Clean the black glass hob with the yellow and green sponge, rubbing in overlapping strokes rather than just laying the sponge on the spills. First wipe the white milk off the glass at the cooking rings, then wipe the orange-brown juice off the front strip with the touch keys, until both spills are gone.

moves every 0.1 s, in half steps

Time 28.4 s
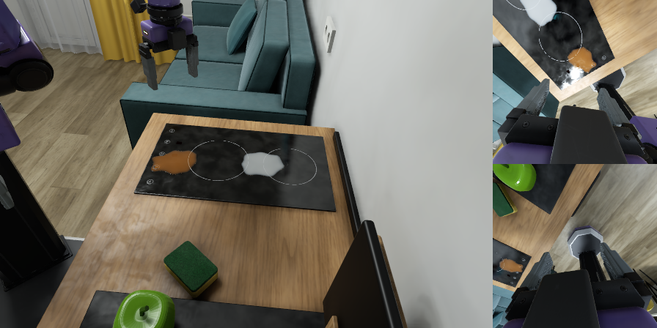C542 R409589314500600500424500435094e325535309 L462587414500600500424500435094e382518391

hold
L501502493
L503508481499500498500
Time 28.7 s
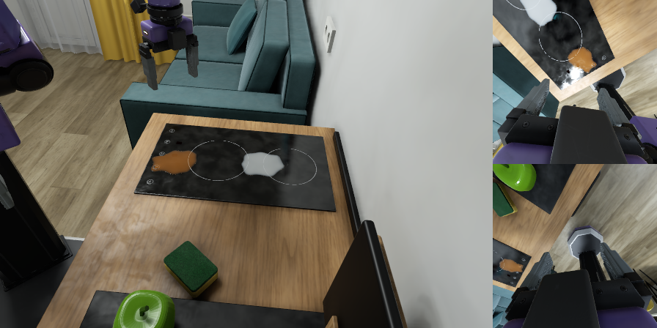C542 R409589314500600500424500435094e325535309 L462587414500600500424500435094e382518391

L508518457497498497500
L514530431496498495500
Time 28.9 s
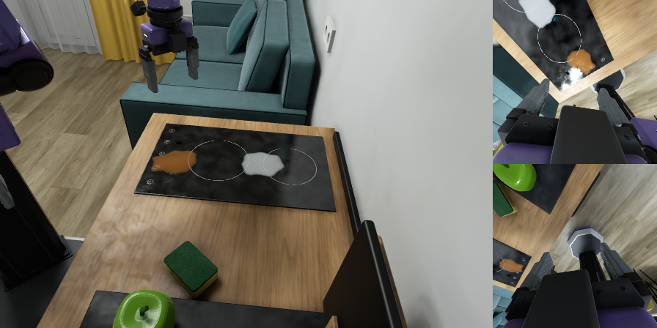C542 R409589314500600500424500435094e325535309 L462588412501600499424500434094e382519390

L520540404494498496500
L522548386493498494500
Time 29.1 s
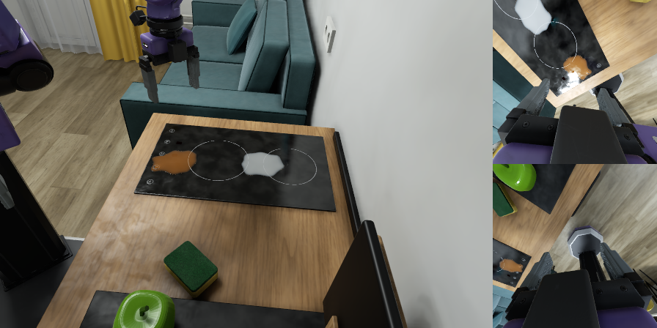C542 R409589314500600500424500435094e325535309 L463590407502600498425500434094e382520388

L525552376491496493500e508514477
L525552372491496493500e509516476
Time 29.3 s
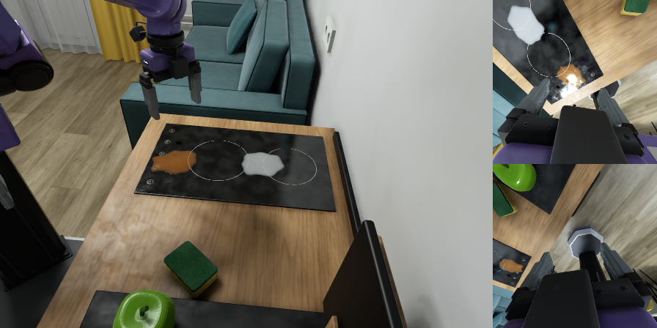C542 R409589314500600500424500435094e325535309 L466596394504600496426500433094e383521385

L525552372490496491500e515512485
L525552372490498491500e521510489
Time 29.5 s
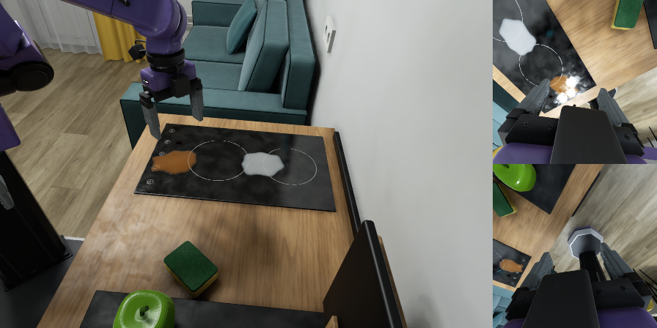C542 R409589314500600500424500435094e325536309 L468600383506600494426500432094e384522384

L525554372490498491500e530508494
L525554372491498493500e534514488
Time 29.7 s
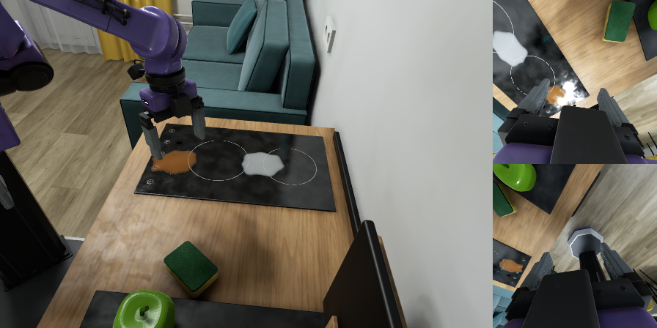C542 R409589314500600500424500435094e325535309 L470604376508599492427500432094e386523383

L526554369490496491500e539518485
L526552369492496491500e539526479
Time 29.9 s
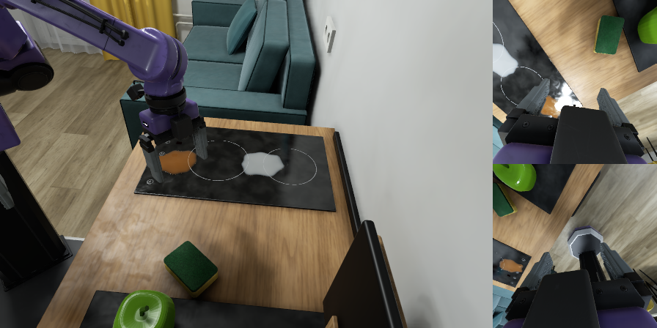C542 R409589314500600500424500435094e325535309 L472608365509599490427500431094e390525381

L526552369492496491500e543530479
L525552372490498491500
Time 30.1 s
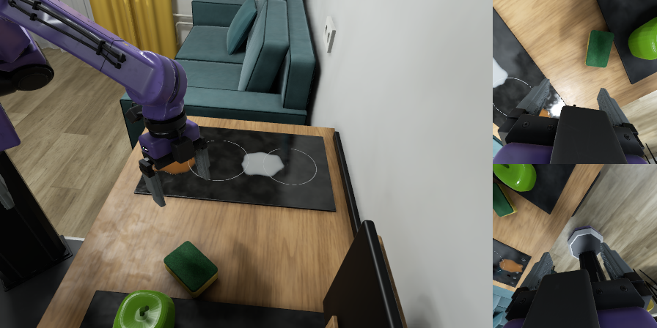C542 R409589314500600500424500435094e325535309 L475614351513598488428501430094e393527379

L525550376490498491500
L524548383491498493500
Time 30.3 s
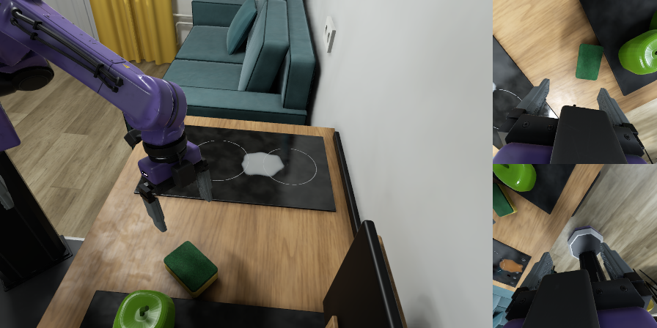C542 R409589314500600500424500435094e325536309 L477618341515598485429500430094e397531377

L519538403492498492500e530542469
L515528428e525530483
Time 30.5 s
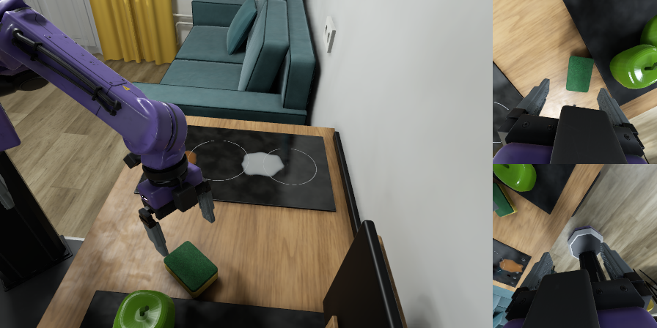C542 R409589314500600500424500435094e325536309 L479622332516597483429500429094e400535373

L508516457496498495500
L505506481
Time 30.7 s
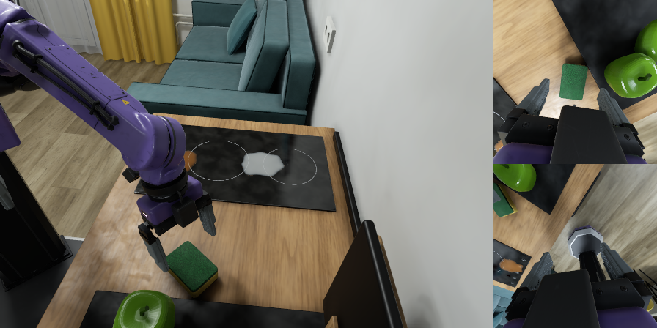C542 R409589314500600500424500435094e325535309 L479624327518597483430500429094e401537372

hold
hold
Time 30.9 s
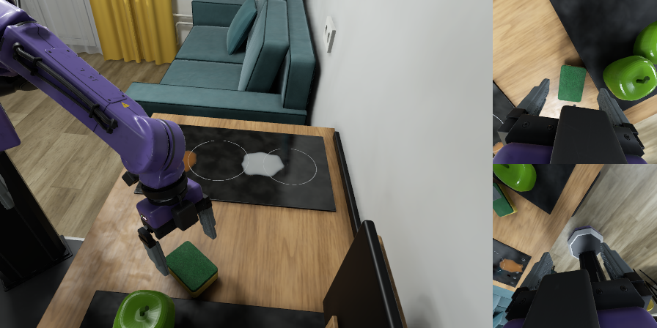C542 R409589314500600500424500435094e325535309 L480624326518597482430500429094e401537372

hold
L502510499500500500490
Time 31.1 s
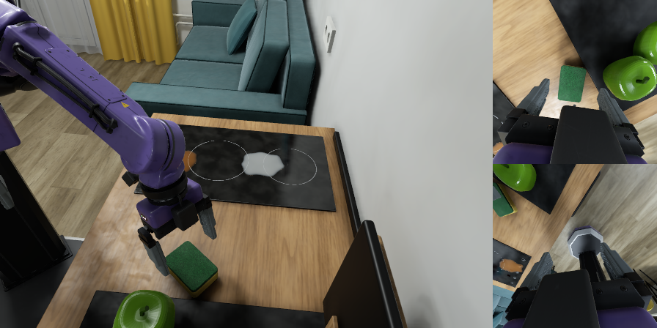C542 R409589314500600500424500435094e325535309 L480624326518597482430500429094e401537372

L504524498
L507548497500498500500
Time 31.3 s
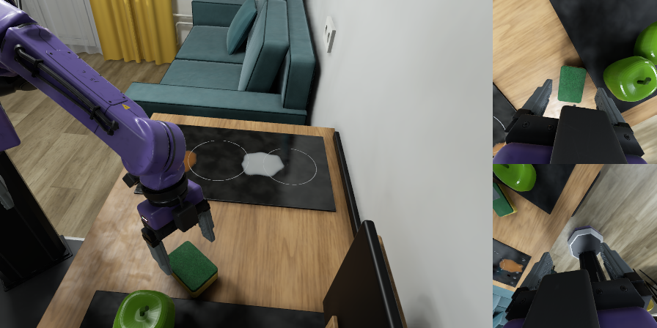C542 R409589314500600500424500435094e325536309 L480625326518597482430500429084e402538372

L508566494
L510576493500496500500
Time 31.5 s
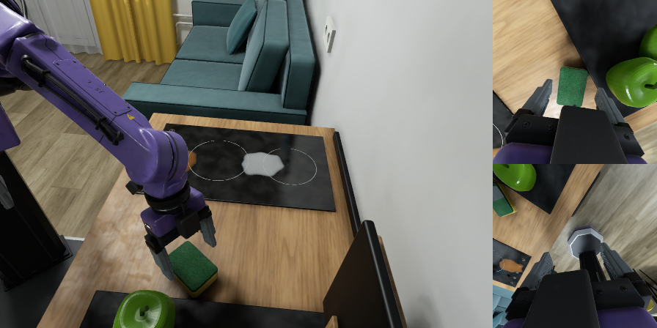C542 R409589314500600500424500435094e325535309 L481631326519597482430500428084e404541371

L508574494
L505560496
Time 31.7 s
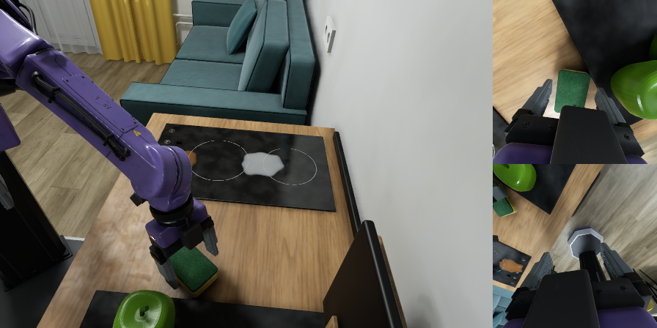C542 R409589314500600500424500435094e325535309 L482637325518597482431500428084e406544369

L503544497
L501524497
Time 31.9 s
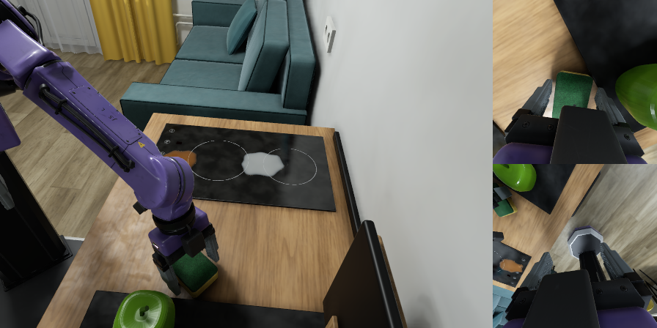C542 R409589314500600500424500435094e325535309 L482642325518597483431500427084e408546369

hold
hold
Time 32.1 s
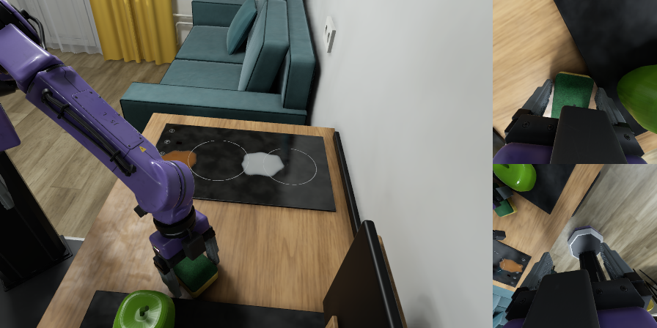C542 R409589314500600500424500435094e325535309 L482643325519597482431500427084e408547368

hold
L500500500500500500460
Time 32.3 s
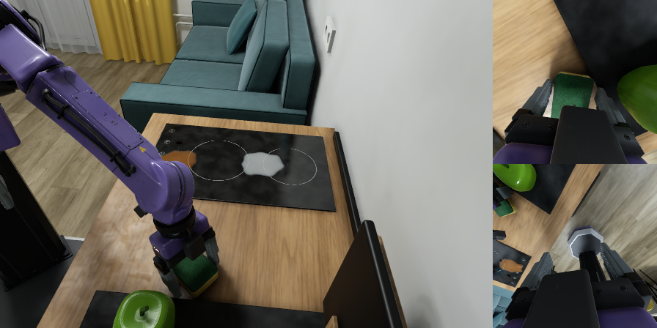C542 R409589314500600500424500435094e325535309 L482643325519597482431500427084e408547368

L500500500500500500460
L500500500500500500477
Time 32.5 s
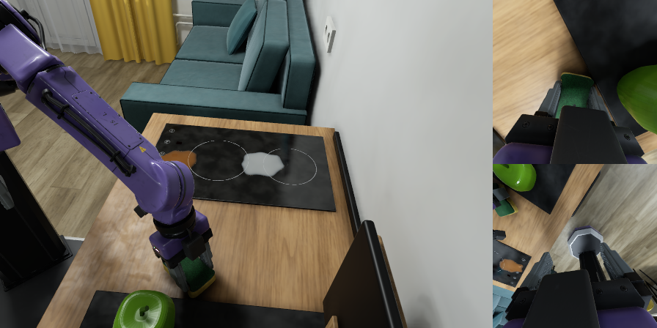C542 R409589314500600500424500435094e325535309 L482643324519597482431500427047e408547368

hold
R500500500
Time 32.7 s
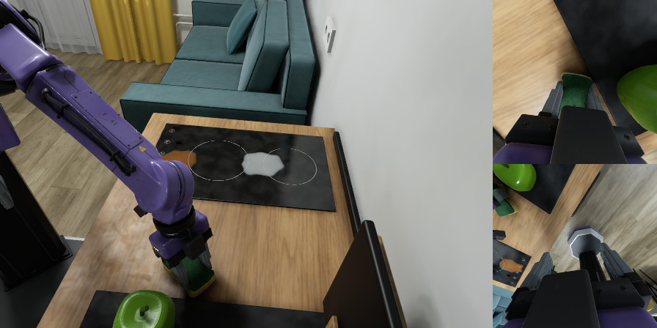C542 R409589314500600500424500435094e325535309 L482643325519597482431500427043e408547368

hold
hold
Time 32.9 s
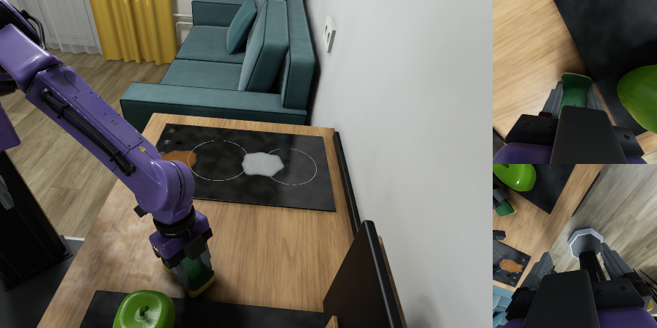C542 R409589314500600500424500435094e325535309 L482643325519597482431500427043e408547368

L499490503
L498476505
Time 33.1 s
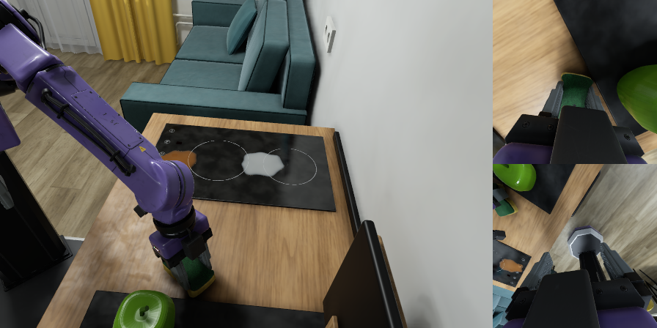C542 R409589314500600500424500435094e325535309 L482643325519597482431500427043e408547368

L500452511
L506436524500498500500
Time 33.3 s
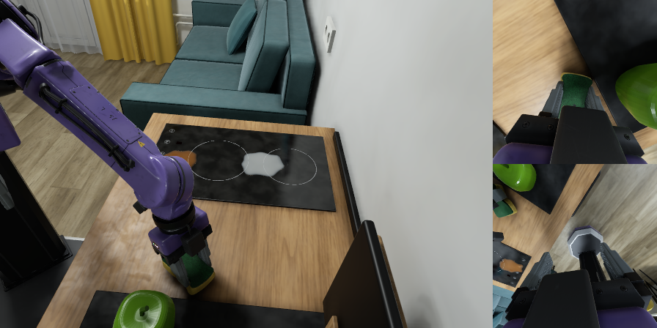C542 R409589314500600500424500435094e325535309 L482641325519597482431500427043e407545369

L524442551500492500500e497468523
L547462578500486500500e515476529
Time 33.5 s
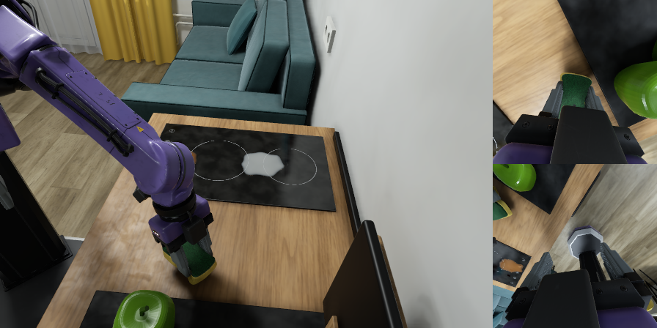C542 R409589314500600500424500435094e325535309 L483634328519597483432500426043e406541371

L564484597500482500500e531488532
L575498607500482500500e542496536
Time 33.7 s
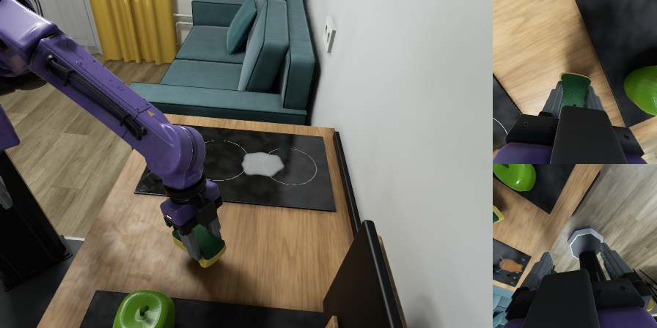C542 R409589314500600500424500435094e325535309 L488632336520597483436500423043e408540374

L576504611500482500500e547502538
L576504611500480500500e550506539
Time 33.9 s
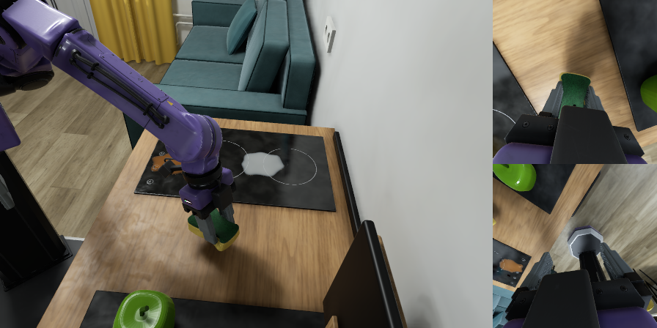C542 R409589314500600500424500435094e325535309 L495632345521597484440500420043e412540377

L574504610500480500500e552510541
L575506609500480500500e552514541
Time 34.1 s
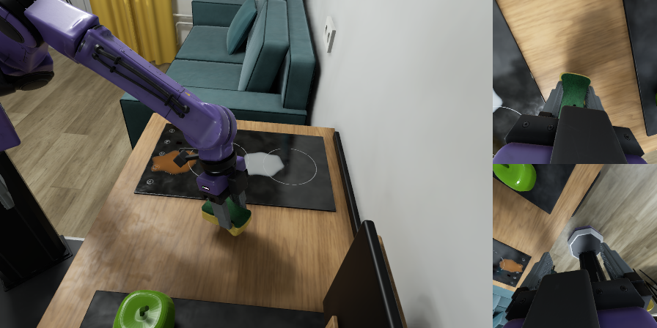C542 R409589314500600500424500435094e325535309 L501632355521597485445499416043e417541381

L576506611500480500500
L576506611502480499500
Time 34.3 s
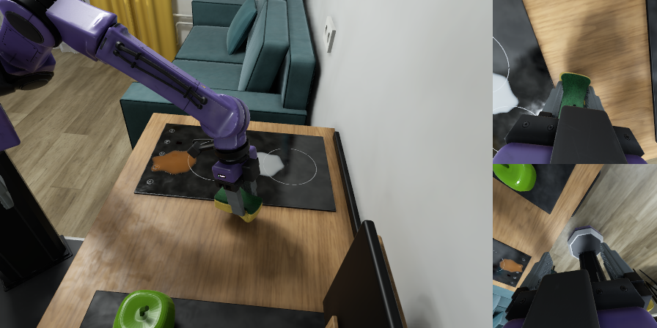C542 R409589314500600500424500435094e325535309 L506633361522597486449499414043e421542384

L575506609502480499500
L571510604501482497500
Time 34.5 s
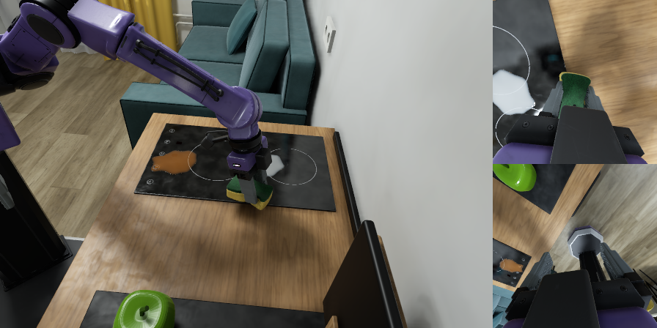C542 R409589314500600500424500435094e325535309 L514634373522597488455500411043e426544388

L559524586499486498500
L542540562499490498500
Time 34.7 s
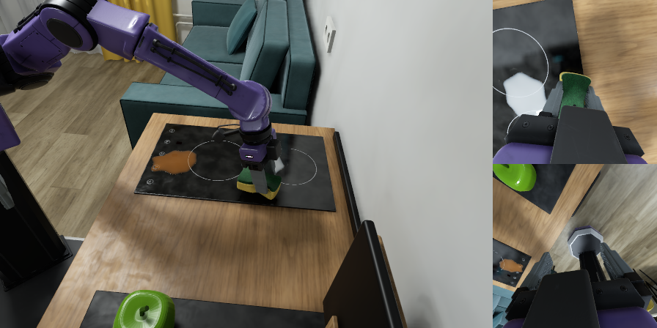C542 R409589314500600500424500435094e325535309 L519635381523597489459500409043e430547392

L524544535
L511538515
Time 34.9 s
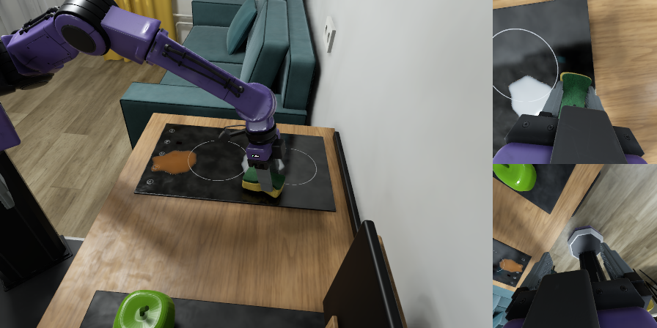C542 R409589314500600500424500435094e325535309 L522639385524597490461499408043e433550394

L503522503
hold
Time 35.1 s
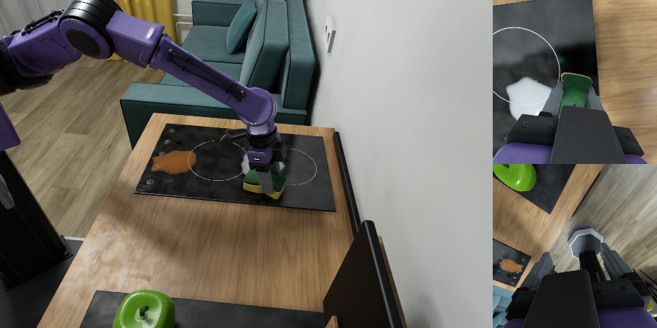C542 R409589314500600500424500435094e325535309 L522641386524596490461500408043e434551395

hold
hold
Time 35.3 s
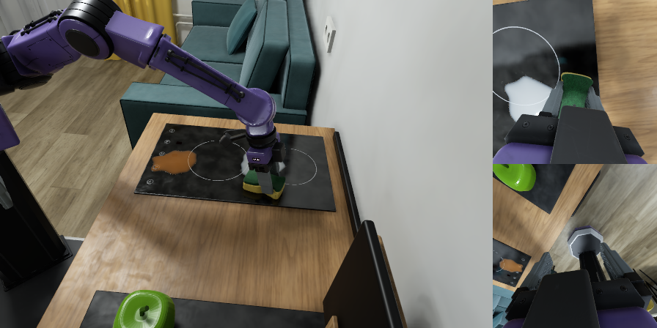C542 R409589314500600500424500435094e325535309 L522641386524596490461500408043e434551395

hold
hold
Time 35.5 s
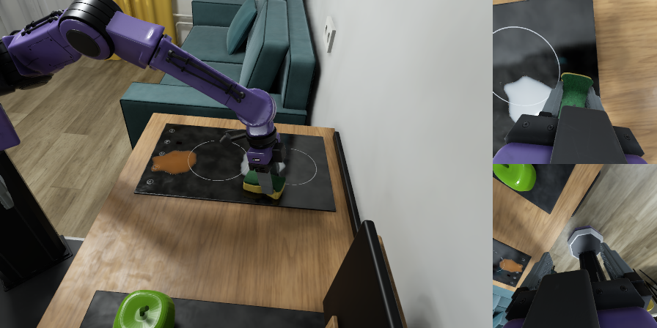C542 R409589314500600500424500435094e325535309 L522642386524596490461500408043e434551395

L505502511
L511504526
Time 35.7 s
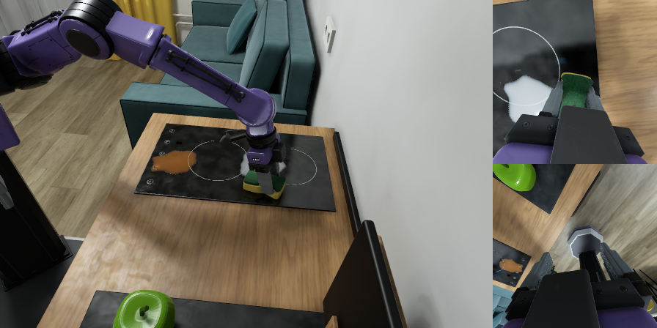C542 R409589314500600500424500435094e325535309 L523642386524596490461500408043e434551395

L522504551501498502500
L534504573e524524535
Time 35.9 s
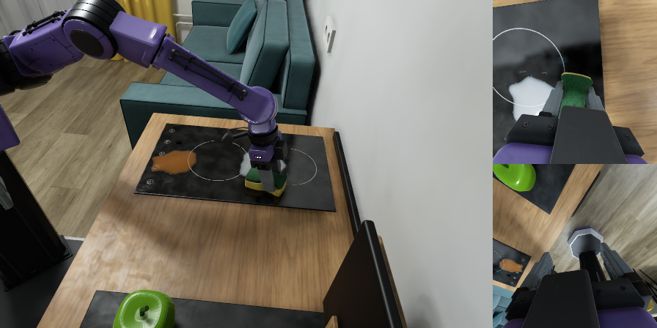C542 R409589314500600500424500435094e325535309 L524642389524596490462500408043e435552397

L541504589
L543504595
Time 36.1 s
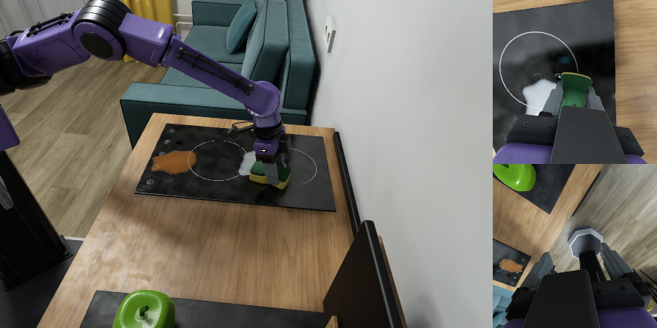C542 R409589314500600500424500435094e325535309 L527642396524597490462500407043e438555400

L544504596
L542504597
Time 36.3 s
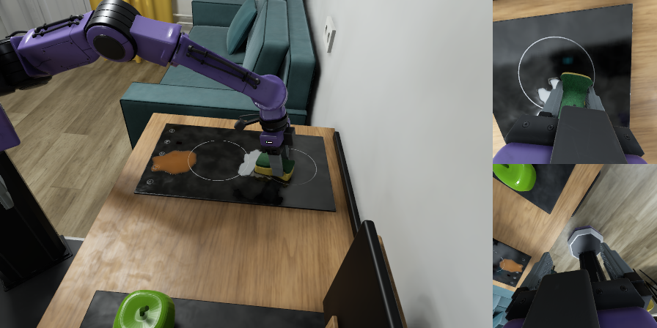C542 R409589314500600500424500435094e325535309 L531642404524597490462500407043e440557405

L539504596
L529504592
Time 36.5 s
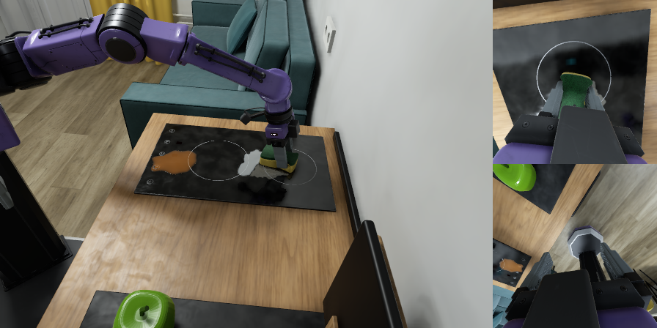C542 R409589314500600500424500435094e325535309 L534642412524597490462499407043e443561411

L505504572
L478504544
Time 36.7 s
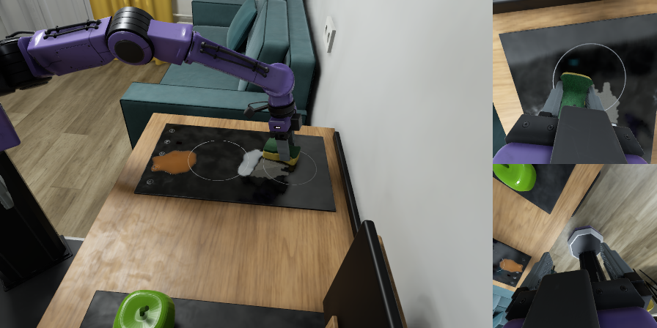C542 R409589314500600500424500435094e325535309 L536642419524597490462499407043e444563415

L459502500
L450502461e475448456
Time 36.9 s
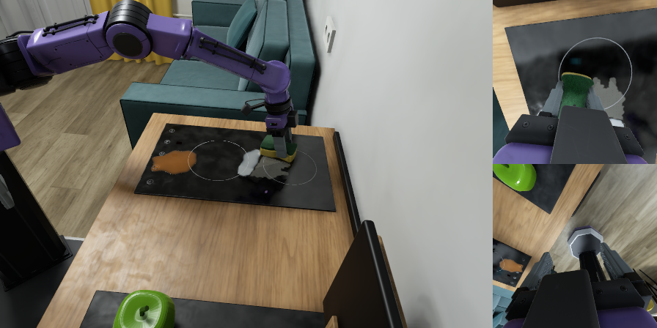C542 R409589314500600500424500435094e325535309 L533642420524597490462499407043e442559415

L451502427
L455502411
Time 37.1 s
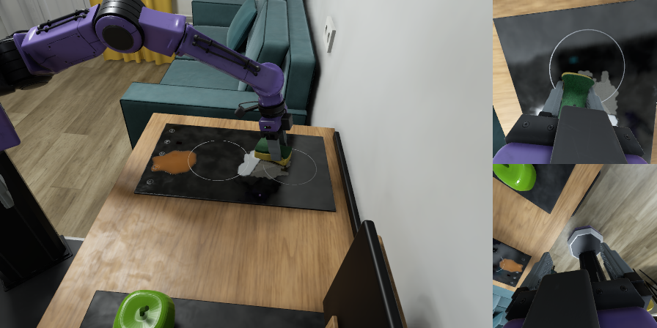C542 R409589314500600500424500435094e325535309 L529642416524596490462500407043e440554410

L457502401501500502500
L457504401
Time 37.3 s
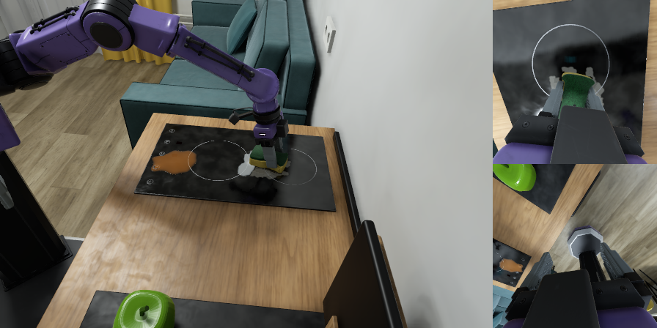C542 R409589314500600500424500435094e325535309 L526642408524597490462500407043e437552405

L456504404
L452504410
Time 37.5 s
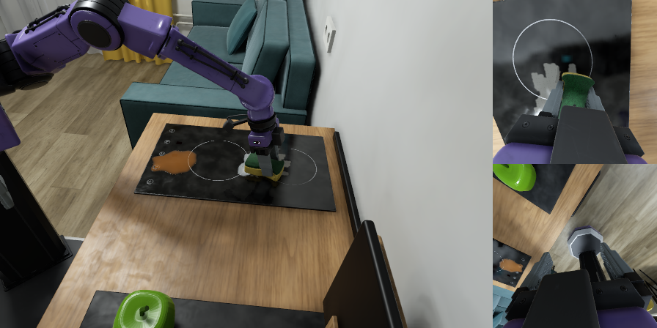C542 R409589314500600500424500435094e325535309 L522642400524597491462500407043e435549400

L449502437
L449502474
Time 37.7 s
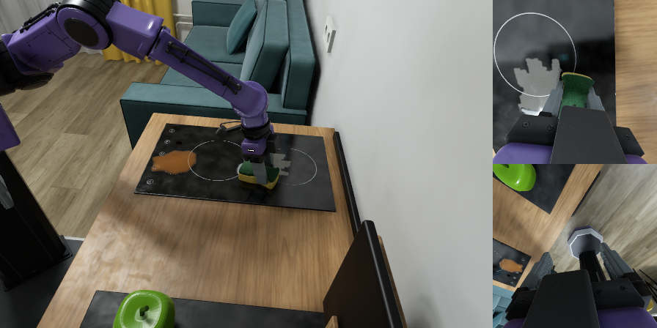C542 R409589314500600500424500435094e325535309 L518642393524597491462500407043e432547397

L465504520
L486502554
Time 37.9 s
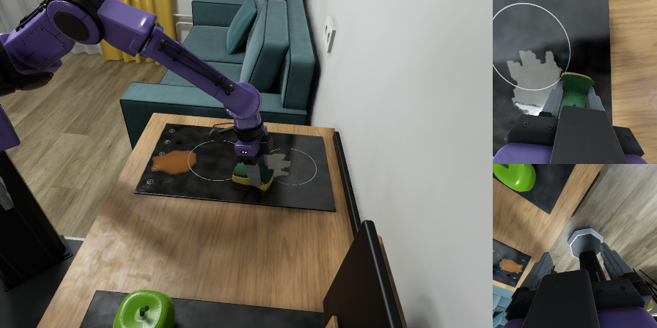C542 R409589314500600500424500435094e325535309 L515642392524597491462500407043e430544396

L509504581e517500539
L527504593
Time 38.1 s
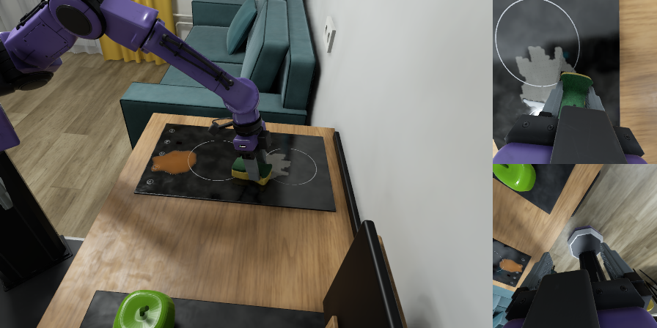C542 R409589314500600500424500435094e325535309 L515642399524597490462500407043e431544399

L536504598
L538504599
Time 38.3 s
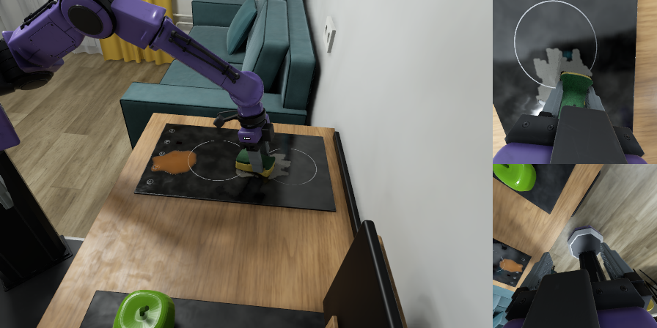C542 R409589314500600500424500435094e325535309 L518642407524597490462500407043e434545404

L538504599
L534504599
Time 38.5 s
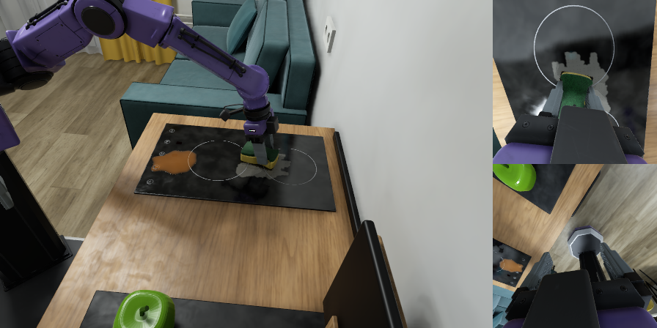C542 R409589314500600500424500435094e325535309 L521642415524597490462500407043e436547409

L512504584
L487504560
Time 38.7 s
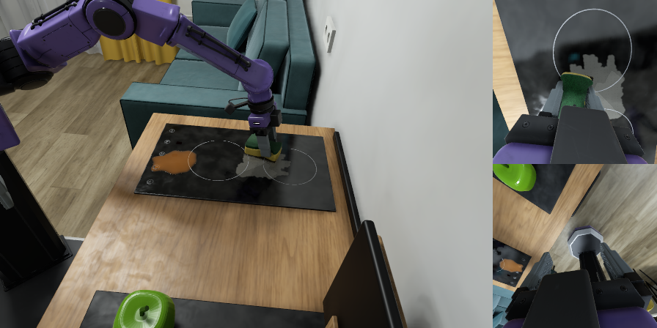C542 R409589314500600500424500435094e325535309 L523642423524597490462500407043e438549414

L465502520
L453502481
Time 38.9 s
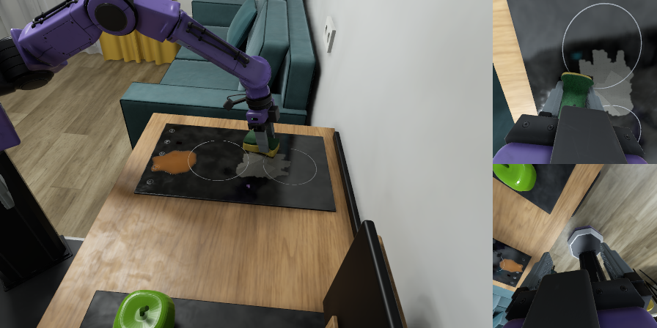C542 R409589314500600500424500435094e325535309 L522642426524597490462500407043e437547415

L450502445e470466456
L452504420
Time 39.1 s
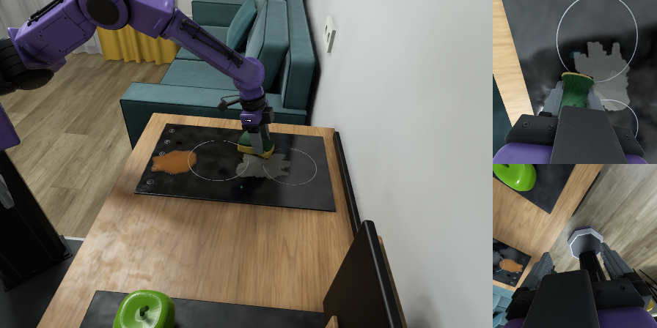C542 R409589314500600500424500435094e325535309 L517642423524597490462500407043e434544413

L455502406
L457502401
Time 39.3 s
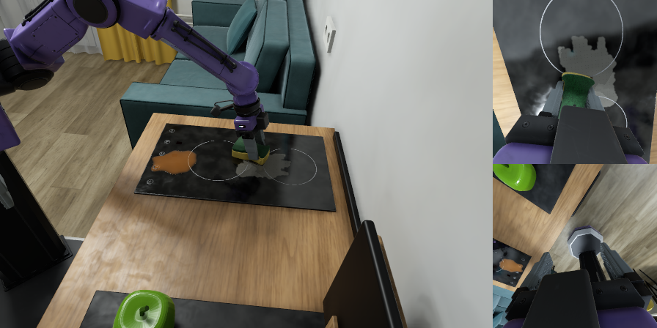C542 R409589314500600500424500435094e325535309 L513642415524597491462500407043e432542408

L457502401
L460504406
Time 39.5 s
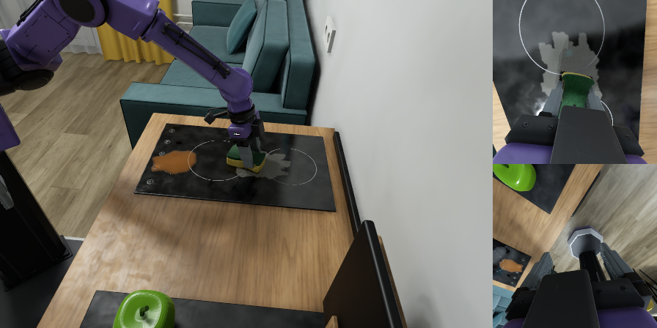C542 R409589314500600500424500435094e325535309 L510642407524597491462500407043e429540403

L467504423
L475504441
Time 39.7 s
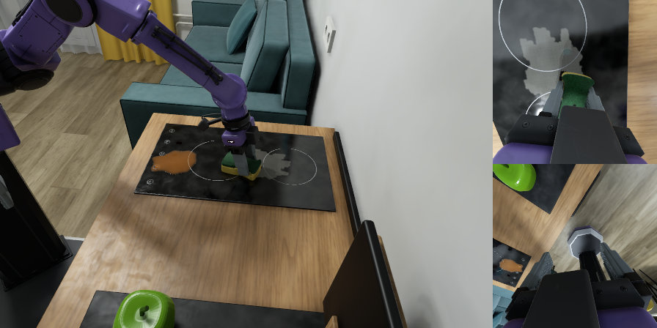C542 R409589314500600500424500435094e325535309 L507642400524597491462500407043e427539399

L485502465
L492502482
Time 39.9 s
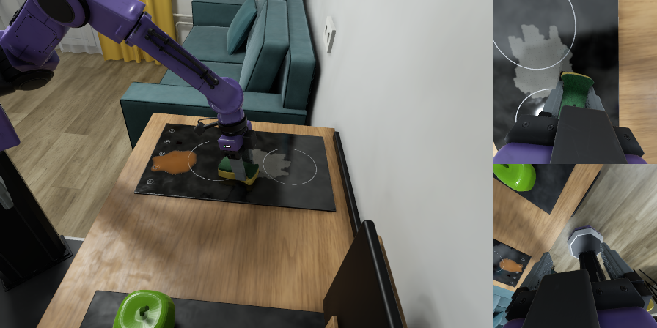C542 R409589314500600500424500435094e325535309 L505642397524597491462501407043e426538397

hold
hold
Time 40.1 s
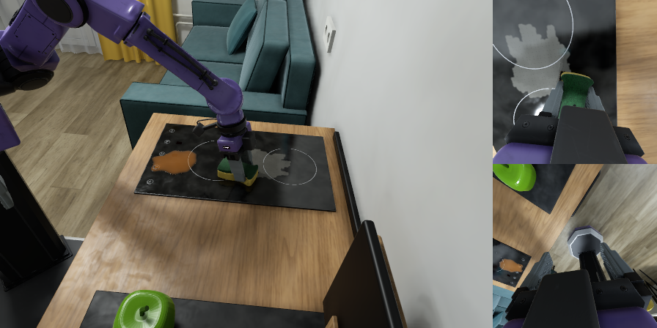C542 R409589314500600500424500435094e325535309 L505642396524597491462500407043e425538397

hold
L490494502
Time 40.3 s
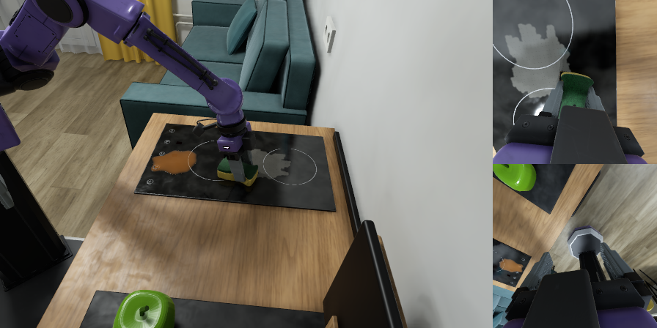C542 R409589314500600500424500435094e325535309 L505642396524597491462500407043e425538397

L480484509
L457470521500498500500
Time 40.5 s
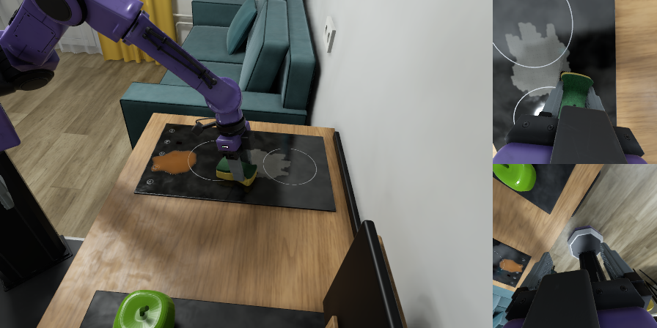C542 R409589314500600500424500435094e325535309 L505641396524597490462500407043e424537397

L435462537500494500500e450448511
L409470552500486500500e438442514
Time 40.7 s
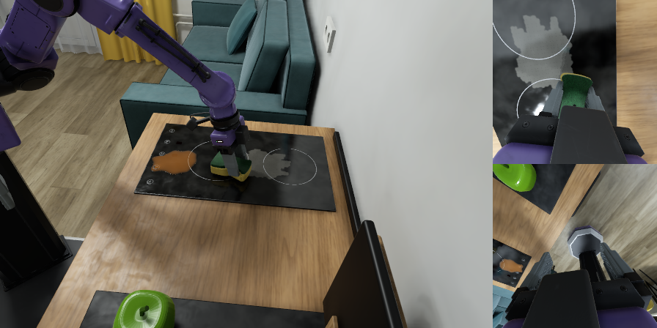C542 R409589314500600500424500435094e325535309 L500638399524597491463500407043e420533398

L391482567498480501500e434442518
L381494573498476501500
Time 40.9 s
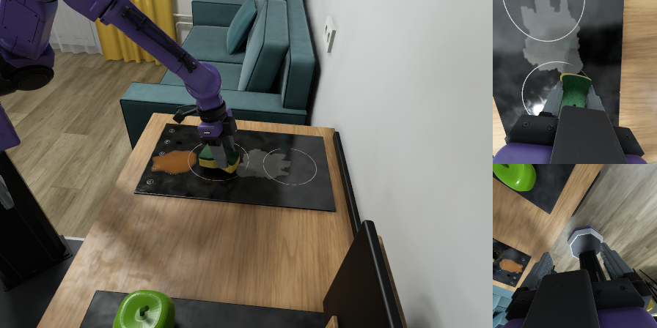C542 R409589314500600500424500435094e325535309 L491636404525597492468500405043e415528399

L377500577501474502500
L375500578501474502500
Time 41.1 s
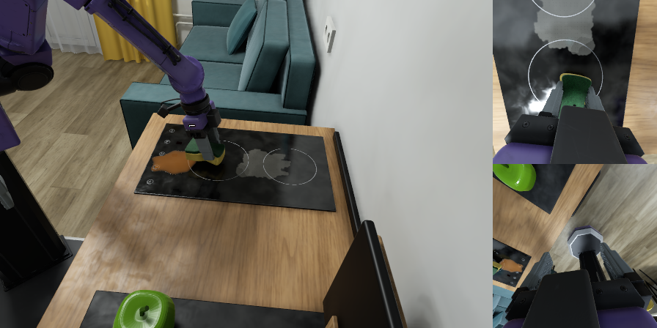C542 R409589314500600500424500435094e325535309 L481636410525596493475499403043e409523402

L376502576501474502500
L383510568501476502500
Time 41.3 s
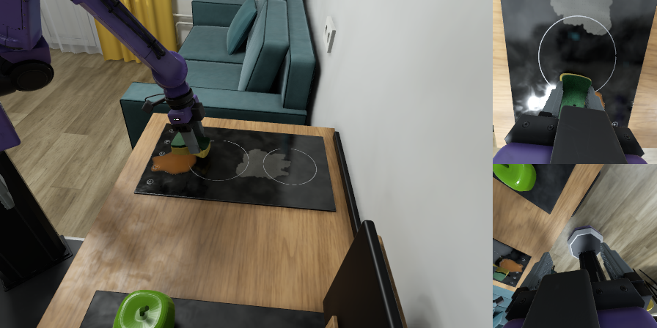C542 R409589314500600500424500435094e325535309 L473636415526597495481500402043e403519405

L397520560501480502500
L426528541501486502500
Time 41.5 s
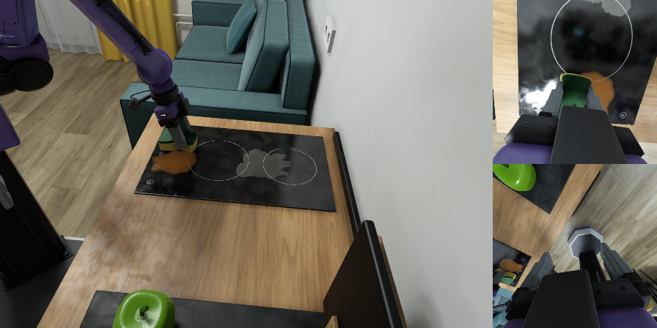C542 R409589314500600500424500435094e325535309 L461637422526597497489499401043e399517409

L455532522
L477524508
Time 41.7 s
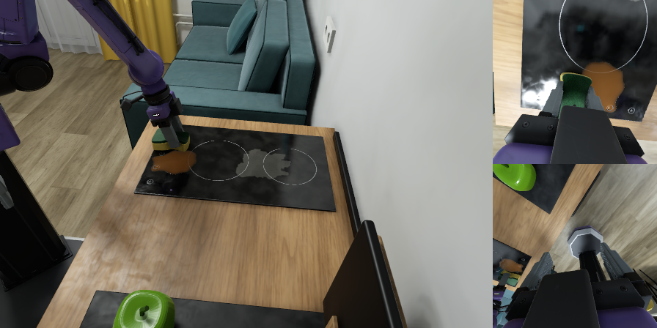C542 R409589314500600500424500435094e325535309 L457640424526597497492499400043e399516413

hold
hold
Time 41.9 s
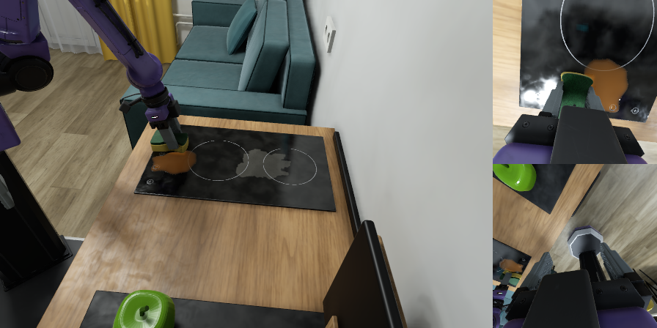C542 R409589314500600500424500435094e325535309 L456641425526597497492500400043e400516414

hold
hold
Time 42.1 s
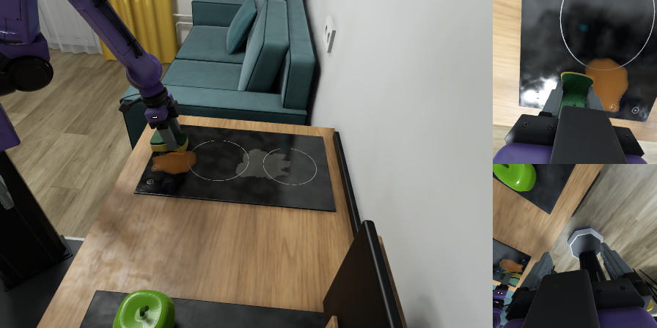C542 R409589314500600500424500435094e325535309 L455641425526597498492500400043e400516414

L500502500
L499502494
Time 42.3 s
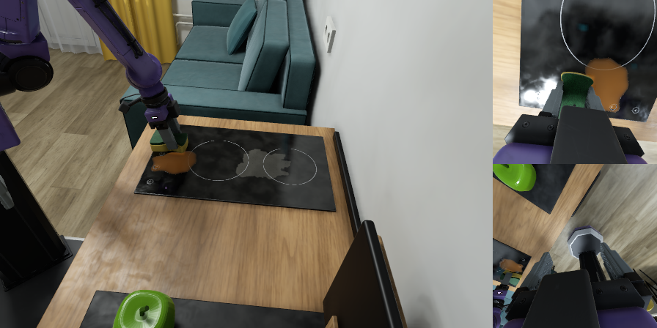C542 R409589314500600500424500435094e325535309 L455641425525597498492500400043e400516414

L498502481
L497502458
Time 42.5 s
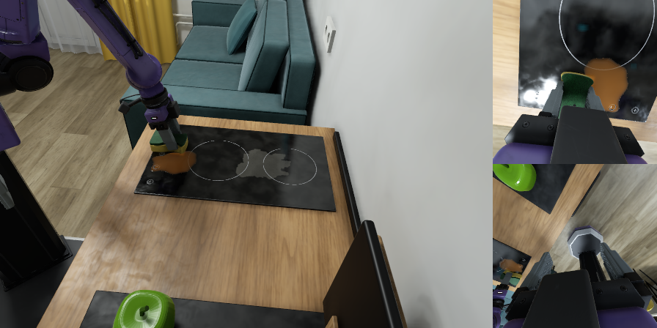C542 R409589314500600500424500435094e325535309 L455641424525597498492500400043e400516413

L497500432
L494500411500500500500
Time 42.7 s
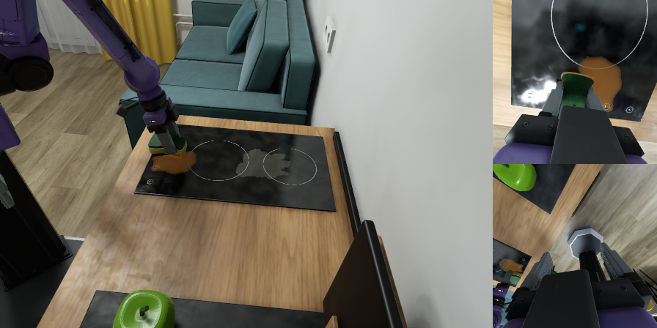C542 R409589314500600500424500435094e325535309 L455641419525597498492500400043e399516409

L493500398e472510421
L492500397e466514417
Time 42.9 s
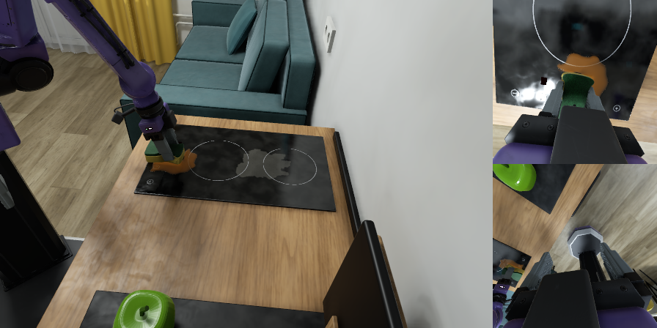C542 R409589314500600500424500435094e325535309 L455641413525597498492500400043e397517402

L492500397
L497502423
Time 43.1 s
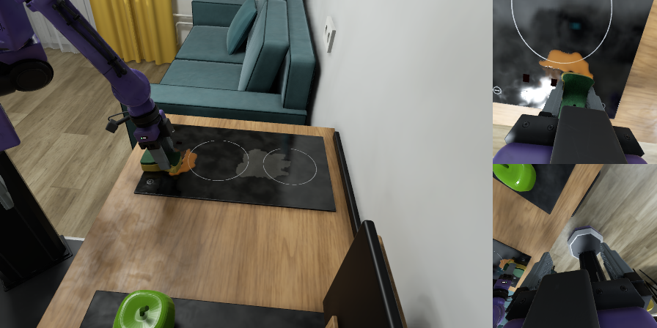C542 R409589314500600500424500435094e325535309 L454641402526597499493501400043e393519395

L507502466
L514502518
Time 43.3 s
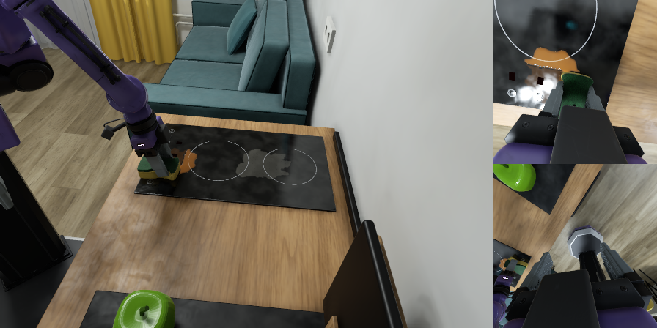C542 R409589314500600500424500435094e325535309 L454641397526597499492501400043e392520391

L516502563
L513500590
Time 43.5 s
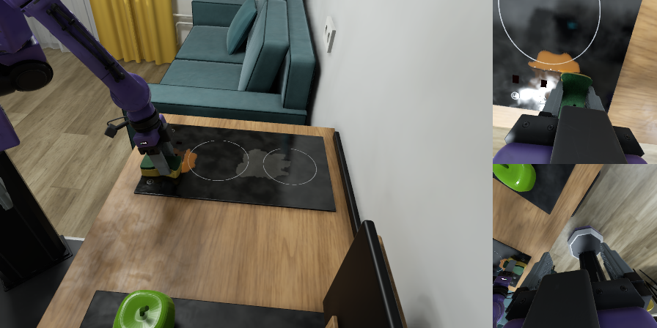C542 R409589314500600500424500435094e325535309 L456641401525597498492500400043e394519395

L510500603500498500500
L510502603
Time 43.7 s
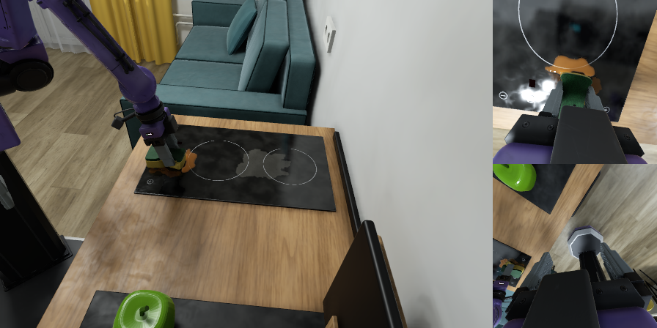C542 R409589314500600500424500435094e325535309 L457641410525597497492499400043e397518401

L514502594
L526504571502500499500
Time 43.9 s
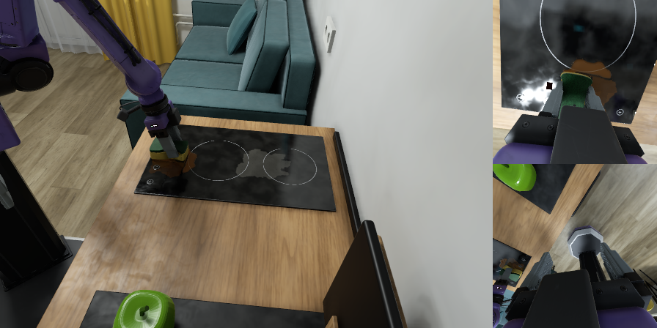C542 R409589314500600500424500435094e325535309 L458641418525597497493499400043e400517408

L540506537
L540506491
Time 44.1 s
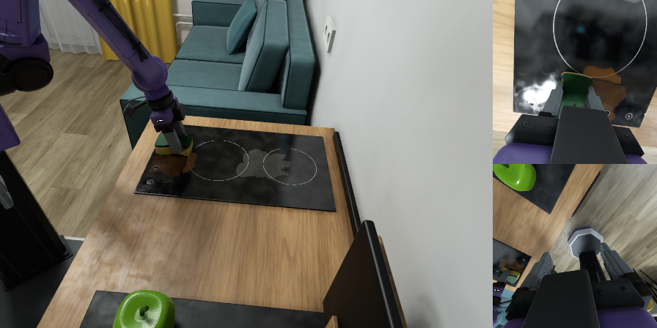C542 R409589314500600500424500435094e325535309 L460642422526597497493499400043e403518411

L525504448
L511502415
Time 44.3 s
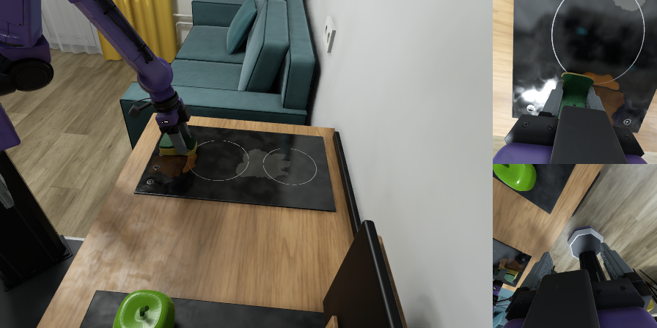C542 R409589314500600500424500435094e325535309 L463642421526597498493500400043e404519408

L499502398
L495502393e471516419
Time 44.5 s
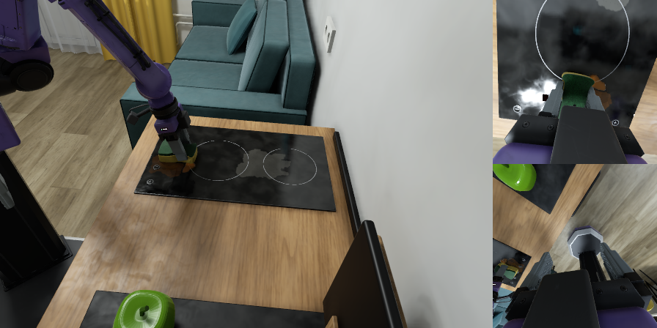C542 R409589314500600500424500435094e325535309 L464642412526597499493500400043e403520401

L493502392e467518418
L500502404e474520429
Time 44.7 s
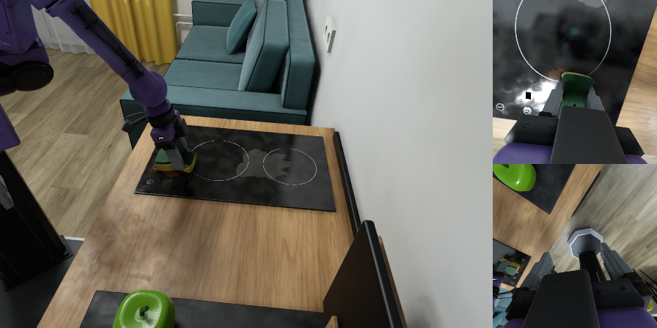C542 R409589314500600500424500435094e325535309 L463642403526597499493501400043e400521394

L518504427e490522448
L531504467e513518475
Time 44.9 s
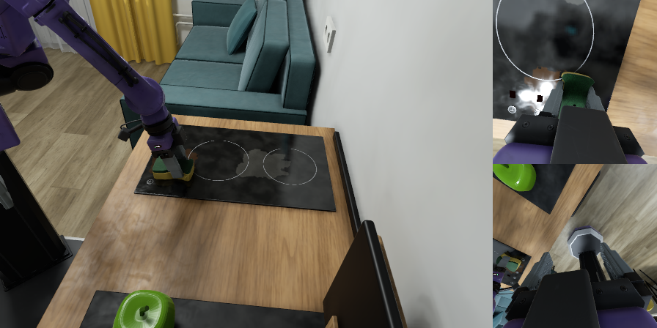C542 R409589314500600500424500435094e325535309 L464642396526597499493501400043e398523389

L540502511
L535502550
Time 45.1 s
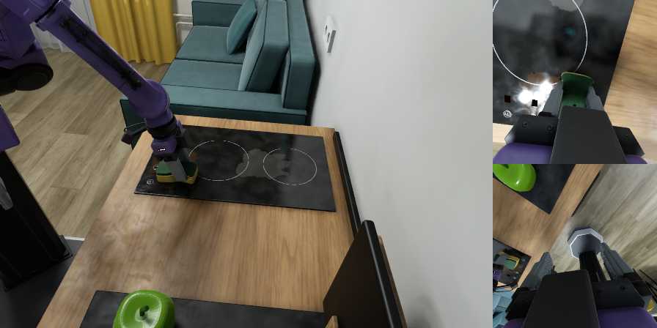C542 R409589314500600500424500435094e325535309 L467642395526597499493501400043e400524388

L524504581
L513502597
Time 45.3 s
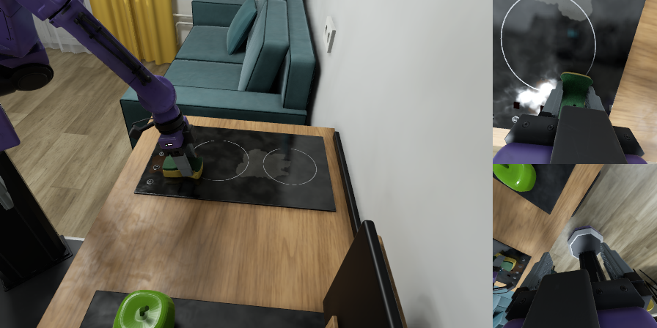C542 R409589314500600500424500435094e325535309 L470642401526597498493500400043e403524392

L508502605
L507502606
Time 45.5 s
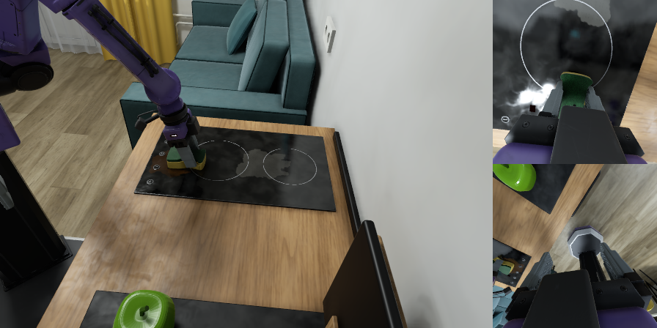C542 R409589314500600500424500435094e325535309 L471642410526597498493500400043e406522399

L507504606
L506504593
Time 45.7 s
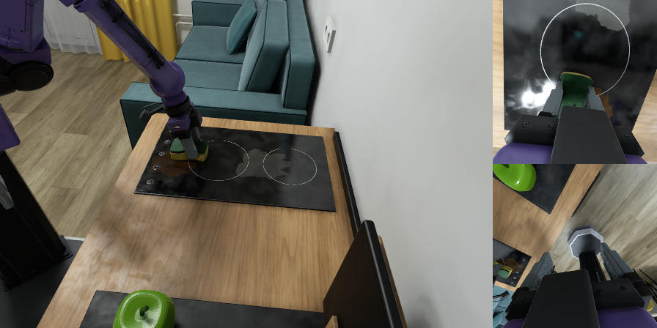C542 R409589314500600500424500435094e325535309 L471642419526597498493499400043e409522405

L506502574
L504502549
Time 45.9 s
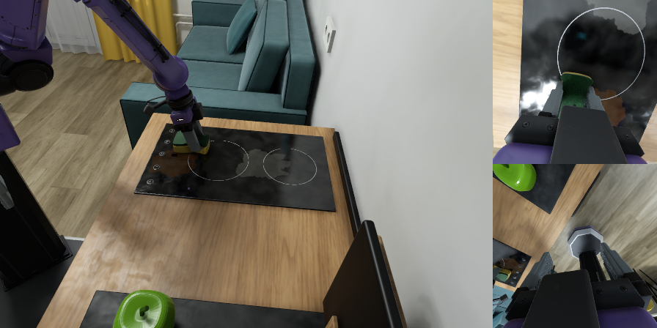C542 R409589314500600500424500435094e325535309 L472642426526597497493499400043e410521410

hold
L500502511
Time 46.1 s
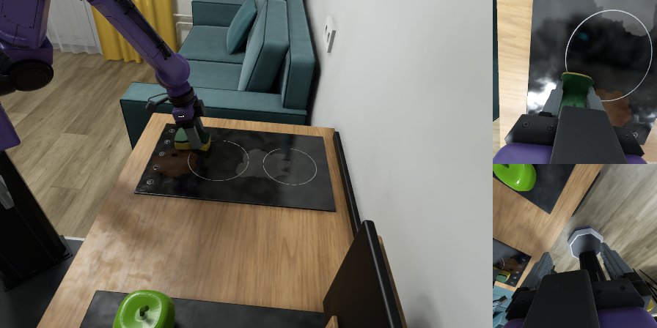C542 R409589314500600500424500435094e325535309 L472642428526597498493499400043e411522412

hold
hold
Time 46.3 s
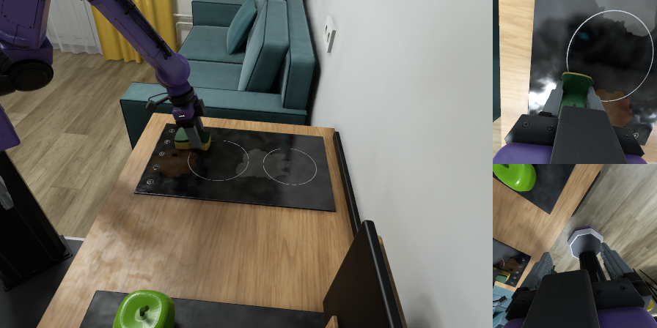C542 R409589314500600500424500435094e325535309 L472642429526597498493500400043e411522412

hold
L501490497500502500500
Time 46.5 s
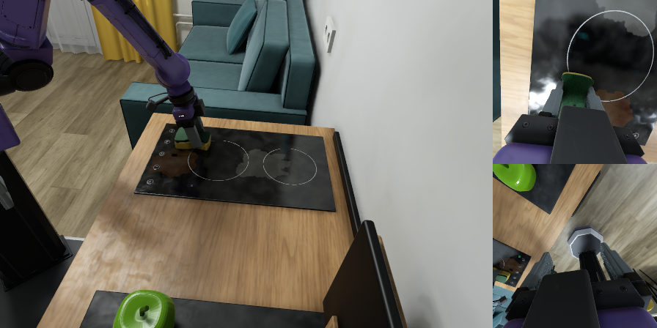C542 R409589314500600500424500435094e325535309 L472642429526597498493500400043e411522412

L500474491500506500500
L503452471500512500500e462488462
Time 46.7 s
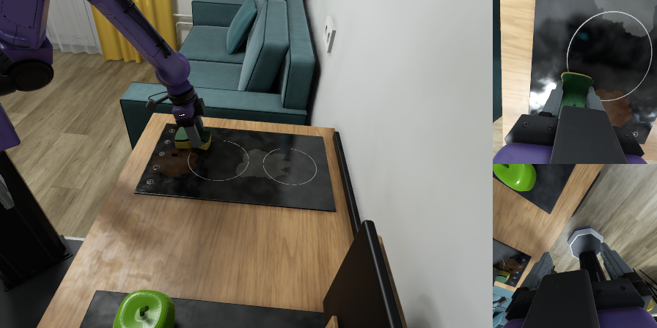C542 R409589314500600500424500435094e325535309 L472640429526597498492500400043e410521412

L503438446500518500500e450486450
L506448413500522500500
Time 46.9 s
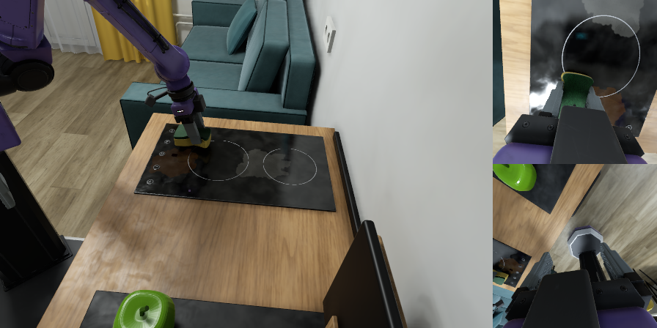C542 R409589314500600500424500435094e325535309 L472636425526597496487500401043e406520407

L509468385500522500500
L512490366500524500500
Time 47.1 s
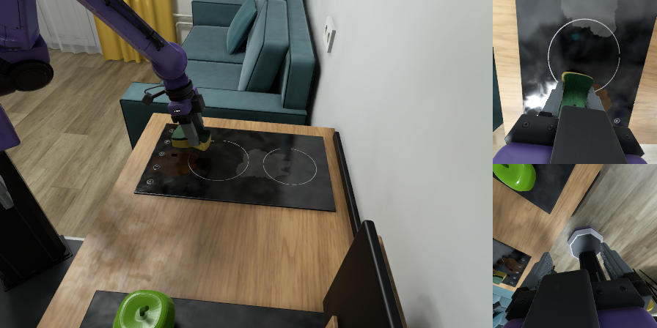C542 R409589314500600500424500435094e325535309 L473632416525597495481500402043e402519403

L513498359500524500500
L512502356500524500500
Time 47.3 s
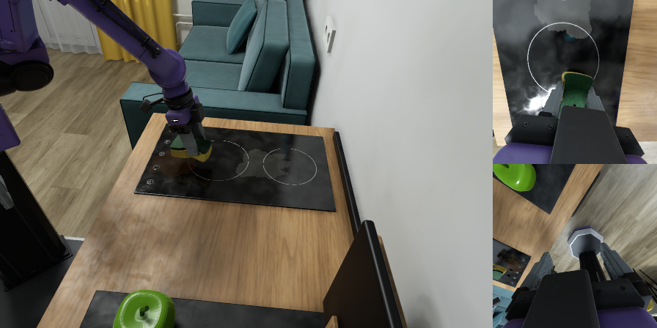C542 R409589314500600500424500435094e325535309 L474632405525597494474500403043e401521398

L511500354500524500500
L511500354500524500500e491526439
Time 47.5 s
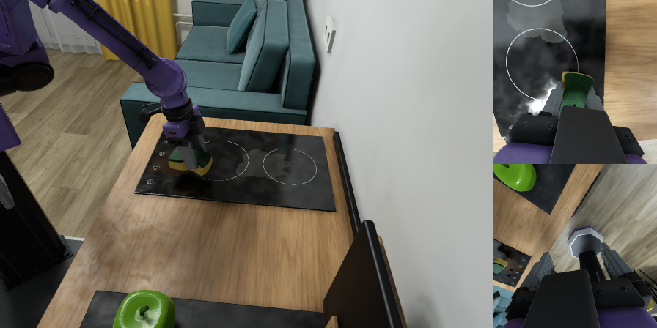C542 R409589314500600500424500435094e325535309 L475632396525597493469501405043e400522392

L511500354498524501500e494528441
L512500356498524501500e498530444
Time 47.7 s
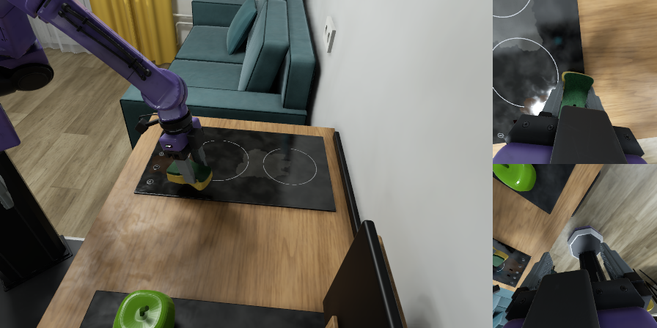C542 R409589314500600500424500435094e325535309 L476632380524597491461501408043e399525387

L512500356498524501500e500532450
L512500356498524501500e503536451
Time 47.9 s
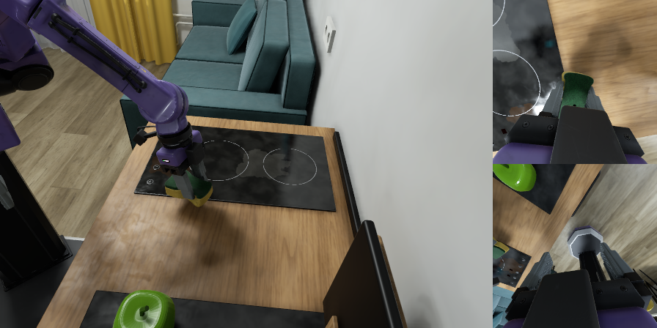C542 R409589314500600500424500435094e325535309 L477632368523597489455501411043e399527382

L512500356497524499500
L511500354497524499500
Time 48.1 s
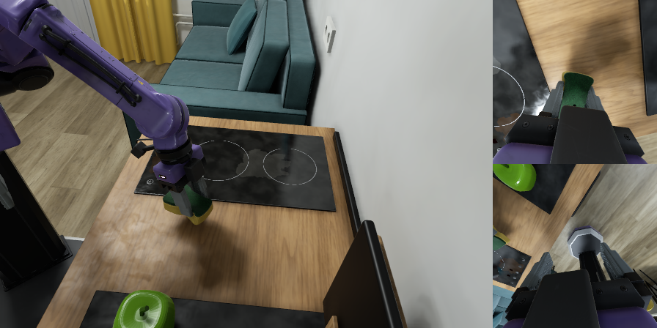C542 R409589314500600500424500435094e325535309 L478632356522597487449500414043e399531378

L512502356499524498500
L512508362499524498500
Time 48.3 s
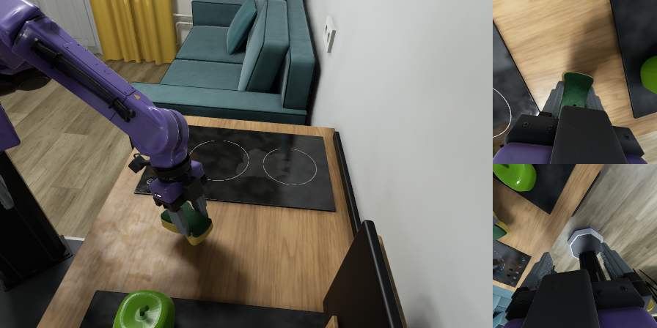C542 R409589314500600500424500435094e325535309 L479632344521597486443500418043e400535374

L513518374500522500500
L512534406498518501500
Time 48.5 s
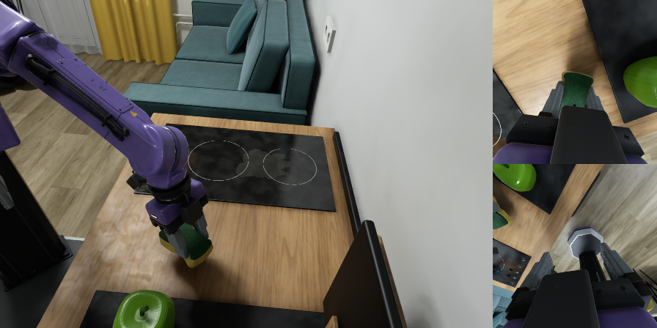C542 R409589314500600500424500435094e325535309 L480633333520597485437501422043e402539371

L511548441497514499500
L510550472497510499500
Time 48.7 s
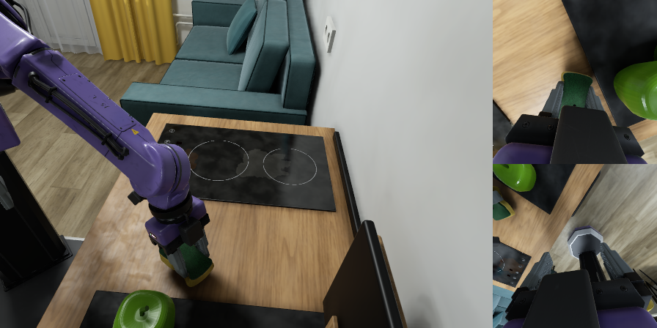C542 R409589314500600500424500435094e325535309 L481637326519597484434500425043e405544369

L508542488e515528489
L503526497
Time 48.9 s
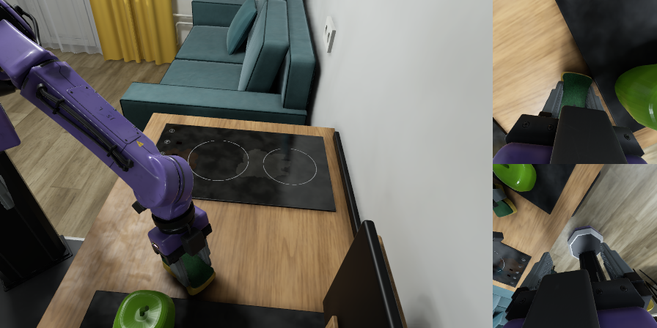C542 R409589314500600500424500435094e325535309 L482640325519597483432500426043e407546368

L502512499499502498500
L500504500
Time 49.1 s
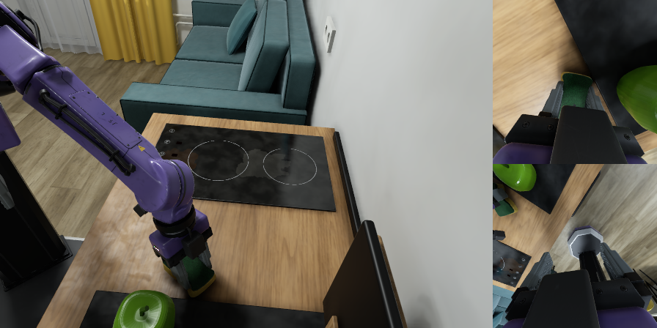C542 R409589314500600500424500435094e325535309 L482642325519597483432500427043e407547367

hold
hold
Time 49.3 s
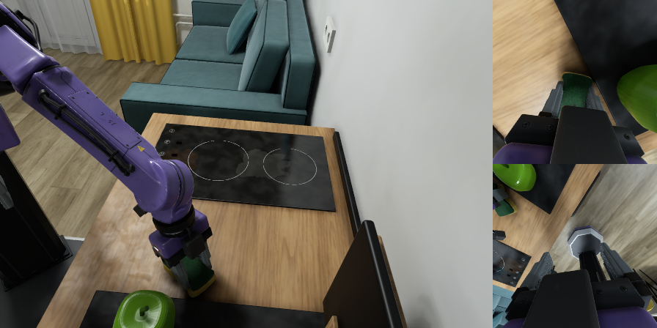C542 R409589314500600500424500435094e325535309 L482642325519597483431500427043e407547367

hold
L500502500500500500540
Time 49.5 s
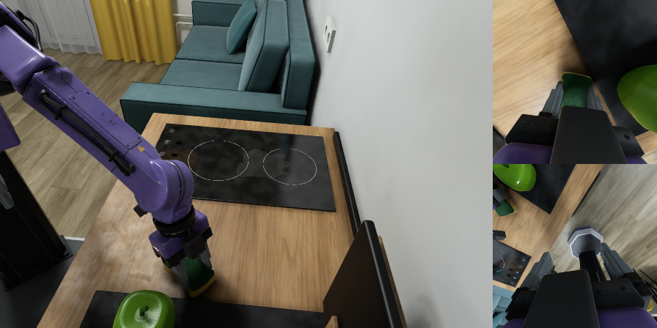C542 R409589314500600500424500435094e325535309 L482643325519597482431500427043e407547367

L500502500500500500540
L500500500500500500529
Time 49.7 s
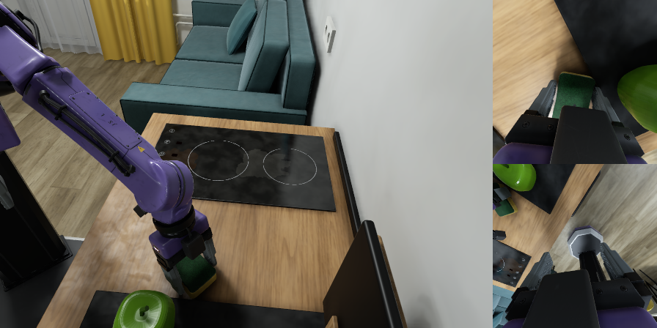C542 R409589314500600500424500435094e325535309 L482643325519597483431500427083e407547367

hold
L500492500
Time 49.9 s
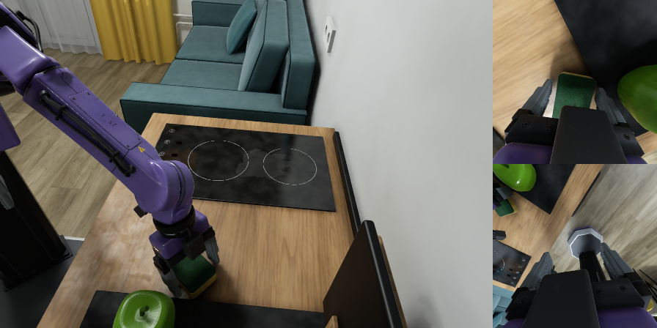C542 R409589314500600500424500435094e325535309 L482643325519597482431500427084e407547367

L499482503
L495462504
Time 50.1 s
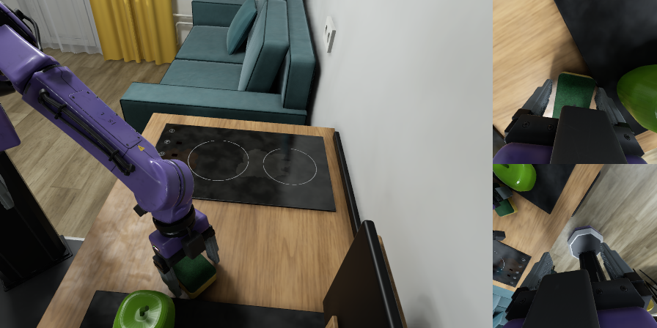C542 R409589314500600500424500435094e325535309 L482642325519597482431500427084e407547367

L491436508
L483414516
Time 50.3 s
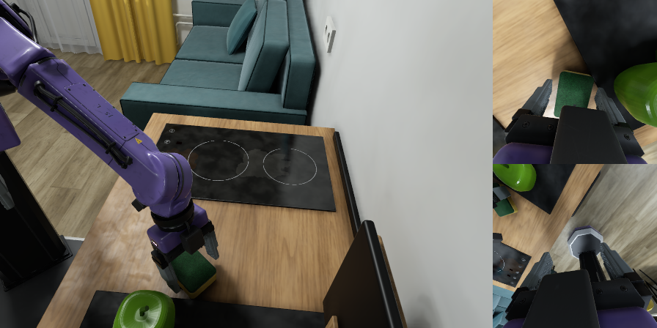C542 R409589314500600500424500435094e325535309 L482638325519597482431500427084e405544369

L471398528
L461394536e453426547
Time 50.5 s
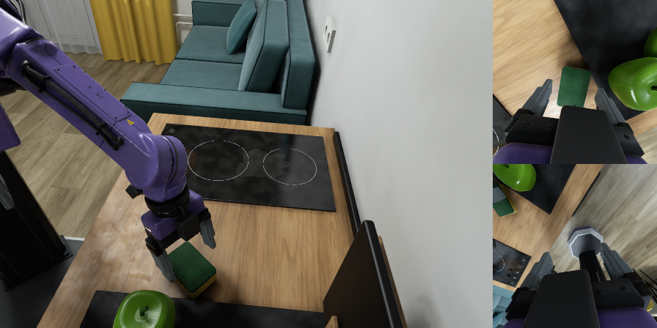C542 R409589314500600500424500435094e325535309 L480632326519596482431500427084e402539371

L458396540e449428548
L461412536e453444542
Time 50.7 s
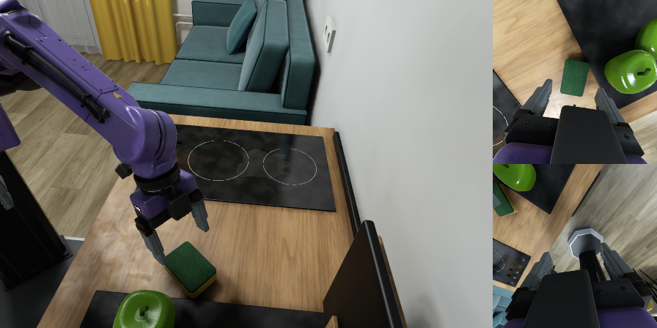C542 R409589314500600500424500435094e325535309 L476620330520596482431501427084e397532375

L471436528
L481462517
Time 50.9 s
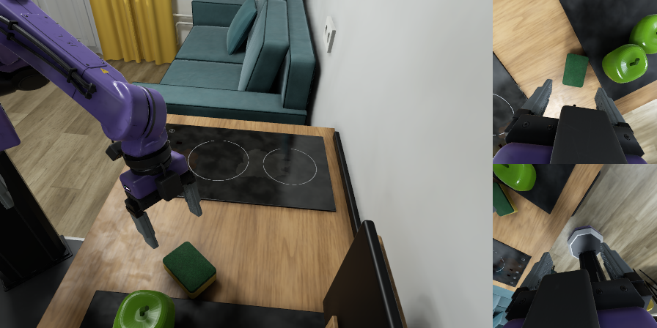C542 R409589314500600500424500435094e325535309 L473614333520596482431500427084e393528378

L491482508
hold
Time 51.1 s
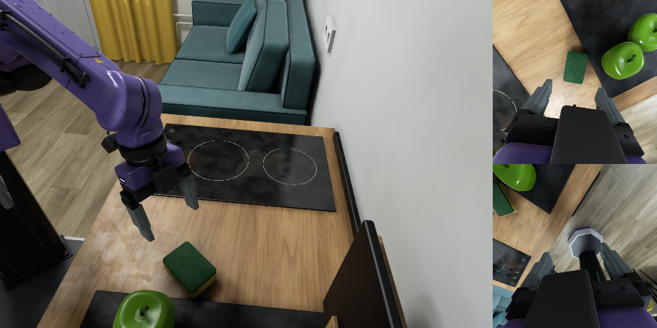C542 R409589314500600500424500435094e325536309 L472612334520596482431500427084e392527379

hold
hold
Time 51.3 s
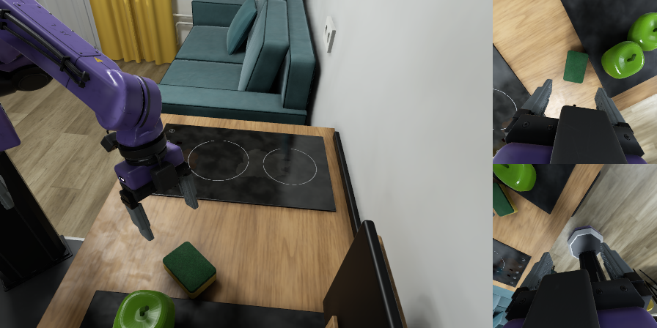C542 R409589314500600500424500435094e325536309 L472612334519597482431500427084e392527379

hold
hold
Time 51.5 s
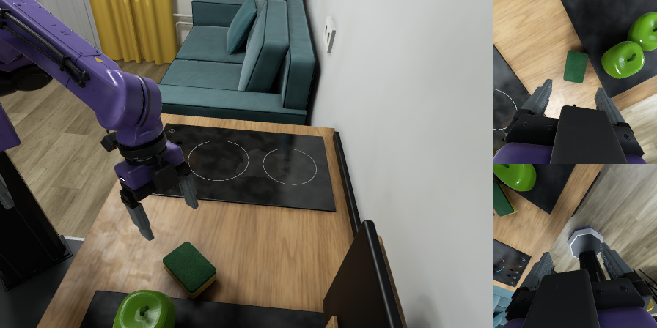C542 R409589314500600500424500435094e325536309 L472612334519597482431500427084e392527379

hold
hold
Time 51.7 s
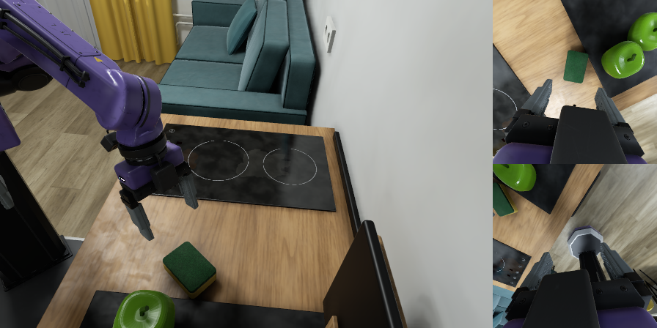C542 R409589314500600500424500435094e325536309 L472612334519597483431500427084e392527379

hold
hold
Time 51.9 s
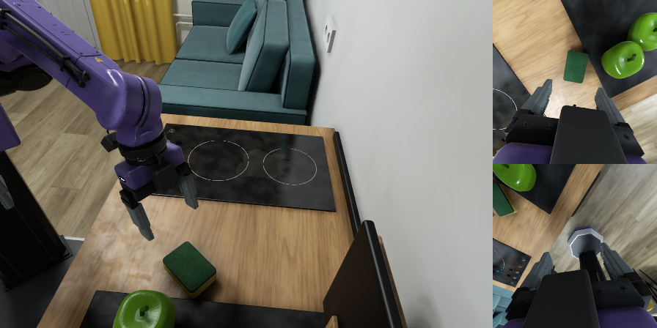C542 R409589314500600500424500435094e325536309 L472612334519597483431500427084e392527379

hold
hold
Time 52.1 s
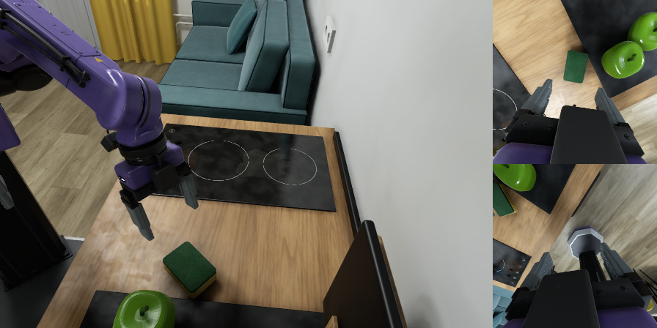C542 R409589314500600500424500435094e325536309 L472612334519597483431500427084e392527379

hold
hold
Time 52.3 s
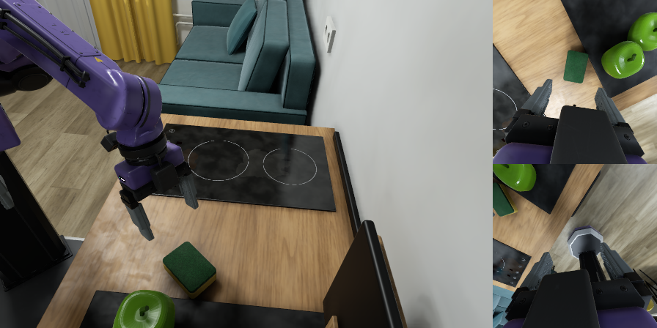C542 R409589314500600500424500435094e325536309 L472612334519597483431500427084e392527379

hold
hold
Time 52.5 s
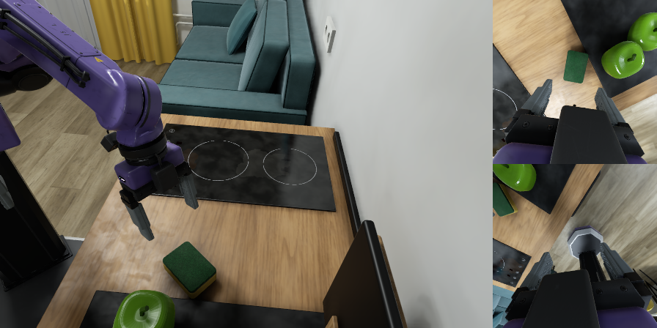C542 R409589314500600500424500435094e325536309 L472612334519597483431500427084e392527379

done
